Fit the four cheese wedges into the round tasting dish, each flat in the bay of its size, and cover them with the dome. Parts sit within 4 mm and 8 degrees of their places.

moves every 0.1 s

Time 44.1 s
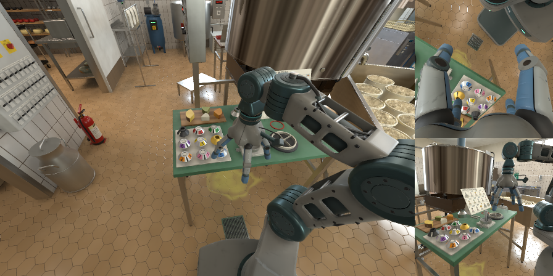C544 R529606341500600500400500501161t500407658i593500658m500593658r407500658e571549283

hold
R500497500
R500490500e500491500
R500483500e500482500
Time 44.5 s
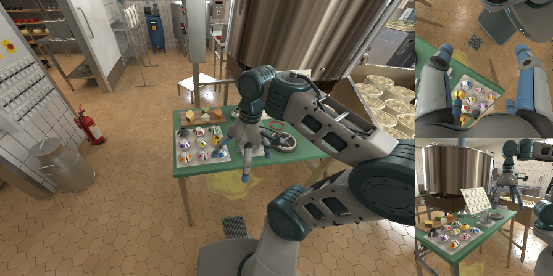C544 R529605341500600500400500501161t500407658i593500658m500593658r407500658e571550283

R500480500e500477500
R500483500e500481500
R500490500e500489500
hold
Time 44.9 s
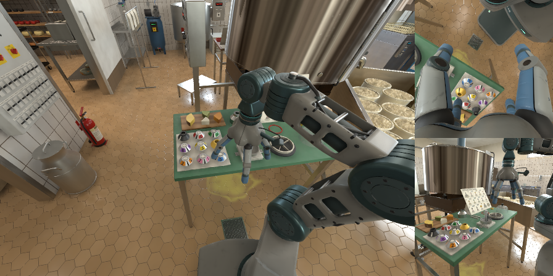C544 R529606341500600500400500501161t500407658i593500658m500593658r407500658e571549283

hold
hold
B504500499
B514500497
B527500495
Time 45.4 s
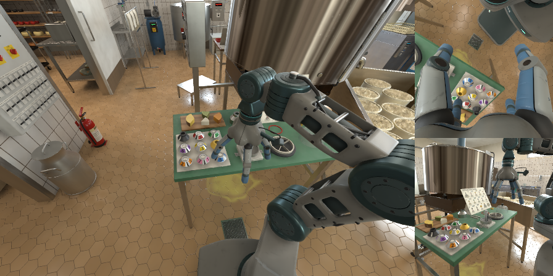C544 R529606341500600500400500501161t500407658i593500658m500593658r407500658e571549284

B538500492
B548500490
B556499488
B561499487
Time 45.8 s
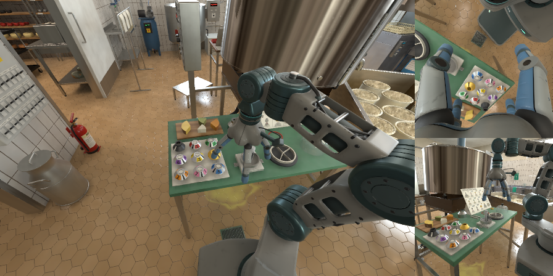C544 R529606341500600500400500501161t500407658i593500658m500593658r407500658e571549283

B563499487
B563499488
B560499488
B555499490
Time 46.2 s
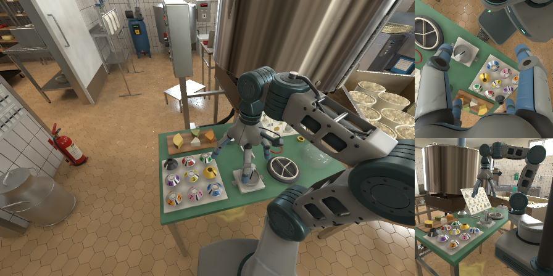C544 R530606342500600500400500501161t500407658i593500658m500593658r407500658e573549284

B548500495
B538500493
B525500493
B511500496
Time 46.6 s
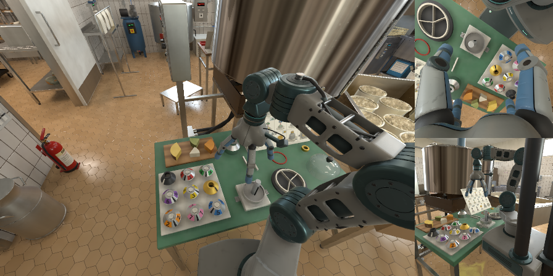C544 R534606341501600500400501501161t500407658i593500658m500593658r407500658e578549280

hold
hold
R501499500
hold
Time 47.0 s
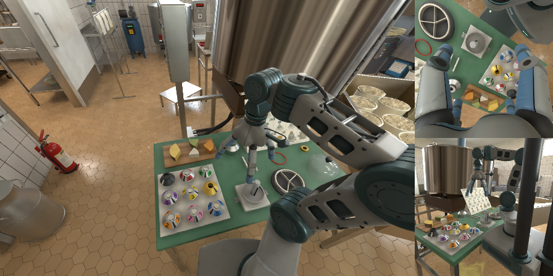C544 R534606341501600501400501501161t500407658i593500658m500593658r407500658e578549281

R502498500
hold
hold
hold
R502499500i501500500r499500500
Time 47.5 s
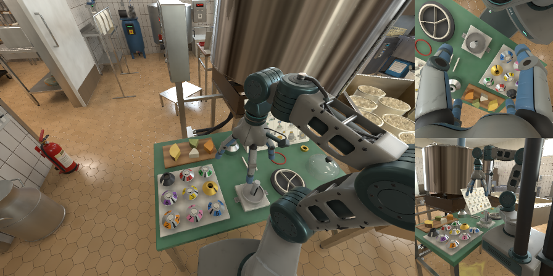C544 R534606341501600501400501501161t500407658i593500658m500593658r407500658e578549281

Ri507500497r493500497
R502499500i517500491r483500491
Ri519500489r481500489
Ri522500485r478500485
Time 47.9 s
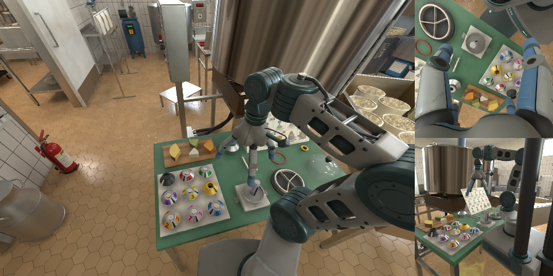C544 R534606341501600501400501501161t500407658i609500649m500593658r391500649e578549281

Ri517500488r483500488
Ri512500491r488500491
hold
hold
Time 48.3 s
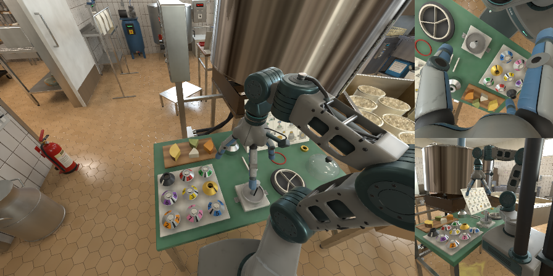C544 R534606341501600501400501501161t500407658i624500638m500593658r376500638e578549281

R498499505499501501500t500508500m500492500
R492499511499503501500t500512500m500488500
R483500520499506501500t500511500m500489500
R476500528499508501500t500511499m500490499
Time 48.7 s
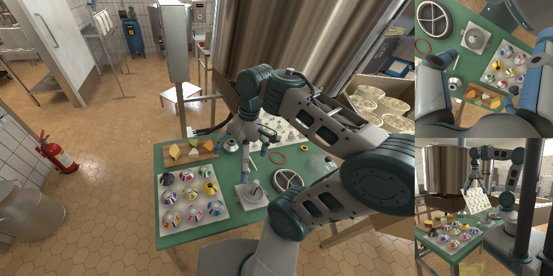C544 R529605347501600500400501507144t500419658i624500638m500582658r376500638e573548286

R469500537500509501500t500511500m500489500
R464501543500511501500t500511500m500489500
R459507546500513501500t500512500m500489500
R457516548500513502500t500512500m500489500
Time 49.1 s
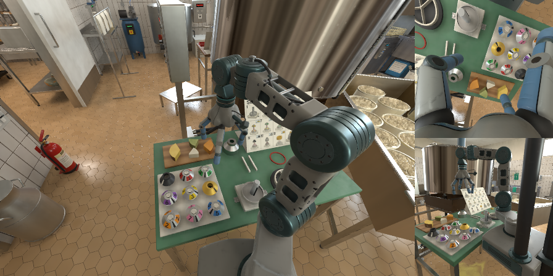C544 R513606364501600500403501524117t500434658i624500638m500569658r376500638e560547302

R458531548500513502500t500512500m500489500
R461544547500513502500t500512500m500489500
R460554545501513501500t500512500m500489500
R462560541501512501500t500512500m500489500
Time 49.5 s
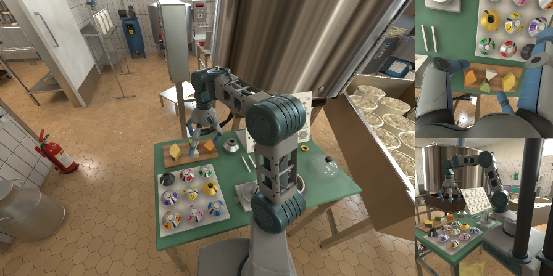C544 R496625383500600498409501541089t500449658i624500638m500556658r376500638e543552322

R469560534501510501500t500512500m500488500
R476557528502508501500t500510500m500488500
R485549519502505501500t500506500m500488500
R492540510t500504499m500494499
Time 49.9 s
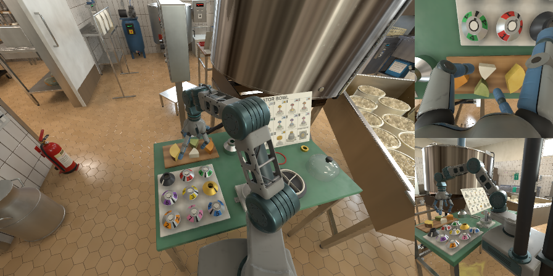C544 R486647393499600498414500550064t500460658i624500638m500543658r376500638e530561336

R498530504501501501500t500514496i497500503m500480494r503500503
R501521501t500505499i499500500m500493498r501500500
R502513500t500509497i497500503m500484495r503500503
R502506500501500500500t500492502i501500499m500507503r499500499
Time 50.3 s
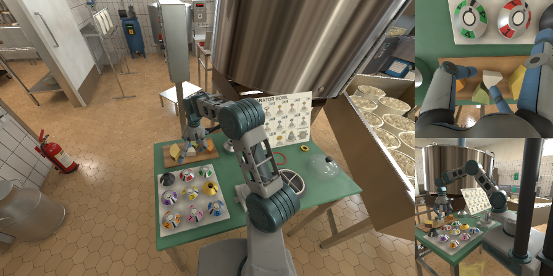C544 R486655394499600499414500551041t500469655i622500640m500529654r378500640e528564339

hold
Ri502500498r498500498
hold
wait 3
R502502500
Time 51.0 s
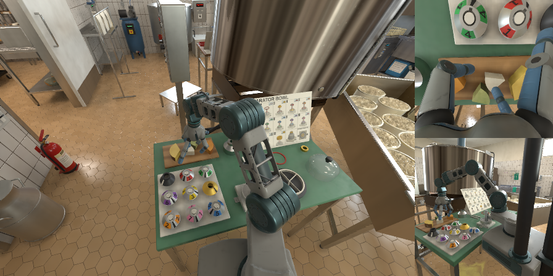C544 R486655394499600499414500551059t500461657i624500638m500539658r376500638e528564338

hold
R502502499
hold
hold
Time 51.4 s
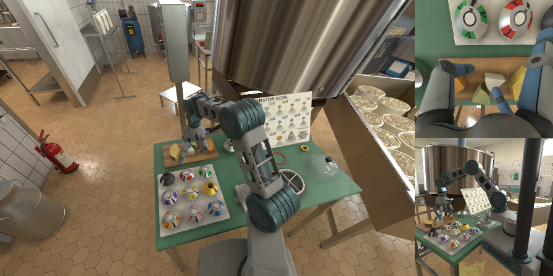C544 R486655394499600499414500551059t500461657i624500638m500539658r376500638e528564338

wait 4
R498501502500499500500
R494501505500497500500
R490502507500496500500
R488502508500495500500
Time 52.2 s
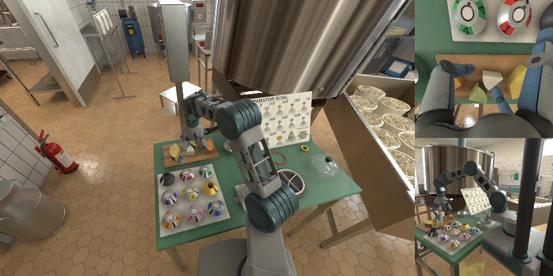C544 R483655396499600499412500548059t500461657i624500638m500539658r376500638e526566340

R489501507501495500500
R492501505501496500500
R497501503
hold
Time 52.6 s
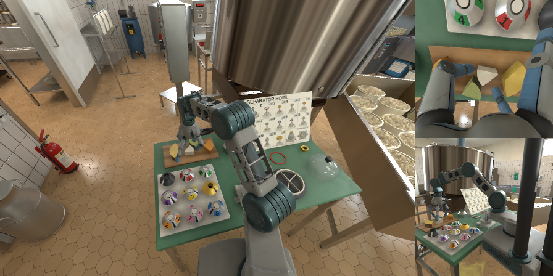C544 R479655398499600500410500543059t500461657i624500638m500539658r376500638e523568342

hold
hold
R501505500
R500510501e488511505
R500515501e488514506
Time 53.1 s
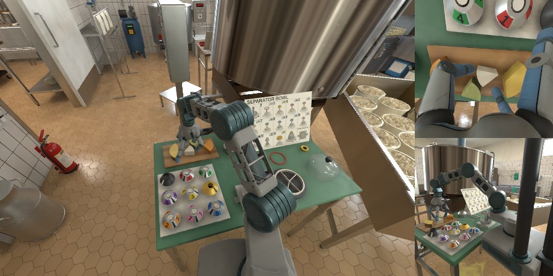C544 R479657398499600500410500543059t500461657i624500638m500539658r376500638e523569342

R501517501
R501515500500500500500
R501511499
R501507500
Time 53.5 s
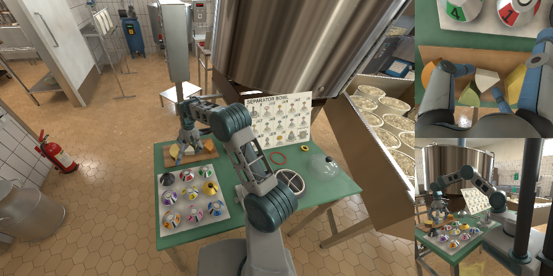C544 R479662398500600500410500543059t500461657i624500638m500539658r376500638e522571344

hold
R502501500
hold
hold
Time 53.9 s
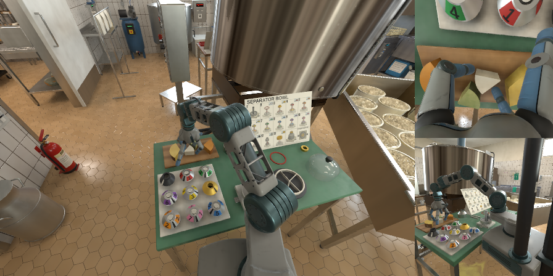C544 R479663399500600500410500543059t500461657i624500638m500539658r376500638e522571344

Rt500504500m500494500
hold
Rt500504500m500494500
Rt500504500m500494500
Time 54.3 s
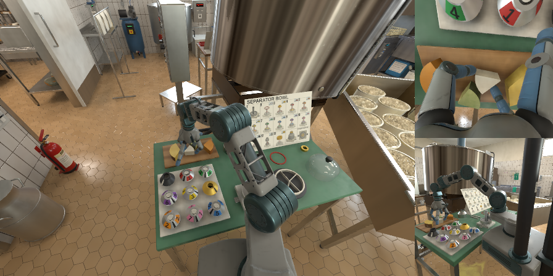C544 R479663399500600500410500543049t500465657i624500638m500533658r376500638e522571344

Rt500504500m500494500
Rt500504500m500494500
Rt500501500m500498499
Rt500504499i499500501m500493497r501500501
Rt500508497i495500504m500487494r505500504
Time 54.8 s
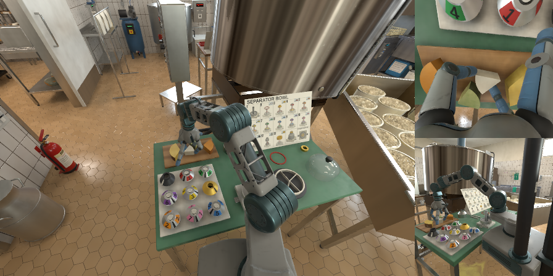C544 R479663399500600500410500543043t500468657i624500639m500529658r376500639e522571344

Rt500510496i493500506m500484493r507500506
R501497500i493500506r507500506
R501492500i493500505m500485494r507500505
R502484500t500509497i493500505r507500505
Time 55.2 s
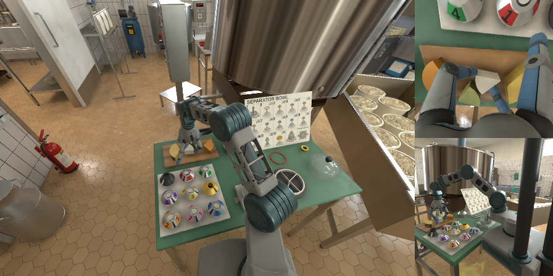C544 R479660399500600500410500543040t500469657i615500646m500528657r385500646e522571343

R503477499i493500505r507500505
R507472497500502500500i493500505r507500505
R513471494500506500500i493500505r507500505
R521475491500510500500i493500504r507500504
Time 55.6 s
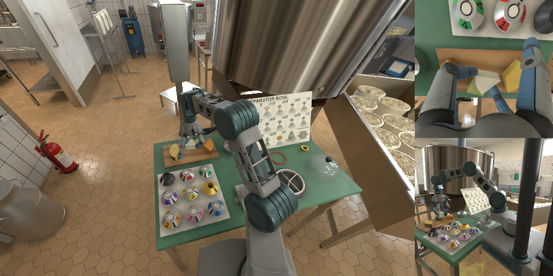C544 R482649397500600500412499548040t500469657i607500651m500528657r393500651e525566340

R528483488499514500500
R536491484499518500500
R542498481499521500500i497500502r503500502
R548500478500523500500i496500502r504500502
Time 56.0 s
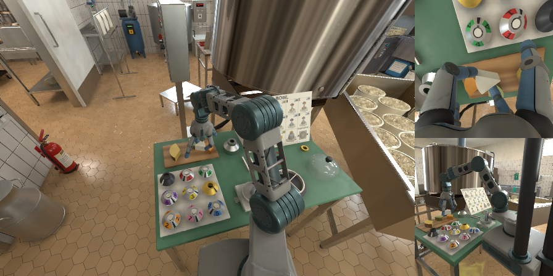C544 R497645390499600500429499570040t500469657i602500654m500528657r398500654e536558332

R553501476500526500500
R558501474499528500500i499500500r501500500
R561501473499530500500i499500500r501500500
R563501472499532500500i498500501r502500501
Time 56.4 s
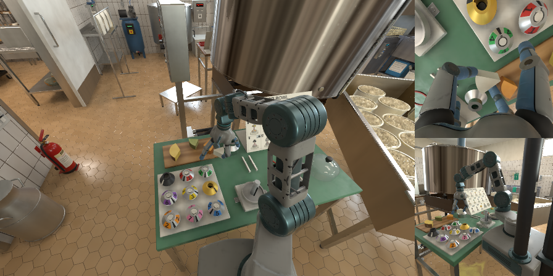C544 R521645379499600501464499593040t500469657i599500655m500528657r401500655e551551320

R565501471499533500500
R567501471499533500500e529493470
R567501471499533500500e528494469
R566501470498533500500
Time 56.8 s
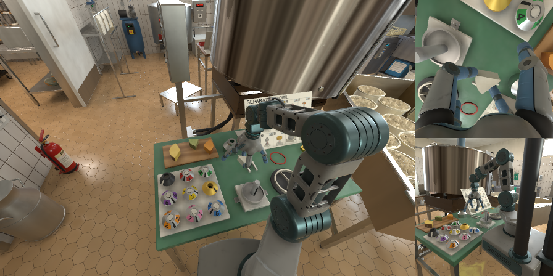C544 R549646366499600501512499599040t500469657i598500656m500528657r402500656e566548305

R564501471499532500500
R563501472499531499500
R561501473499530499500
R557502475499528500500
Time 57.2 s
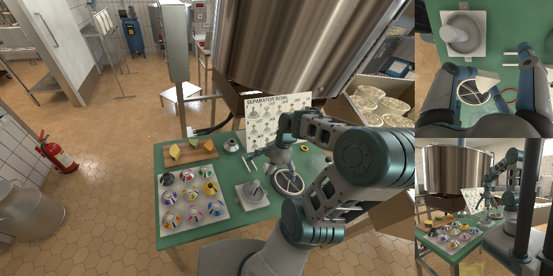C544 R574645354499600501555500584040t500469657i598500656m500528657r402500656e575547292

R552502477499526500500
R546502480499523500500
R540502483499520499500
R533503487499517499500
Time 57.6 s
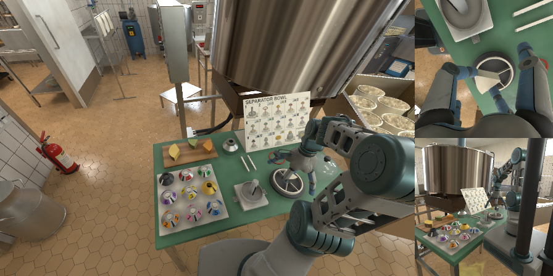C544 R591646347499600500579501562040t500469657i598500656m500528657r402500656e575547288

R525506491499514499500
R515511497499509499500
R505517502499505499500
R500519503
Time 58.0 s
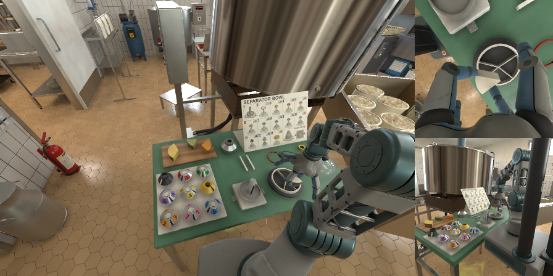C544 R595651346499600499586501552040t500469657i598500656m500528657r402500656e575548291

R502518500
R503513500
R503508500
R503505500
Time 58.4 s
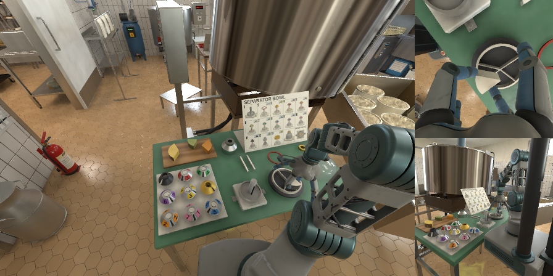C544 R595655345500600500586500552040t500469657i598500656m500528657r402500656e576548294

R501503501
hold
hold
hold
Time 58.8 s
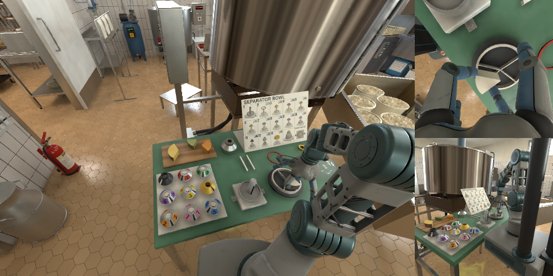C544 R595656346500600500586500552040t500469657i598500656m500528657r402500656e576548295

hold
hold
R501502502
R501502503
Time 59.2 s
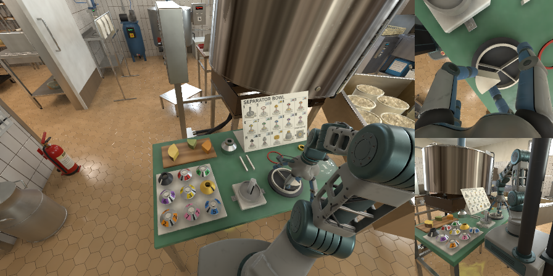C544 R595656346500600500586500552040t500469657i598500656m500528657r402500656e576548295

hold
hold
hold
R501504501500501500500
R502507501
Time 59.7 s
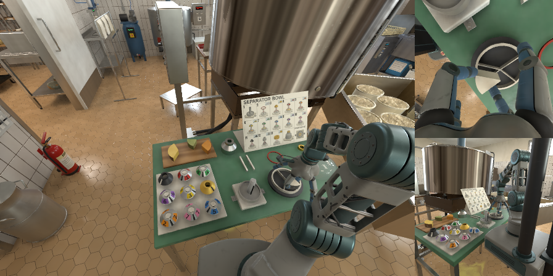C544 R595656346500600500586500551040t500469657i598500656m500528657r402500656e576548296

R501509502501501500500
R501508502
R501506501
R501505501
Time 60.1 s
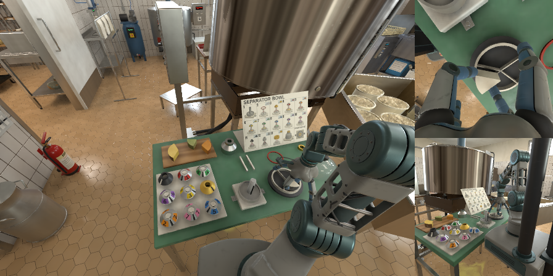C544 R595659346500600501586500550040t500469657i598500656m500528657r402500656e576548298

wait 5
R500501502
hold
hold
hold
R500502501
R499504502
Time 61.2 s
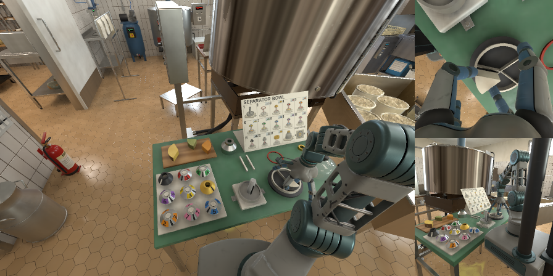C544 R595659347500600501586500550040t500469657i598500656m500528657r402500656e576548298

R499505502
R500506502
R501507501
R501508501
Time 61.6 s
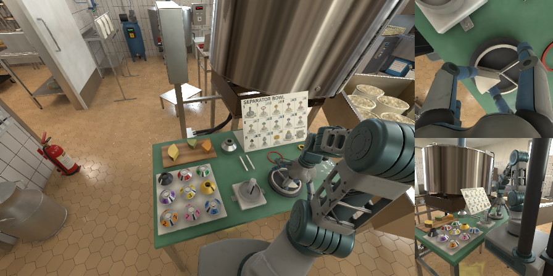C544 R595661347500600501586500550040t500469657i598500656m500528657r402500656e577548300

R501508501
R501507501
R501505501
R501504502
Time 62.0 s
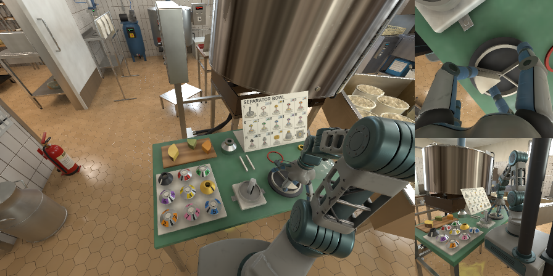C544 R595664347500600501586500550040t500469657i598500656m500528657r402500656e577549301

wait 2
Rt500506498m500492497
Rt500501500m500499500
Rt500498500m500502500
Rt500496500m500504500
Rt500492500i505500498m500509500r495500498
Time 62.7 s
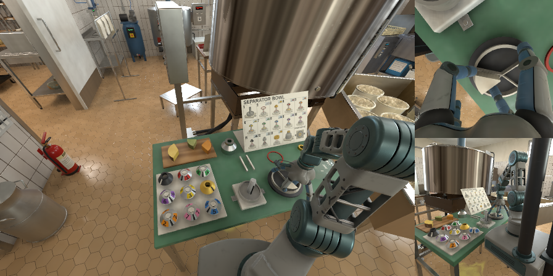C544 R595664347500600501586500550046t500466657i598500656m500531657r402500656e577549302

Rt500486500i515500491m500514500r485500491
Rt500492500i519500488m500511500r481500488
Rt500496500i517500488r483500488
Ri513500490r487500490
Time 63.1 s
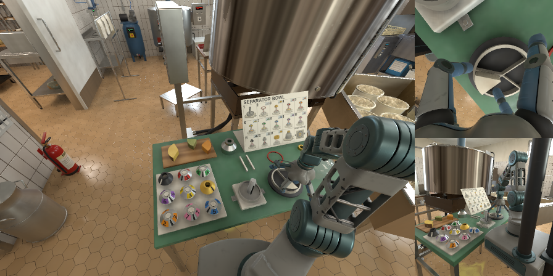C544 R595664347500600501586500550068t500456657i617500644m500543657r383500644e578549302

Ri508500493r492500493
R500499501i505500495r495500495
R500494501i503500497r497500497
R500487501
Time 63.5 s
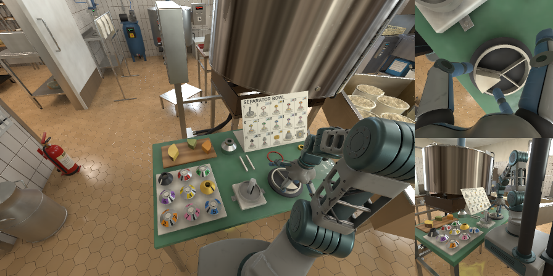C544 R595662347500600501586500550068t500456657i623500639m500543657r377500639e577549300

R500478503499499500500i501500500r499500500e495497471
R496474505499496500500
R489474509500491500500
R481478515500485500500
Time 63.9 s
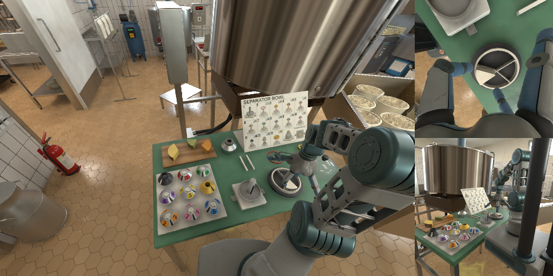C544 R591650349500600501581499558068t500456657i624500638m500543657r376500638e575548294

R473486521499479500500
R466494525499473500500
R459499529499468500500
R453501533500464500500i500500499
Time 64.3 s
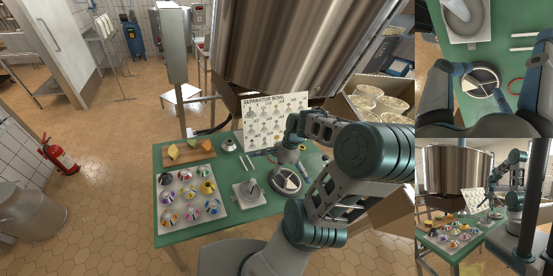C544 R576647359501600500551500586068t500456657i624500639m500543657r376500638e571548298

R449502537500461501500r500500499
R446502539500458501500
R443502540500456500500
R441501541501454500500
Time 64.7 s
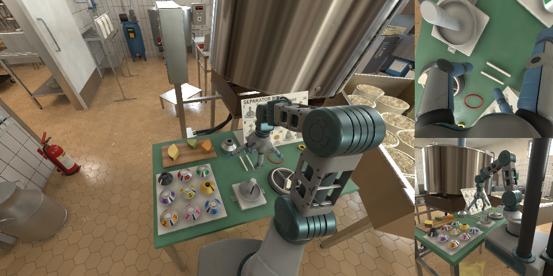C544 R552647375500600499490501600068t500456657i624500638m500543657r376500638e564550313

R440501542501454501500
R441501542500454501500
R444501540500455500500
R448500537501457501500
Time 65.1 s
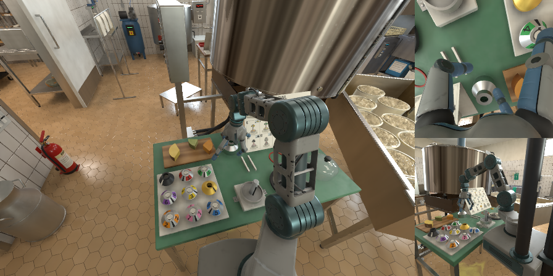C544 R530647390501600499430502572068t500456657i624500638m500543657r376500638e556554326

R453499533501460502500
R460498529501463502500
R463499527502467501500
R463503525501471500500
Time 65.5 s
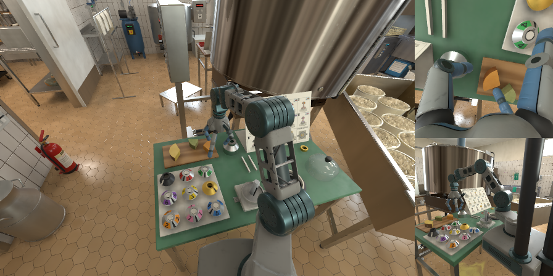C544 R513646402500600499404500527068t500456657i624500638m500543657r376500638e545561337

R470505521501476500500
R480508516501483501500
R488513509501490501500
R494518505500495500500
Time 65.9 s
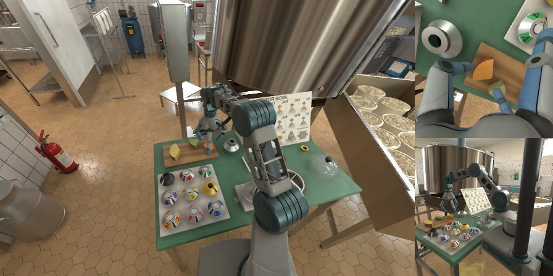C544 R504650407500600499400500505068t500456657i624500638m500543657r376500638e538567344

R498519502501498500500
R501516500
R502510499
R502505500
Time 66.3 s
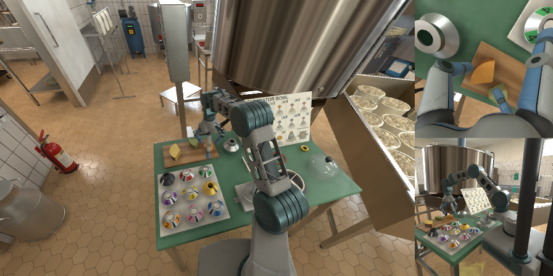C544 R504656408500600500400500504068t500456657i624500638m500543657r376500638e537569345

hold
hold
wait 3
R502501498
hold
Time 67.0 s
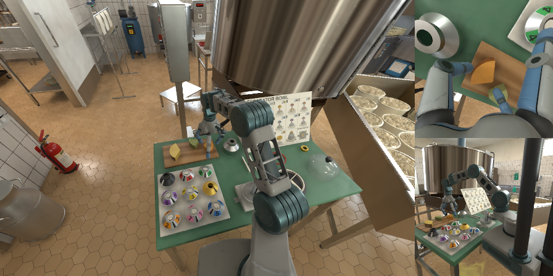C544 R504656407500600500400500504068t500456657i624500638m500543657r376500638e537569345

hold
hold
R500505500
R501509499
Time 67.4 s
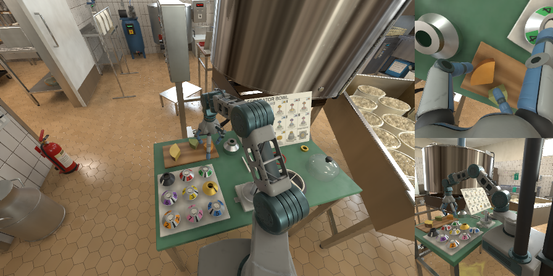C544 R504657407500600500400500504068t500456657i624500638m500543657r376500638e537569345

R501513499
R501516499
R501515500
R501511500
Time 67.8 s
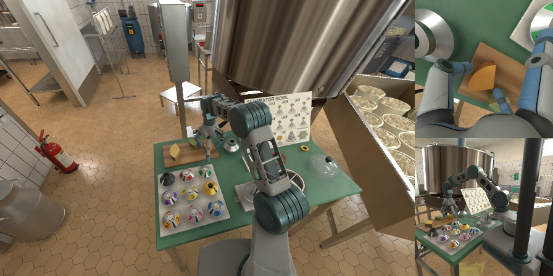C544 R504662407500600500400500504068t500456657i624500638m500543657r376500638e537570346

R502506500
hold
hold
R501501500
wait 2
R500501502
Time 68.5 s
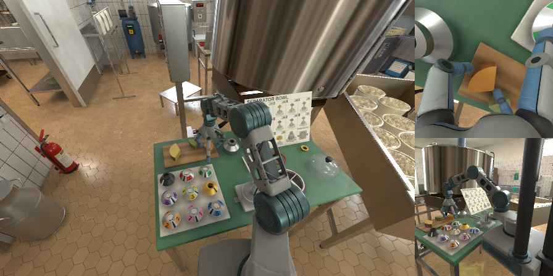C544 R504663407500600500400500504068t500456657i624500638m500543657r376500638e537571346

R499501502500501500500
hold
R501501500
hold
hold
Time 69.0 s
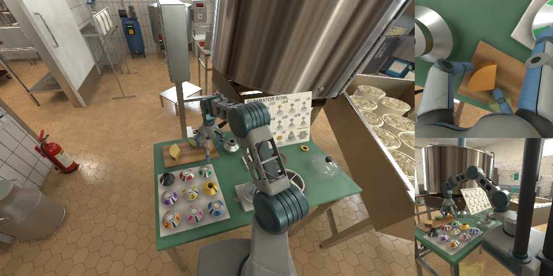C544 R504663408500600500400500505068t500456657i624500638m500543657r376500638e536571347

Rt500504500m500496500
hold
Rm500496500
Rt500504500m500496500
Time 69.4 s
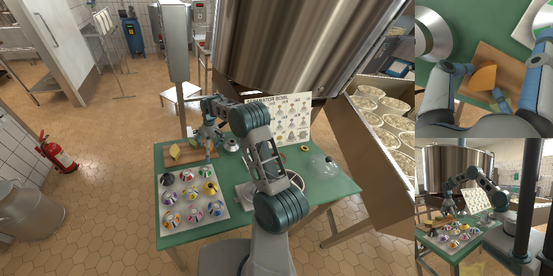C544 R504663408500600500400500505060t500460657i624500638m500539657r376500638e536571347

Rt500504501m500496501
Rm500496501
Rt500504500m500496500
Rt500505500m500499500
Rt500503499m500495498
Rt500506498i497500502m500488496r503500502
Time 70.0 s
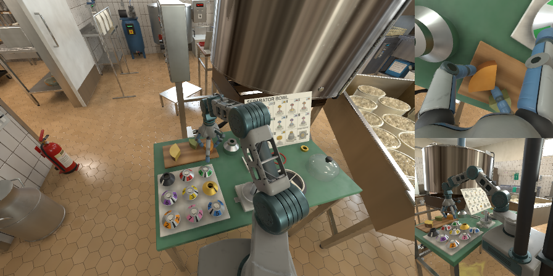C544 R504663408500600500400500505052t500465658i624500638m500536658r376500638e536571347

Rt500509496i494500506m500482493r506500506
Ri493500506m500483494r507500506
R501500500t500510497i493500505r507500505
R501494500i493500505r507500505
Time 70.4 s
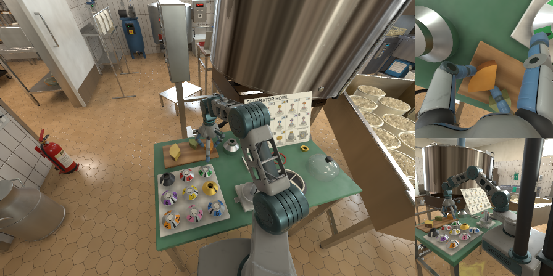C544 R504663408500600500400500505049t500466657i616500645m500534657r384500645e536571347

R502486500i493500505r507500505e494502499
R503477499i493500505r507500505
R506470498i493500505r507500505
R511466494i493500504r507500504
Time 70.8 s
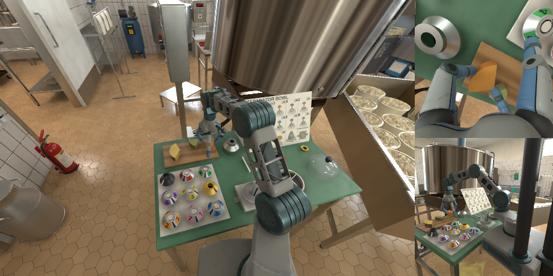C544 R505652407500600500400500505048t500467657i608500651m500534657r392500651e538569344

R519467490499501500500i493500504r507500504
R530475485499502500500
R539484482500503500500i494500503r506500503
R546493477500503500500
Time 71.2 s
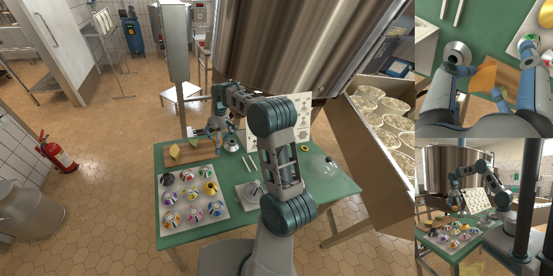C544 R518642400500600501400500508048t500467657i601500654m500534657r399500654e547561336

R551498474499503500500
R556501471499503500500t500509497i497500501r503500501
R560501469499503500500
R564501467499504500500
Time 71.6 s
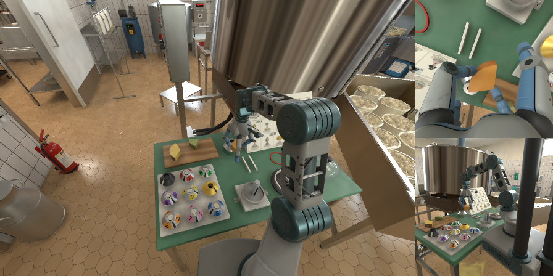C544 R541642388500600500401500512048t500467657i597500656m500534657r403500656e561554323

R566501466499504500500
R567501466499504500500
R567501466499504500500
R565501467499504500500
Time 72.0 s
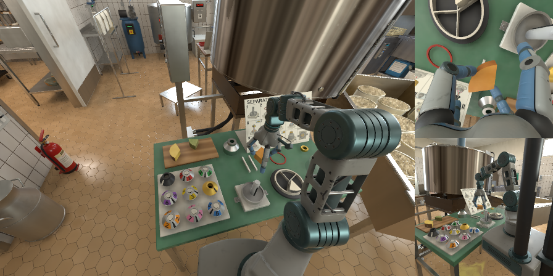C544 R569642373500600500402500518048t500467657i597500656m500534657r403500656e575550308

R563501468499504500500
R560501470499504500500
R556501472500503499500
R550501475500503499500
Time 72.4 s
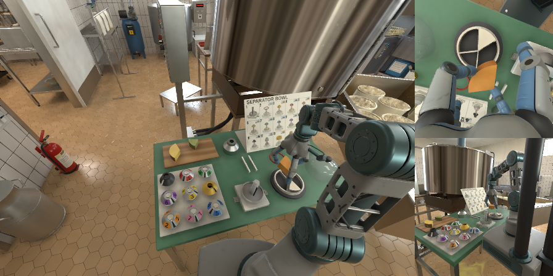C544 R592642361500600501403499523048t500467657i597500656m500534657r403500656e583549297

R544502479499503499500e510499481
R535505484
R526508489499502500500
R514515496
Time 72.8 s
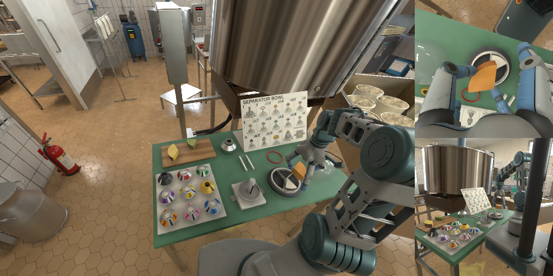C543 R603645356499600500404499526048t500467657i597500656m500534657r403500656e583550297

R504522501
R501523502
R503519500
R503512500
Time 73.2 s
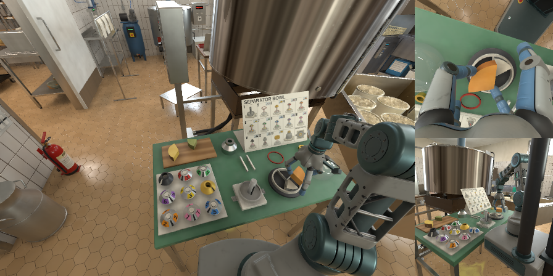C544 R604653355500600500403500526048t500467657i597500656m500534657r403500656e586551300

R502507500
R500504502
hold
hold
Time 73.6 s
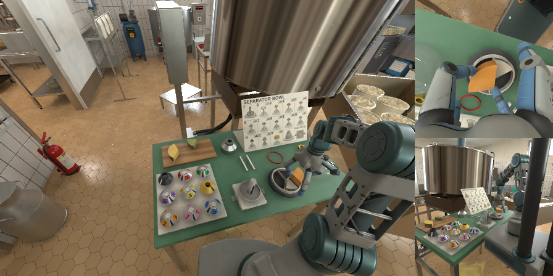C544 R604654356500600500403500526048t500467657i597500656m500534657r403500656e586551301

hold
hold
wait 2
R500501502
R500501503
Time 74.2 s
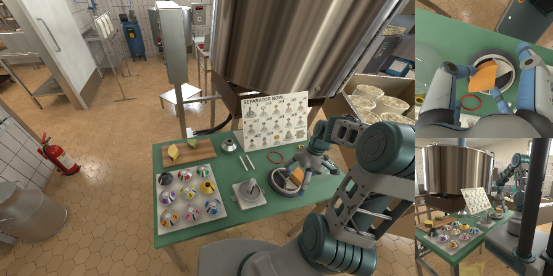C544 R604654356500600500404500526048t500467657i597500656m500534657r403500656e585551301

hold
hold
hold
R501504501
R501508501500501500500
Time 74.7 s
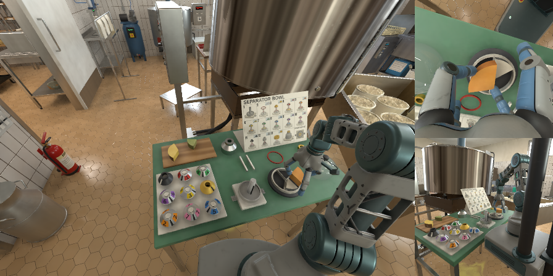C544 R604655356500600500404500526048t500467657i597500656m500534657r403500656e586551302

R500512501
R500513501
R500510502
R501506502
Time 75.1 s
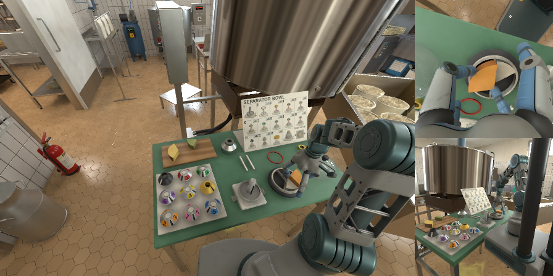C544 R604659356500600500404500527048t500467657i597500656m500534657r403500656e586552304

hold
hold
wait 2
R500503501
R500505501
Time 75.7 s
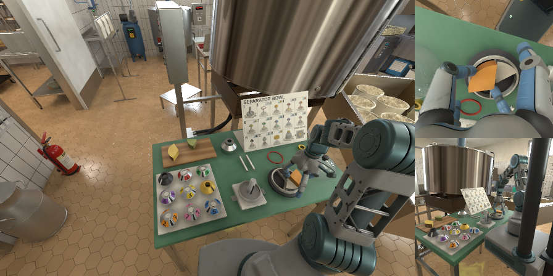C544 R604659356500600500404500527048t500467657i597500656m500534657r403500656e586552304

R501507501
R501507501
R501507501
R500507501
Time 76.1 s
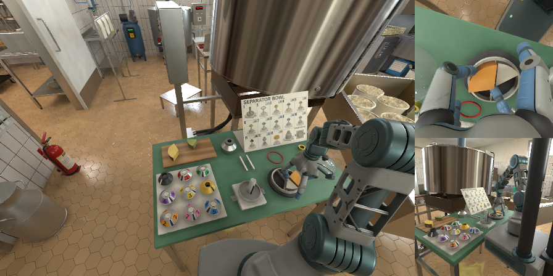C544 R604662356500600500404500527048t500467657i597500656m500534657r403500656e587553305

R500507501
R501505502
R501503502
hold
R500502501
hold
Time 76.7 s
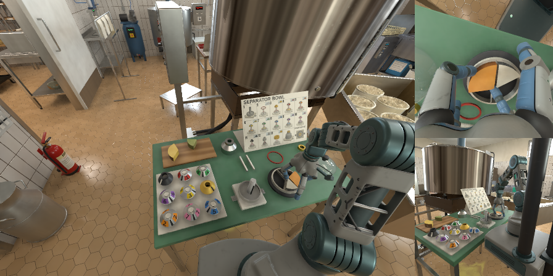C544 R604663356500600500404500527048t500467657i597500656m500534657r403500656e587553306

hold
Rt500507497m500488496
Rt500503499m500495499
Rt500499500m500501500
Rt500497500m500503500
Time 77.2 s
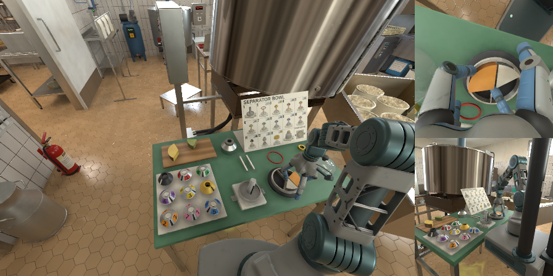C544 R604663356500600500404500527051t500465657i597500656m500535657r403500656e587553306

Rt500495500m500505500
Rt500494500i512500494m500506500r488500494
Ri518500490r485500492
Ri515500491r482500489
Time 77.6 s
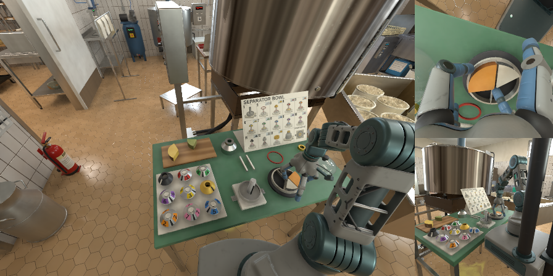C544 R604663356500600500404500527063t500459657i609500650m500541657r392500650e587553306

R501501502i514500490m500501500r485500489
R501495502i512500491r487500490
R501488501
R500478501i506500495r495500496
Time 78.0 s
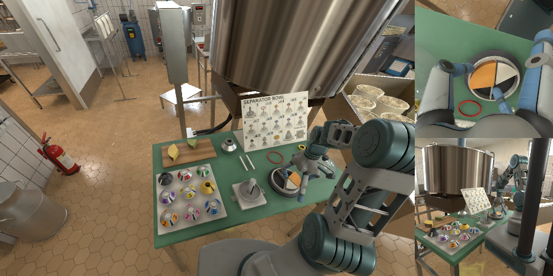C544 R604659356500600500404500527064t500459657i622500640m500542657r377500639e587552305

R498470502
R492465506
R485464510499499500500
R476470514499498500500
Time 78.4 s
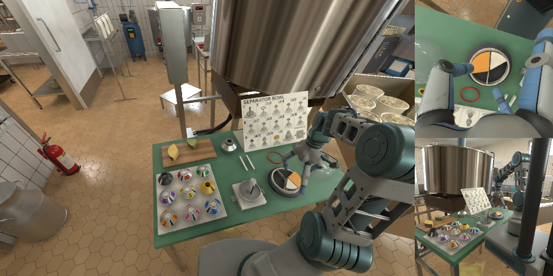C544 R599644358500600500404500526064t500459657i624500638m500542657r376500638e583550299

R468477517500498500500
R460487521500497500500
R455496524499497501500
R449501528499496501500
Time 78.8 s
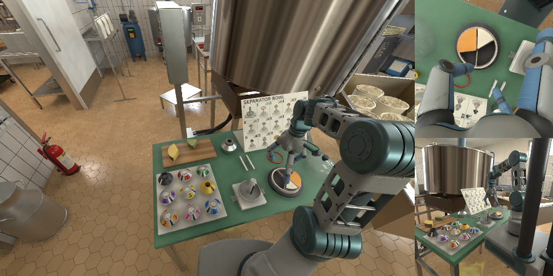C544 R582639367500600500403500523064t500459657i624500638m500542657r376500638e577549302

R445502530500496500500
R440501531500496500500
R438501532500496500500
R436502534500496501500
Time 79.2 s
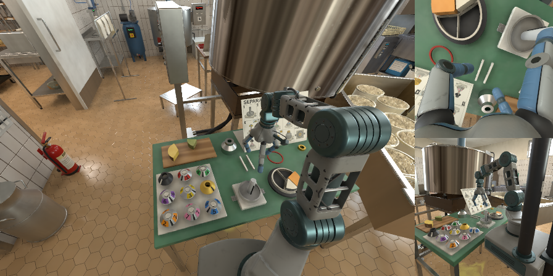C544 R556639379500600499401501517064t500459657i624500638m500542657r376500638e567551314

R434502535500496501500
R433501535500496501500
R433501534501495500500e467510526
R435501533501495500500
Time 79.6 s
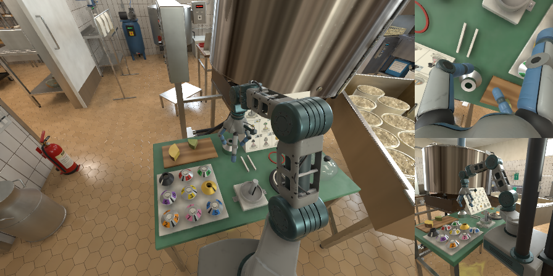C544 R530639392501600499401501511064t500459657i624500638m500542657r376500638e557555326

R439500530501496501500
R444498527501496502500
R448497526502496502500
R446501527501496501500
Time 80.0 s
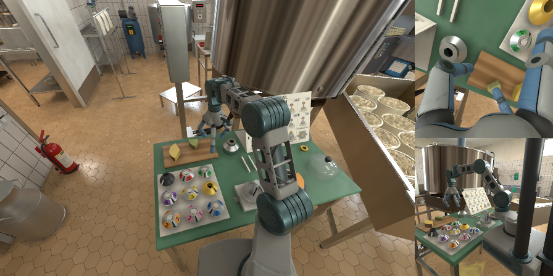C544 R506638403500600499400500505064t500459657i624500638m500542657r376500638e543562338

R448503526500497500500
R456503523501497500500
R462503520
R468511516501498501500
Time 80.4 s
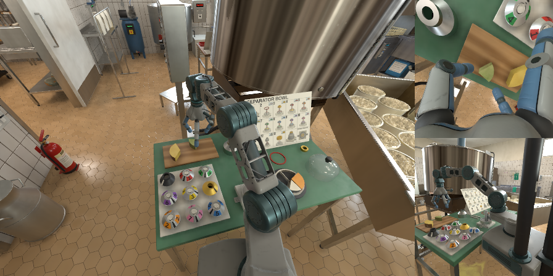C544 R487639412501600500400501501064t500459657i624500638m500542657r376500638e527572348

R474521513
R485529508
R492532504501499501500
R498529501
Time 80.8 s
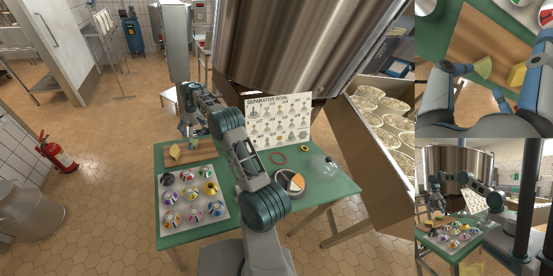C544 R481651415500600499400500500064t500459657i624500638m500542657r376500638e520580352

R501523500
R501515500
R502509500
R502504499500500500500
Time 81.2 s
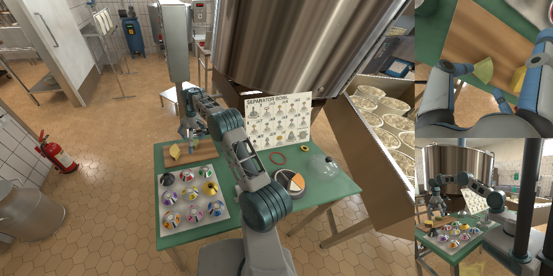C544 R481656416500600500400500500064t500459657i624500638m500542657r376500638e520581353

hold
hold
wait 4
R502501497
hold
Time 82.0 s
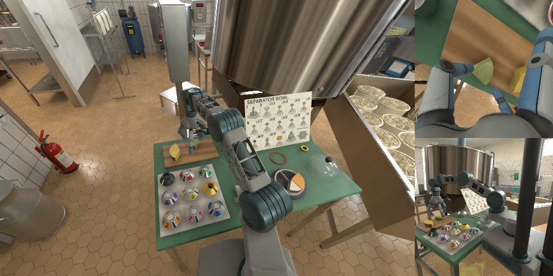C544 R481656415500600500400500500064t500459657i624500638m500542657r376500638e520581353

hold
hold
R502504499
R503506498
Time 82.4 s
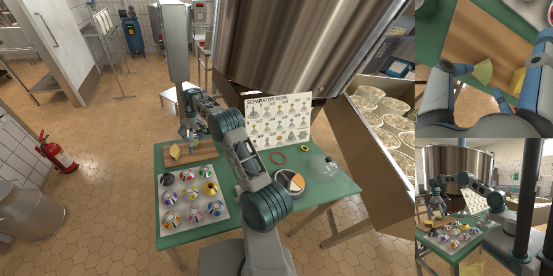C544 R481656415500600500400500500064t500459657i624500638m500542657r376500638e520581352

R504509497
R504512497500501500500
R503513498
R502513498
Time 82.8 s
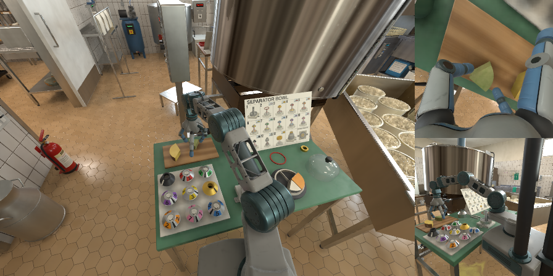C544 R482661414500600500400500501064t500459657i624500638m500542657r376500638e521581352

R502510499
R502507499
hold
R501502499
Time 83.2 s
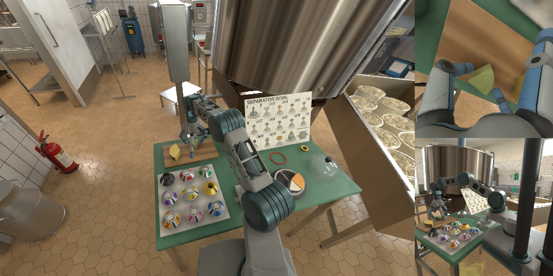C544 R482663414500600500400500500064t500459657i624500638m500542657r376500638e521582353

hold
hold
R501501501
R501501502
hold
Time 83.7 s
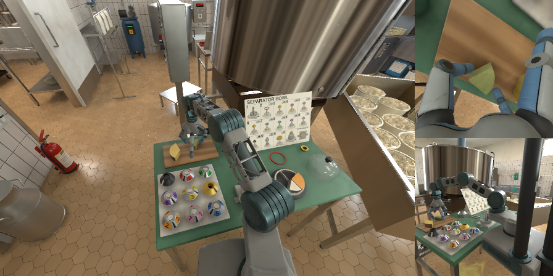C544 R482663414500600500400500501064t500459657i624500638m500542657r376500638e521582353

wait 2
Rt500504500m500495500
hold
Rt500504500m500495500
Rt500504500m500495500
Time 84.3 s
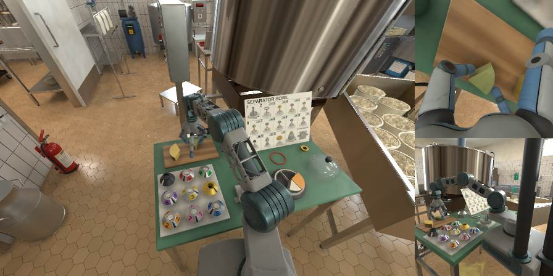C544 R482663414500600500400500501056t500462657i624500638m500537657r376500638e521582353

Rt500504500m500495500
Rt500504500m500495500
Rt500504500m500495500
Rt500504500m500498500
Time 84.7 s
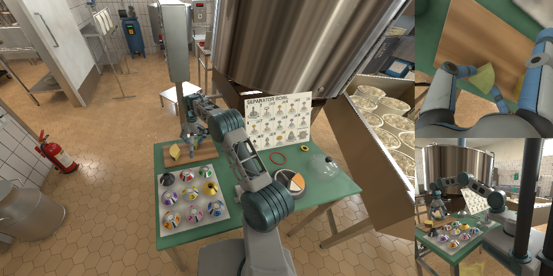C544 R482663414500600500400500501046t500467657i624500638m500533658r376500638e521582353

Rt500501500m500496499
Rt500504498i498500502m500490496r502500502
Rt500508497i494500505m500484494r506500505
Rt500509497i493500506r507500506
R501498500t500510497i493500506r507500506
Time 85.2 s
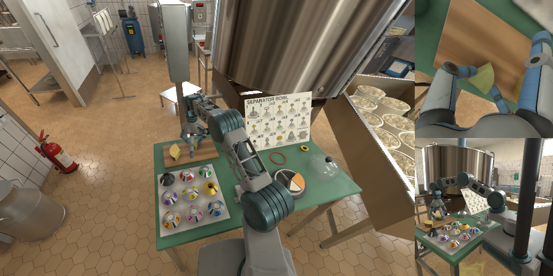C544 R482663414500600500400500501043t500468657i618500643m500530657r382500643e521582353

R501491500i493500505m500486495r507500505
R502481499i493500505r507500505
R504472498500501500500i493500505r507500505
R509467496500504500500i493500505r507500505e496495495
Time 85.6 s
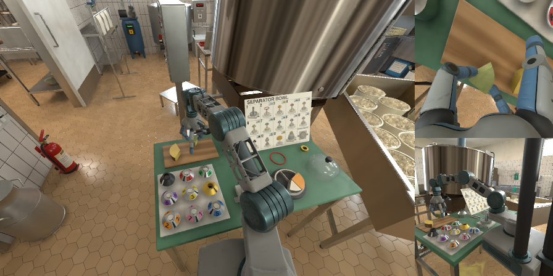C544 R482654414500600500400500502042t500469657i610500649m500530657r390500649e521580352

R516466493500508500500i493500505r507500505
R526471490500513500500
R534479486500518500500i499500501r501500500
R541489482499523500500i503500498r497500498
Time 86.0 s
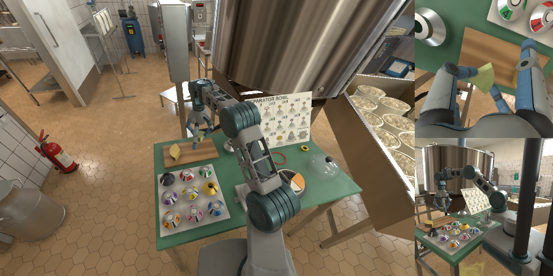C544 R491643410500600501402500519042t500469657i605500653m500530657r395500653e529571347

R549496480499527500500
R555500478499530500500i503500498r502500501
R560501475499533500500r502500501
R564500473499536500500
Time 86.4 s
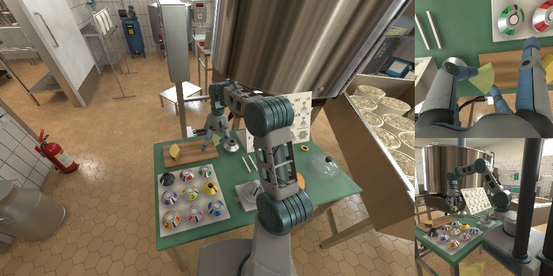C544 R516642400500600500423500564042t500469657i609500651m500530657r395500652e545560336

R567500472499538500500r502500501
R570501472499539500500r503500501
R571501471499539500500
R571501471499540500500r503500502
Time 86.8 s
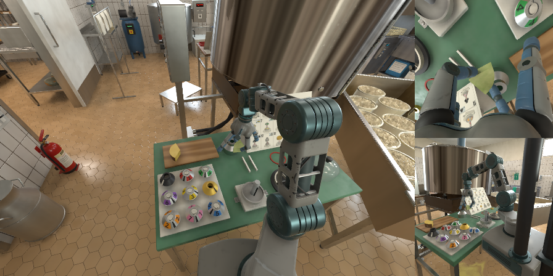C544 R545642387500600500471500596042t500469657i609500650m500530657r397500653e561553323

R571501471499540500500r505500502
R569501472499539500500e524493472
R567501473499537500500r502500501
R564501474499535499500r502500501
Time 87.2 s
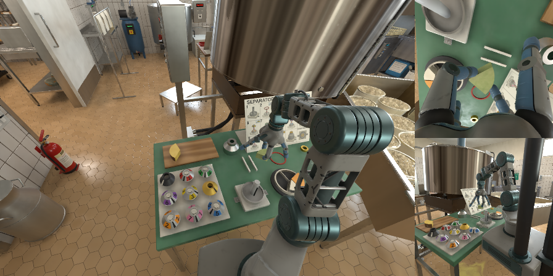C544 R573642376499600500527500596042t500469657i609500650m500530657r401500655e573550311

R559501476499533499500
R553501479499530500500
R547502482500527500500
R540504485500523499500
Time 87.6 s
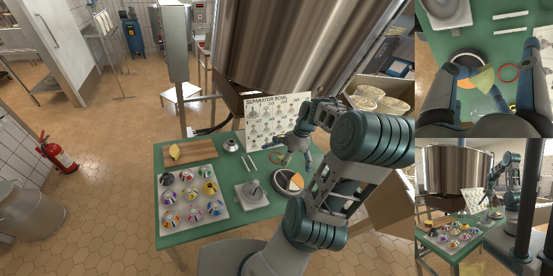C544 R594642367499600501565500576042t500469657i609500650m500530657r403500656e579549304

R532506488499518499500
R523511493499513500500
R513519498499508500500
R504524501500504499500
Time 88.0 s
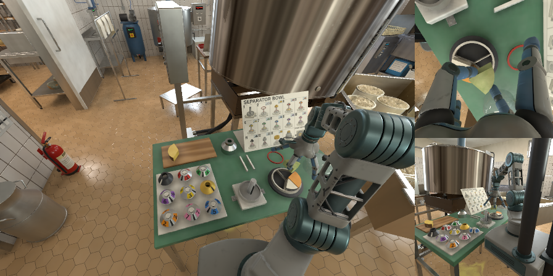C543 R599648366499600500577501564042t500469657i609500650m500530657r403500656e577550309

R498523504500501499500
R496517505
R500510502
hold
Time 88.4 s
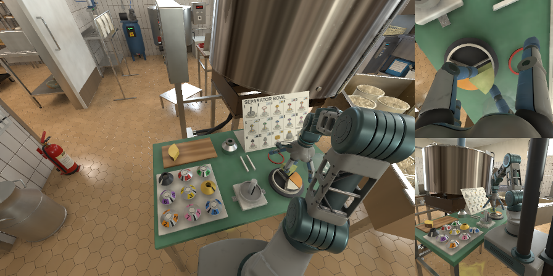C544 R600654365500600500577500564042t500469657i609500650m500530657r403500656e580551311

hold
R504501500
hold
hold
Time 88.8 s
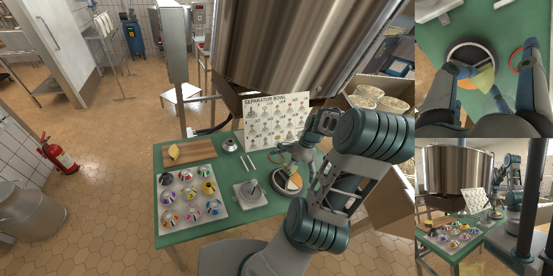C544 R601654365500600500577500564042t500469657i609500650m500530657r403500656e581551310

hold
hold
R498502504
R496502506
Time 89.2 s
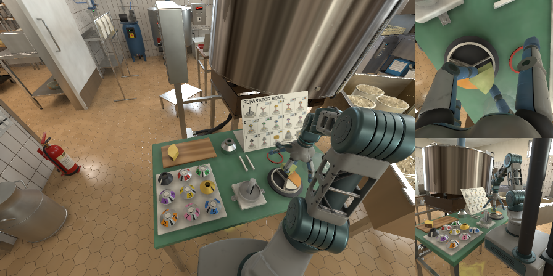C544 R599654366500600500577500564042t500469657i609500650m500530657r403500656e579551312

R498502505
hold
R502502501
hold
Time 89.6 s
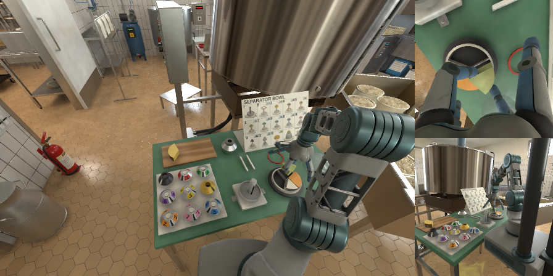C544 R599654367500600500577500564042t500469657i609500650m500530657r403500656e579551312

hold
R500504502
R499508503500499500500
R500511502
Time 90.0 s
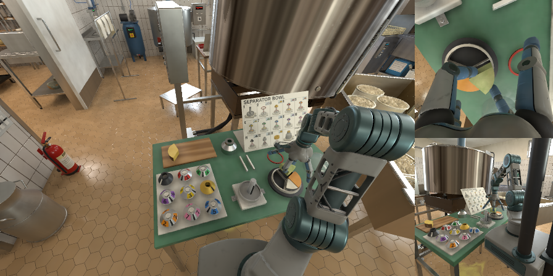C544 R598656367500600500577500564042t500469657i609500650m500530657r403500656e579551313

R501512501
R501509501
R501506502
hold
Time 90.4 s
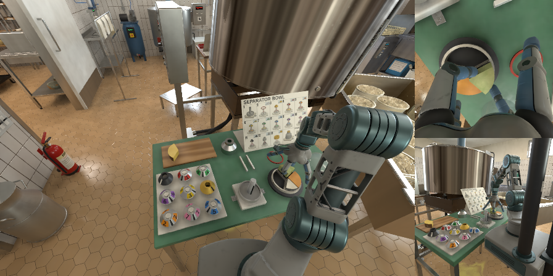C544 R598659367500600500576500564042t500469657i609500650m500530657r403500656e579552315

hold
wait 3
R502501500
hold
hold
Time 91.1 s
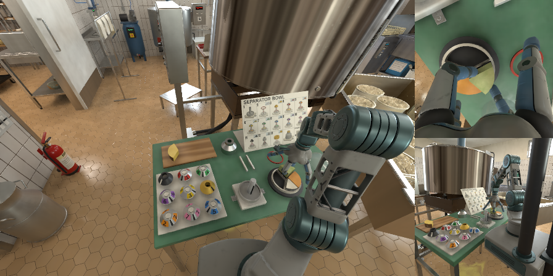C544 R599659367500600500576500564042t500469657i609500650m500530657r403500656e579552315

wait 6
R500502502
R501504501
R501505501
R501506501
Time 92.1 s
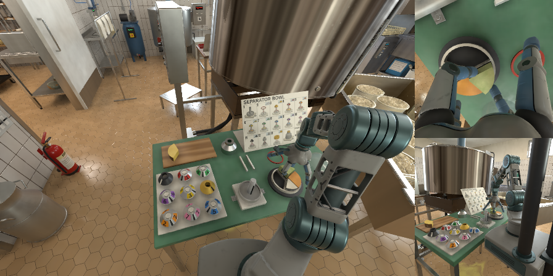C544 R599660367500600500576500564042t500469657i609500650m500530657r403500656e580552316

R501507502
R500508502
R500507501
R500507501
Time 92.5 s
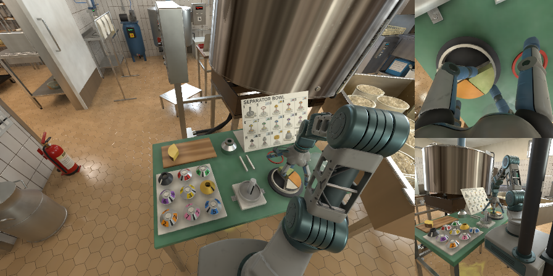C544 R598662367500600500576500564042t500469657i609500650m500530657r403500656e580553317

R501506501
R501504502
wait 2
Rt500506498m500491497
R501502501t500501499m500498499
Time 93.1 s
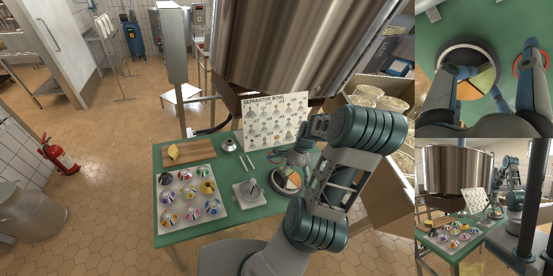C544 R599663367500600500576500564043t500468657i609500650m500531657r403500656e580553318

Rt500498500m500502500
Rt500496500m500503500
Rt500493500i502500499m500507500r497500498
Rt500480501i507500495m500521500r486500492
Rt500471501i510500492m500530500r482500489
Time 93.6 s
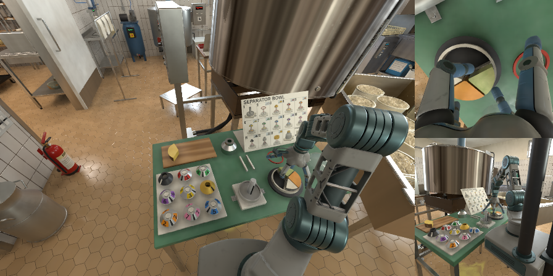C544 R599664367500600500576500564070t500454657i612500648m500543658r396500652e580553318

Rt500472500i510500492m500531500r482500489
Ri509500492r485500489
Rr490500492
Rt500497500i504500496m500504500
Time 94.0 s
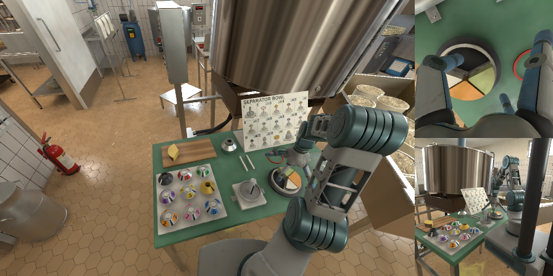C544 R599664367500600500576500564118t500432657i622500640m500568658r378500640e580553318

Rr497500497
R501500502
R500494502i501500499
R500487501
R500480501
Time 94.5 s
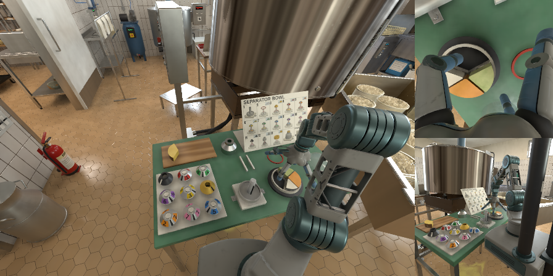C544 R598660367500600500576500564120t500431657i624500638m500569658r376500638e580552316

R497476502500499500500
R490475504500498500500
R482477506499496500500
R474485508499495500500e490495483
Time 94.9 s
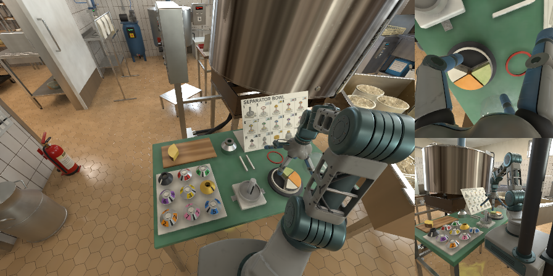C544 R594650368500600501575500567120t500431657i624500638m500569658r376500638e576550311

R467494510499493500500
R460499511500492501500
R453501513500491501500
R447502515500490500500
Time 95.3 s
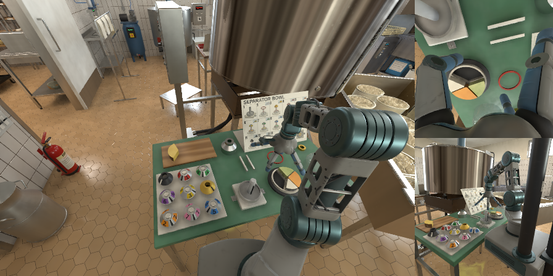C544 R578647372500600500567500574120t500431657i624500638m500569658r376500638e570550311

R442502516500489500500
R438501516500488500500
R434501517500487500500
R432501518500487501500
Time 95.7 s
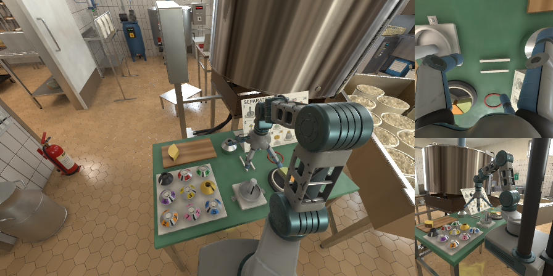C544 R552647378501600500553499585120t500431657i624500638m500569658r376500638e560550317

R431501518500486501500
R431501517500486501500
R431500515500486501500
R434499514500486501500
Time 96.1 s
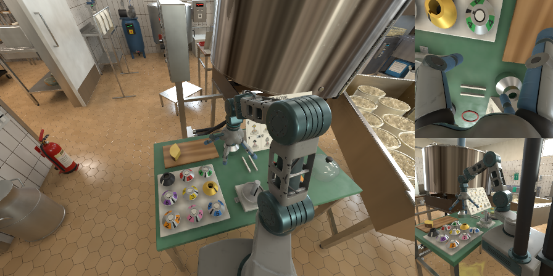C544 R526648382501600499535500594120t500431657i624500638m500569658r376500638e553551321

R437498513501486501500
R433500516501487501500
R431502517500487501500
R436502516500488501500
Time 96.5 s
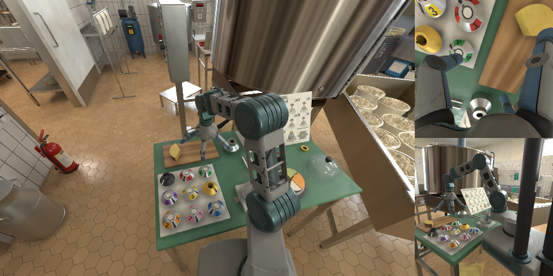C544 R497647388500600499516501599120t500431657i624500638m500569658r376500638e535556330

R442501514501488501500
R446501513501489501500e453525519
R450502512501490500500e454528517
R457502510501492500500
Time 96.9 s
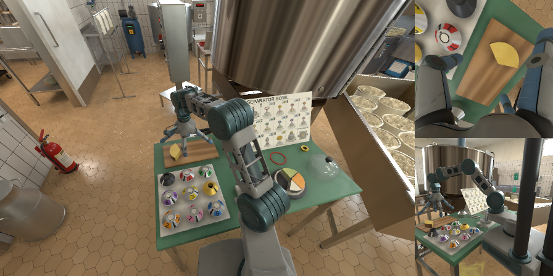C544 R473647394501600499499501600120t500431657i624500638m500569658r376500638e519565338

R463502508500493501500
R471504507500494501500
R479508506501496501500
R488514503501497501500
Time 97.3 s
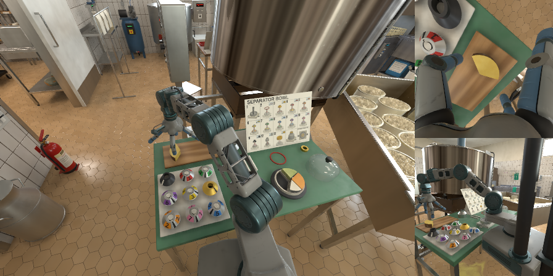C544 R459648397500600499491501600120t500431657i624500638m500569658r376500638e508572342

R495518501
R499518501
R501515499
R501510499
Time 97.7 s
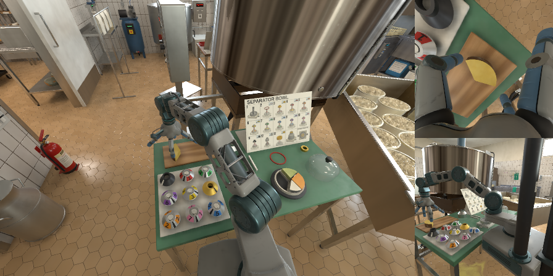C544 R457655398500600500489500599120t500431657i624500638m500569658r376500638e506575343

R502506499
hold
hold
hold
hold
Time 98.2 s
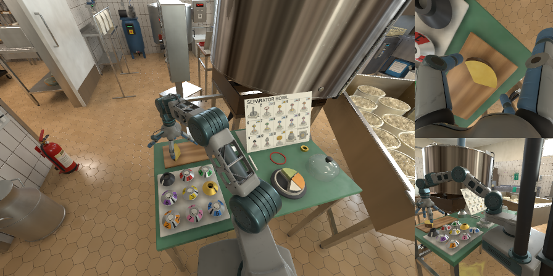C544 R457656398500600500489500599120t500431657i624500638m500569658r376500638e506575343

hold
R503500498
hold
R503500498
hold
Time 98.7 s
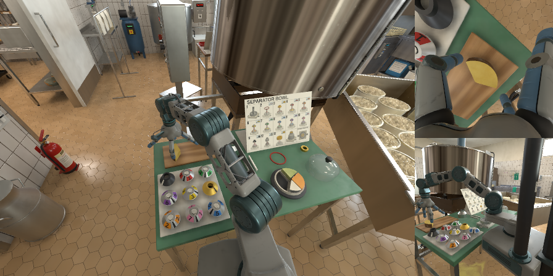C544 R457656397500600500489500599120t500431657i624500638m500569658r376500638e507574343

hold
hold
R503505499
R504509498
R504513498
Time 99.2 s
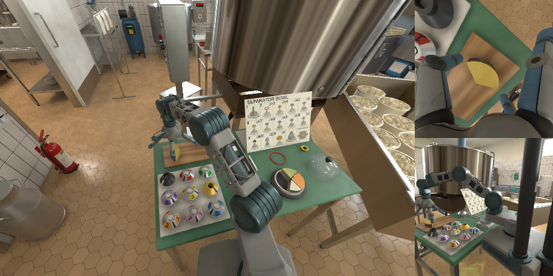C544 R458658397500600500490500599120t500431657i624500638m500569658r376500638e507574343

R502515499
R502515499
R501512499
R502506499
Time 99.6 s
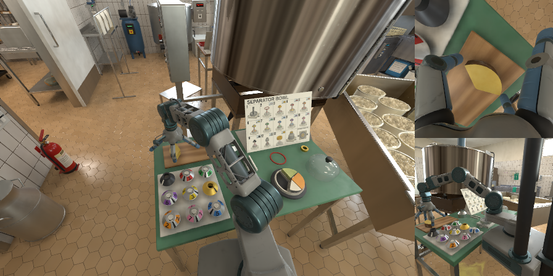C544 R458663397500600500490500599120t500431657i624500638m500569658r376500638e507576344

hold
hold
Rt500505500m500496500
hold
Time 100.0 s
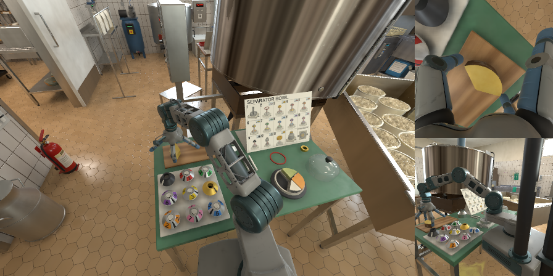C544 R458663397500600500489500599116t500433657i624500638m500568658r376500638e507576344

Rt500505500m500496500
Rt500505500m500495500
Rt500505500
Rt500505500m500495500
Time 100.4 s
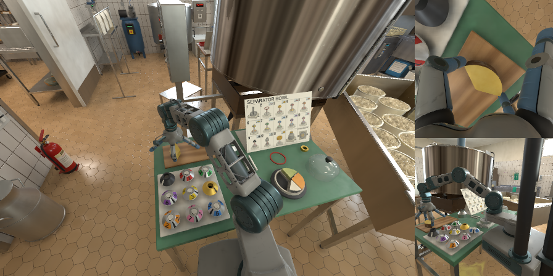C544 R458663397500600500489500599105t500439657i624500638m500563658r376500638e507576344

Rt500501500m500495500
Rt500503500m500496500
Rt500507500i498500502m500490500r502500502
Rt500511499i494500505m500484499r506500505
Rt500511499i493500506m500483499r507500506
Rt500512499i493500506m500482498r507500506
Ri493500505r507500505
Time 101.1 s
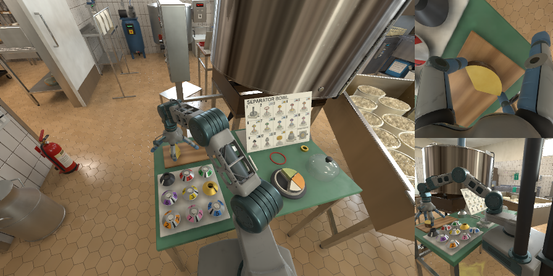C544 R458663397500600500489500599100t500442657i618500644m500560658r383500644e507576344

Ri493500505r507500505
Ri493500505r507500505
Ri502500498r498500498
Rt500509499
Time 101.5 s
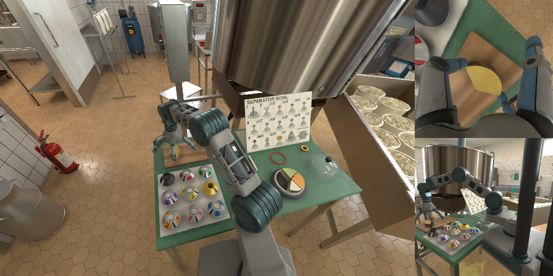C544 R458663397500600500489500599098t500443657i611500649m500559658r389500649e507576344

Ri504500497r497500497
Ri506500496r495500496
Ri506500495r494500495
Ri503500497
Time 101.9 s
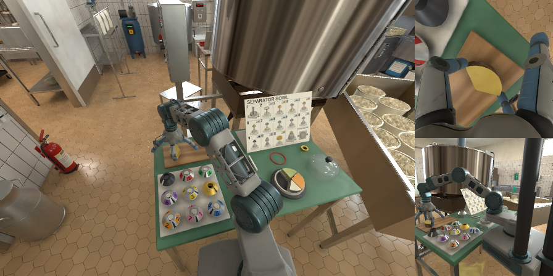C544 R458663397500600500489500599098t500443657i618500643m500559658r383500644e507576344

Ri502500498r494500495
hold
hold
hold
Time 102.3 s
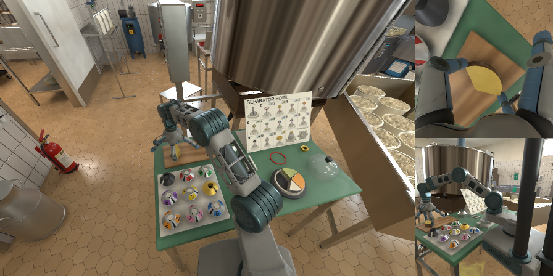C544 R458663397500600500489500599098t500443657i620500642m500559658r378500639e507576344

R501495500
R502488499
R503480499
R505475498
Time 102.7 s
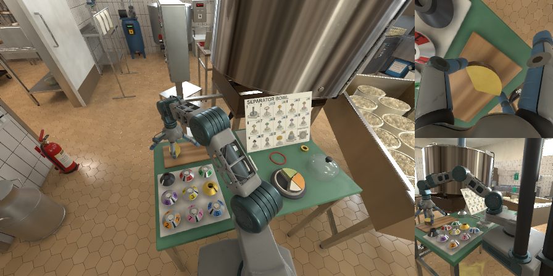C544 R458657397500600500489500599098t500443657i620500642m500559658r378500639e507574343

R511473497500501500500
R519477494
R529485491
R537493489500501500500
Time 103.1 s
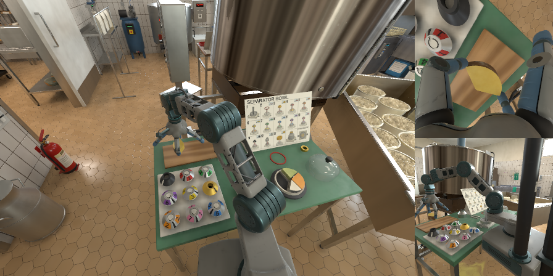C544 R467649394500600500490500600098t500443657i620500642m500559658r378500639e514567339

R545498486
R551500484499502500500
R556500482
R561500481499502499500
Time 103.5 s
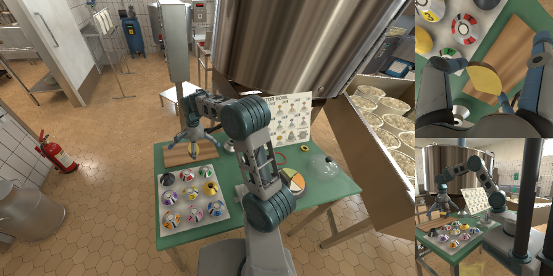C544 R488649387500600500493500600098t500443657i620500642m500559658r378500639e529558332

R565500480
R569501479499502500500e538488479
R571501478499502500500e539490477
R573500477499503500500e537490475
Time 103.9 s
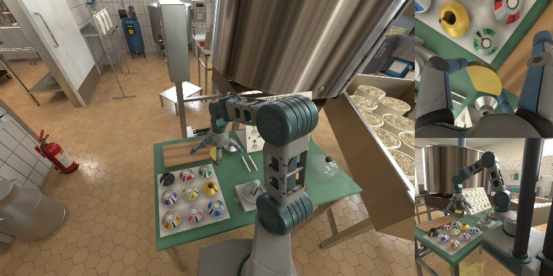C544 R517648378500600500496500600098t500443657i620500642m500559658r378500639e548552322

R573500477
R573501478499502500500
R573501478499502499500
R571501478499503499500
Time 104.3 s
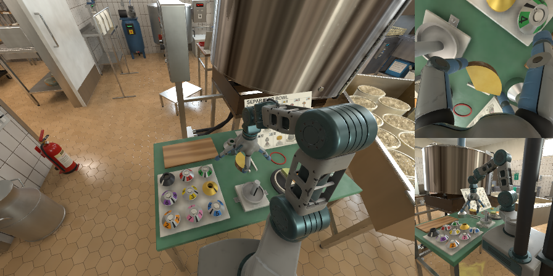C544 R547648368500600500498500600098t500443657i620500642m500559658r378500639e565549309

R568501479
R565501481500502500500
R560501482500502500500
R555501483499502499500
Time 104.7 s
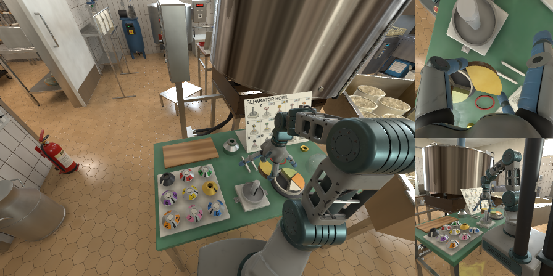C544 R573648360499600501501499600098t500443657i620500642m500559658r378500639e575548298

R550501485499502499500
R543501488
R534501491500502500500
R526502494
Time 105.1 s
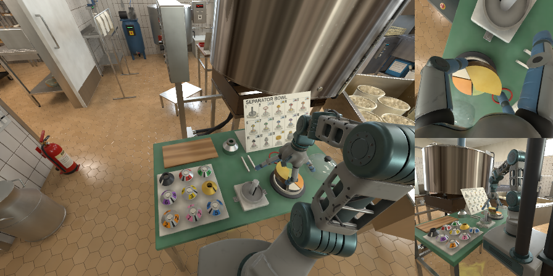C544 R588648356499600501504500600098t500443657i620500642m500559658r378500639e579548296

R516506498
R507511501
R500513504
R495512506
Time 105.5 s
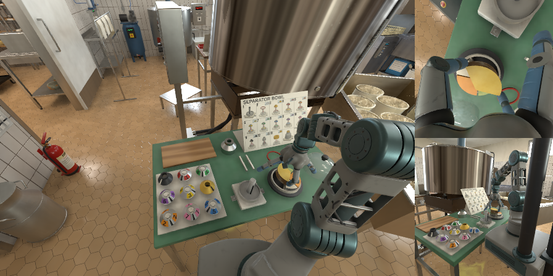C544 R589653357499600500504500600098t500443657i620500642m500559658r378500639e577549301

R497508503499500499500
R502504501
R504502500
hold
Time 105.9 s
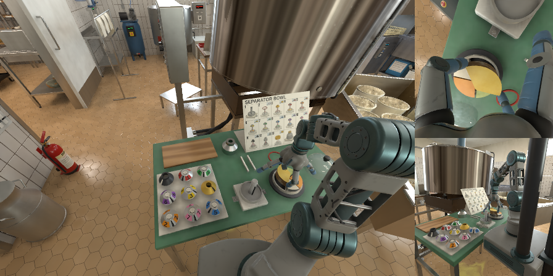C544 R590654356500600499504501600098t500443657i620500642m500559658r378500639e579549300

hold
hold
hold
hold
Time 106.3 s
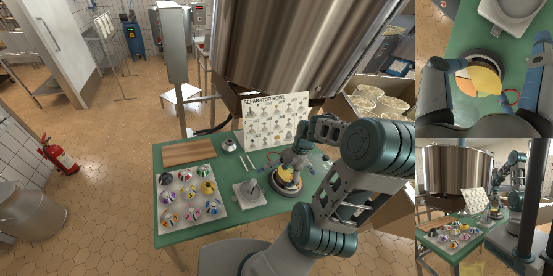C544 R589654357500600500504500600098t500443657i620500642m500559658r378500639e577549302

hold
R496502505
R497502505
R499502504
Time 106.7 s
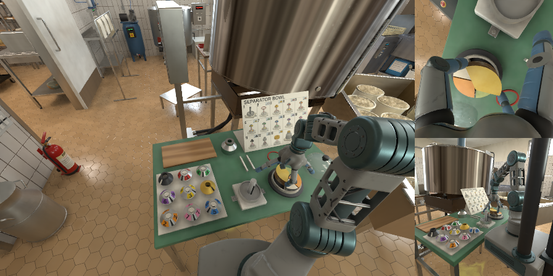C544 R588654358500600500504500600098t500443657i620500642m500559658r378500639e577549303

hold
hold
hold
hold
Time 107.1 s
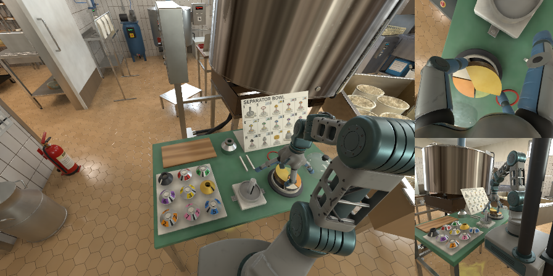C544 R588654358500600500504500600098t500443657i620500642m500559658r378500639e576549303

R501504500501499502500
R502507499501499503500
R502510500
R501512502
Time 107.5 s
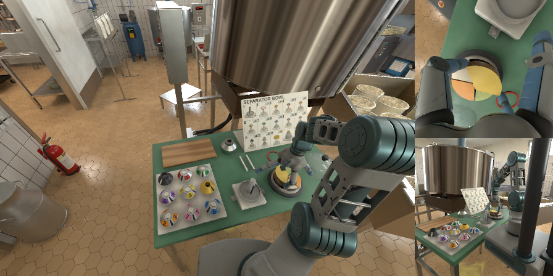C544 R588657358498600501503499600098t500443657i620500642m500559658r378500639e577549304

R501510502
R501505501
R501502500
hold
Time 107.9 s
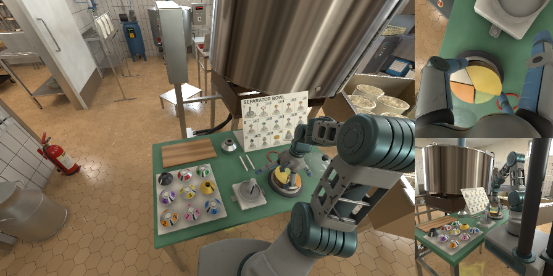C544 R588659358498600501503499600098t500443657i620500642m500559658r378500639e578550305

hold
R501501502
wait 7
R502501500
hold
hold
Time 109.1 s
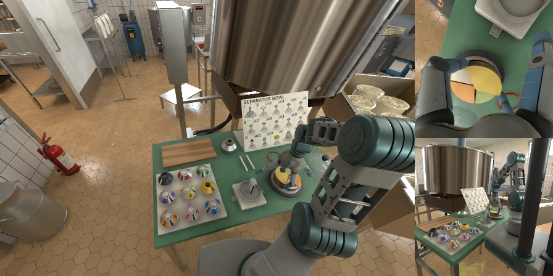C544 R588659357498600501503499600098t500443657i620500642m500559658r378500639e578550305

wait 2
R501502501
R501504501
R501506501
R501507501
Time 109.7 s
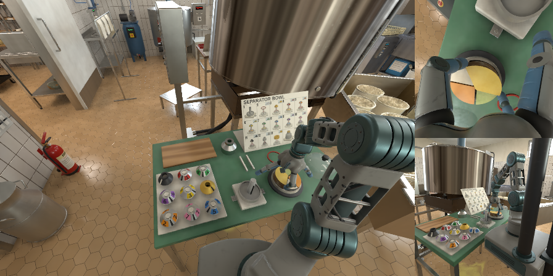C544 R588660357498600501503499600098t500443657i620500642m500559658r378500639e578550306

R500507501
R500507501
R501501502
hold
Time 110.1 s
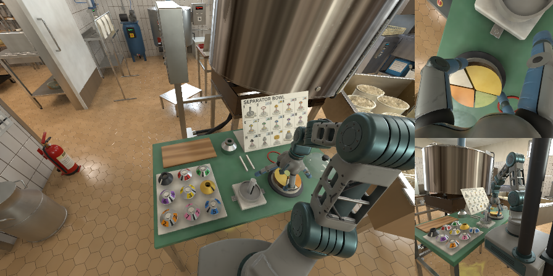C544 R588661357498600501503500600098t500443657i620500642m500559657r378500639e578550307

hold
hold
hold
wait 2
R501504501
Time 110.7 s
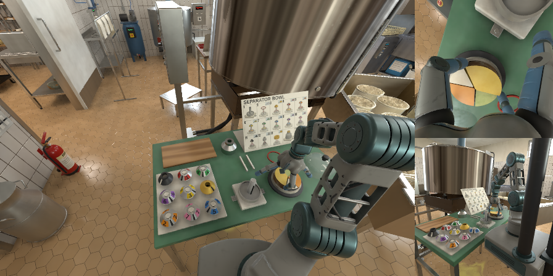C544 R588661357498600501503499600098t500443657i620500642m500559657r378500639e578550306

R501506501
R501507501
R501507502
hold
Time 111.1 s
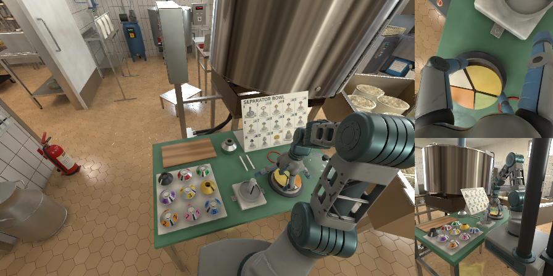C544 R588663357498600501503500600098t500443657i620500642m500559657r378500639e578550308

hold
hold
Rt500506499i502500498m500490499r498500498
Rt500501500i501500500m500498500r499500499
Rt500499500m500502500r501500500
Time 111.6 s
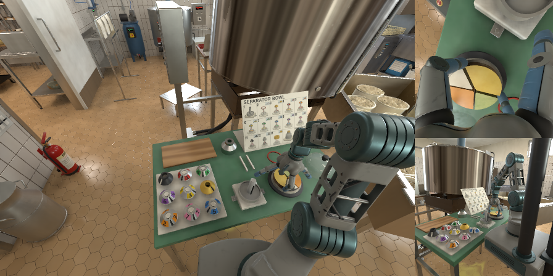C544 R588663357498600501503499600100t500442657i621500641m500560657r377500638e578551308

Rt500497500i499500501m500504500r501500501
R501502501t500493500m500506500
Rt500491500i501500499m500508500
Ri503500497m500507500r499500500
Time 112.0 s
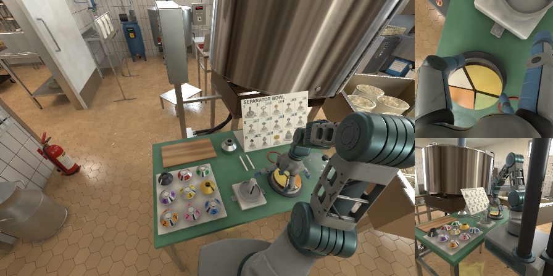C544 R588663357498600501503499600115t500434657i621500641m500567658r377500639e578551308

Rt500497500m500502500r499500499
R501500501
R501497501t500501500i502500499m500498500
R500492502
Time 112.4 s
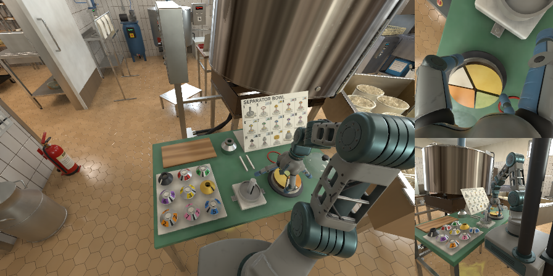C544 R588662357498600501503499600117t500432657i624500638m500568658r376500638e578550307

R500487502
R500485502
R501486501
R501489501
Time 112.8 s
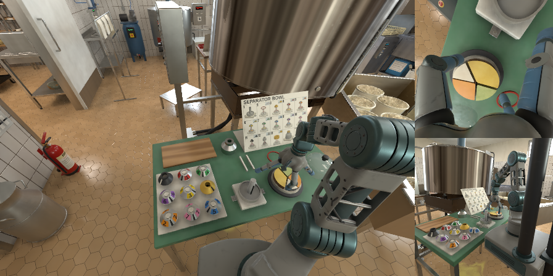C544 R588655357498600501503499600116t500433657i624500638m500567658r376500638e577549303

R501494501
hold
hold
R500497502t500503500m500498500
R501490502t500513500m500488500
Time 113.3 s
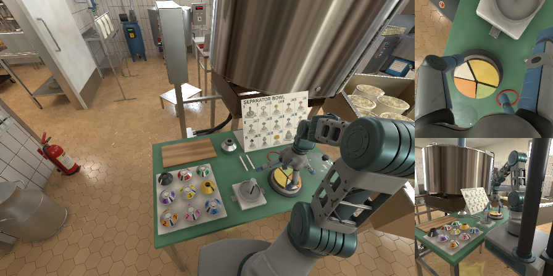C544 R588654357498600501503499600115t500433657i624500638m500567658r376500638e577549302

R502483502
R505479503t500512500m500488500
R513478506t500512500m500488500
R523481510t500512500m500488500
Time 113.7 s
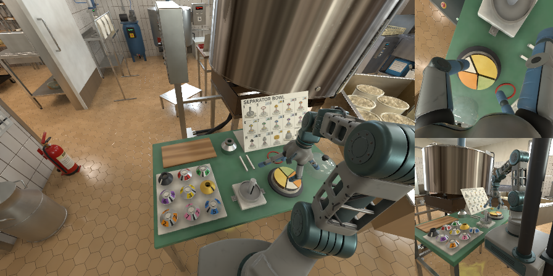C544 R591645358498600501503499600086t500449657i624500638m500553658r376500638e577548298

R534489514t500512500m500488500
R542496517499500499500t500512500m500488500
R549501519t500512500m500487500
R553502520t500505500m500488500
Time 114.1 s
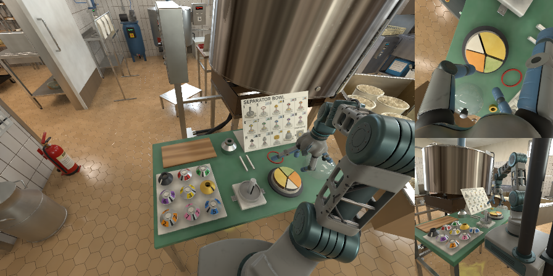C544 R607641364498600500503500600055t500464657i624500638m500539658r376500638e583551306

R556502521t500505500m500494500
R556501522t500501500m500498499
R554502521500500498500t500505499i499500501m500494498r501500501
R550502519t500501500i499500500m500499500r500500499
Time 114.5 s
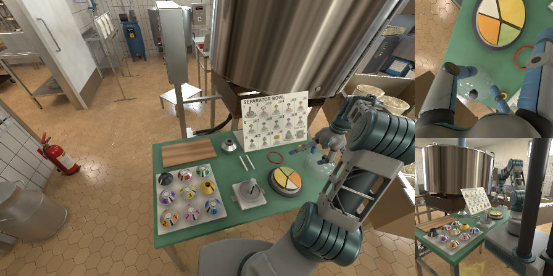C544 R630641372498600499503501600044t500469657i624500638m500532657r376500638e594558317

R542502517t500503499i499500501m500494499r501500501
R533502514t500506498i496500504m500490497r505500504
R522504510t500499501i501500499m500501501r499500500
R512505507
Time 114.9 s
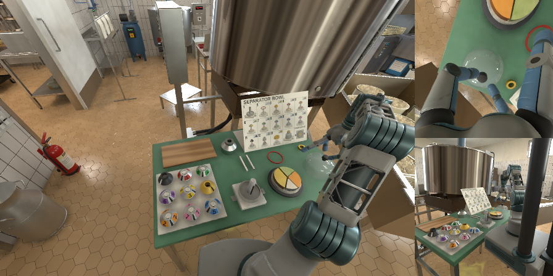C544 R644642377499600499503501600032t500473656i622500640m500524655r379500640e602566324

R505506504m500506502
R502506503t500499500
R501506501
hold
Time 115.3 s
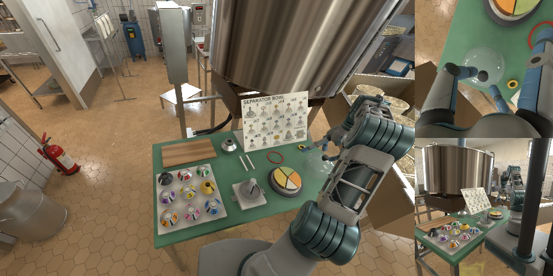C544 R645644378499600500503500600042t500470658i624500638m500530658r376500638e603566325

hold
hold
hold
R503505503
R504509503
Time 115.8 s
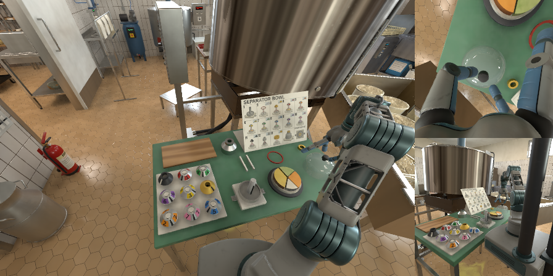C544 R646645378500600500503500600042t500470657i624500638m500530658r376500638e603567325

R504514503
R502515502
R502514501
R501511501
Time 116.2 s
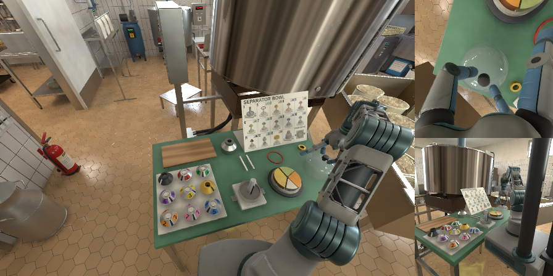C544 R646650378499600500503500600042t500470657i624500638m500530658r376500638e604568326

hold
R501503502
hold
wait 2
Rt500505500m500495500
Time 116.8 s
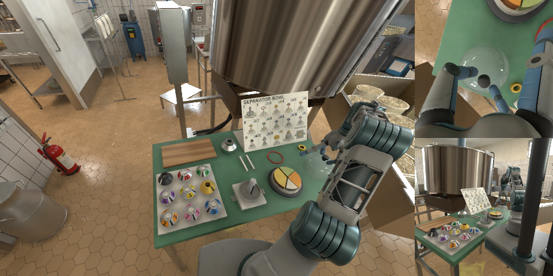C544 R646651378500600500503500600042t500470657i624500638m500530658r376500638e604568326

hold
Rt500505500m500495500
Rt500505500m500495500
Rt500505500m500495500
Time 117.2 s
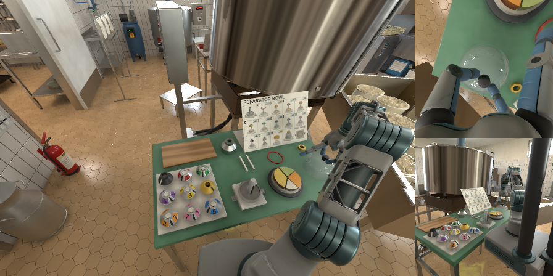C544 R646651378500600500503500600030t500476657i624500638m500525658r376500638e604568326

Rt500505500m500495500
Rt500505500m500495500
Rt500503499m500495498
Rt500508495i497500502m500487493r503500503
Rt500512493i494500506m500479489r506500506
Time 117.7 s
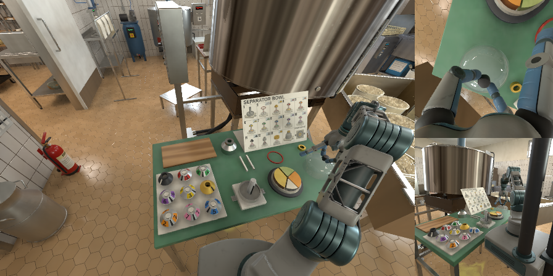C544 R646651378500600500503500600023t500479658i623500639m500522658r376500638e604568326

R501498502t500513493i493500506m500479488r507500506
R501492502i493500505m500479489r508500506
R501485502t500513494i493500505r507500506
R501478502i493500505r507500505
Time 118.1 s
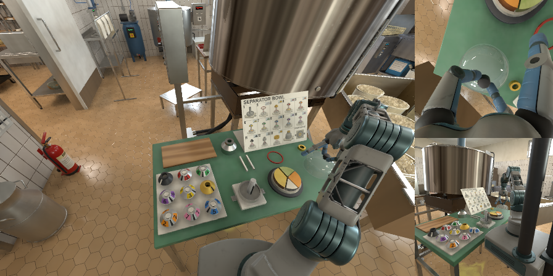C544 R646647378500600500503500600022t500480657i615500646m500521657r385500646e604568326

R498474500i493500505r507500505
R493474498i493500505r506500504
R484480494i493500504r506500504e488480477
R473488491500500500500i493500504e483476472
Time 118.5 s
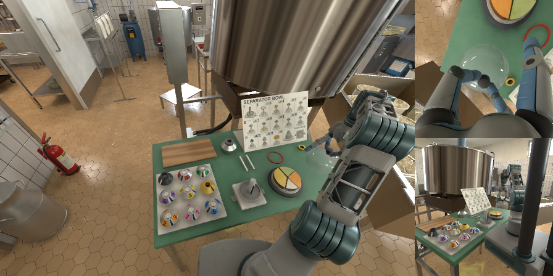C544 R643637377500600500503500600022t500480657i607500651m500521657r392500651e601563322

R464495486e477474468
R456499483i494500503e472474465
R451501481e471476462
R448501480
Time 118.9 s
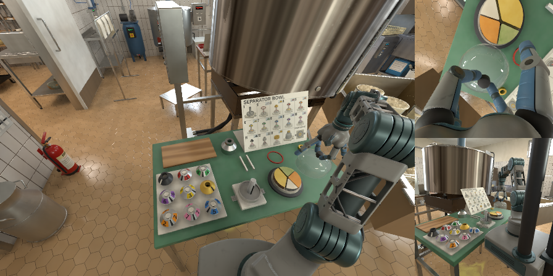C544 R625635369500600501503499600022t500480657i600500655m500521657r395500653e590554311

R449501480i497500501
R450501481
R456501483
R463500486
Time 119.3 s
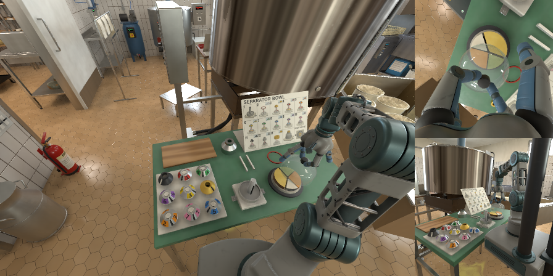C544 R604635361501600501503499600022t500480657i597500656m500521657r395500653e579549300

R473501491
R484503496
R493505499
R498506501
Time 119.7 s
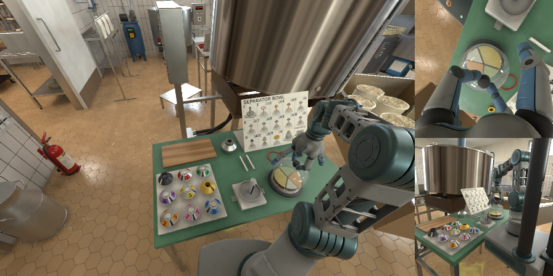C544 R596636358500600500503500600022t500480657i597500656m500521657r395500653e576548296

R500505501
R501503501
hold
hold
hold
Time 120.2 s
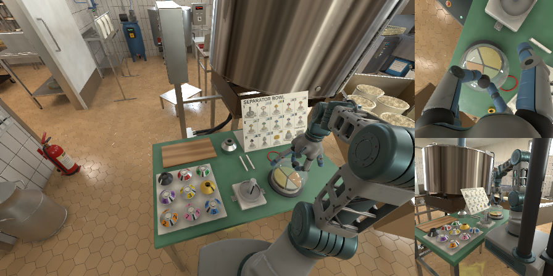C544 R596637357500600500503500600022t500480657i597500656m500521657r395500653e576548296

R501504502
R501508502
R501512501
R501514501
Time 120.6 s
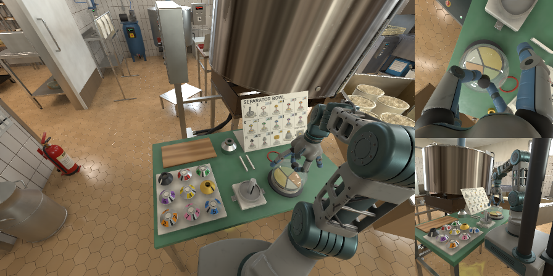C544 R596640358500600500503500600022t500480657i597500656m500521657r395500653e577548297

R501511501
R501506502
R500503502
hold
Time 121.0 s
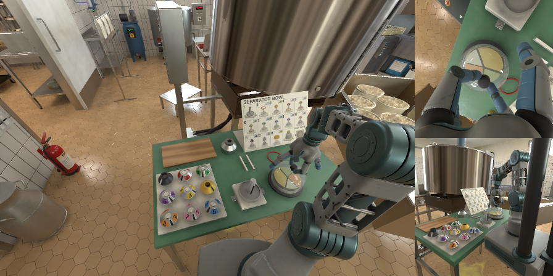C544 R596643358500600500503500600022t500480657i597500656m500521657r395500653e577548298

hold
hold
R501501501
R501503501
R501505501
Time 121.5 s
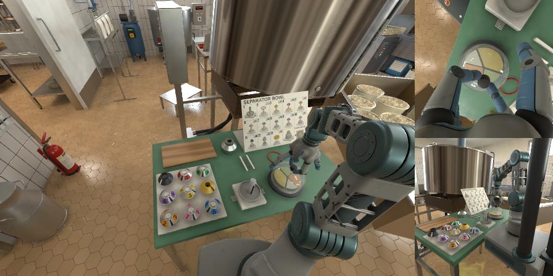C544 R596643358500600500503500600022t500480657i597500656m500521657r395500653e577548298

R501506501
R500507501
R500507501
R500507502
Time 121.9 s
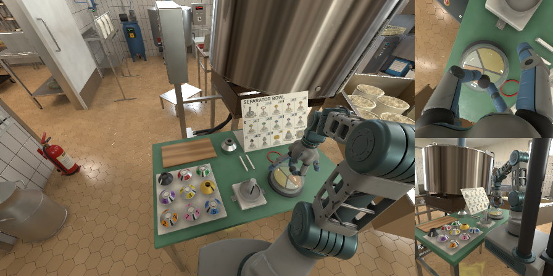C544 R596646357500600500503500600022t500480657i597500656m500521657r395500653e577549299

R501506502
R501505501
R501504501
hold
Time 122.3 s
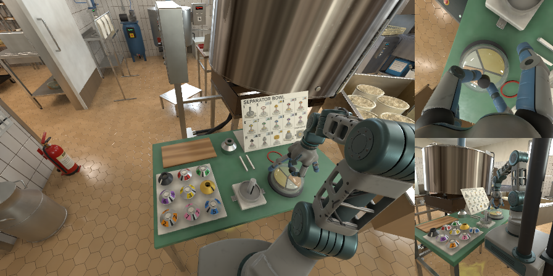C544 R596647357500600500503500600023t500479657i597500656m500521657r395500653e578549300

hold
Rt500510495m500483491
Rt500504498m500493497
Rt500499500m500501500
Rt500497500m500503500
Rt500495500m500505500
Rt500489500i512500494m500511500r491500494
Ri515500492m500509500r490500493
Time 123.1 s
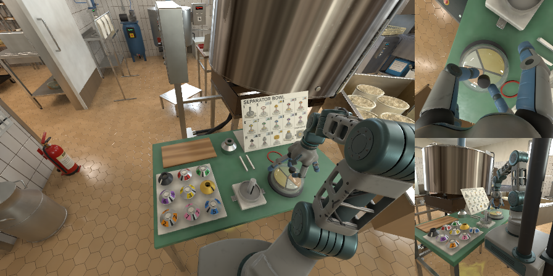C544 R596647357500600500503500600039t500471657i602500653m500529657r391500650e578549300

Ri518500489r490500493
Ri516500489r492500494
Ri512500490r491500493
Ri508500493
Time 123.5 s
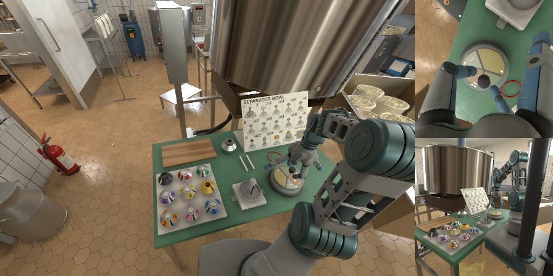C544 R596647357500600500503500600047t500467657i621500641m500533657r381500642e578549300

R501498502r494500495
R501493502i502500498
R500484502
R500475501i501500499
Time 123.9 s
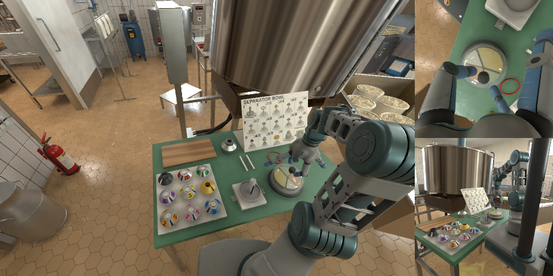C544 R596642358500600500503500600047t500467657i623500639m500533657r377500639e577548298

R501467501
R501463501
R501465502
R500470502
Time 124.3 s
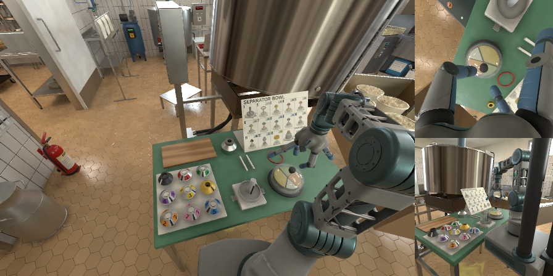C544 R596627358500600501503499600047t500467657i624500638m500533657r376500639e575548293

R500481502
R501491502
R501497502
hold
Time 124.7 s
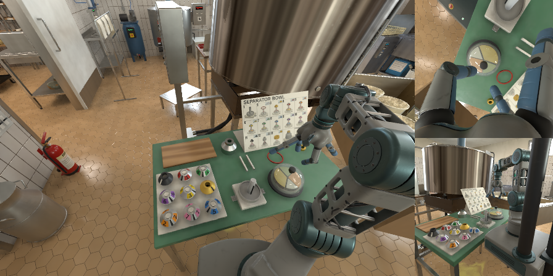C544 R596622358500600500503500600047t500467657i624500638m500533657r376500639e574548293

hold
hold
hold
hold
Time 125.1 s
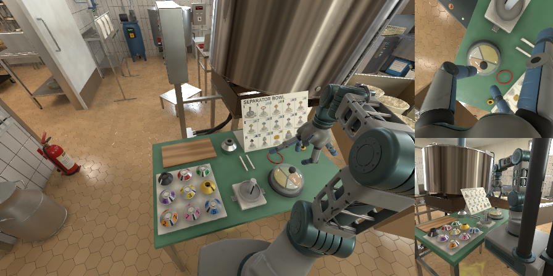C544 R596622358500600500503500600047t500467657i624500638m500533657r376500639e574548293

hold
hold
hold
hold
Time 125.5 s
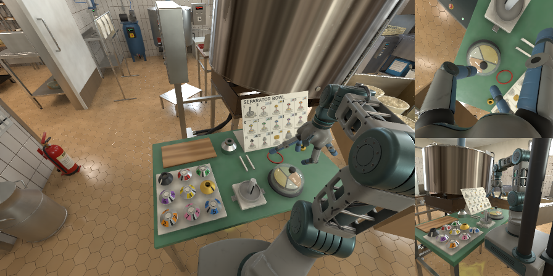C544 R596622358500600500503500600047t500467657i624500638m500533657r376500639e574548293

done
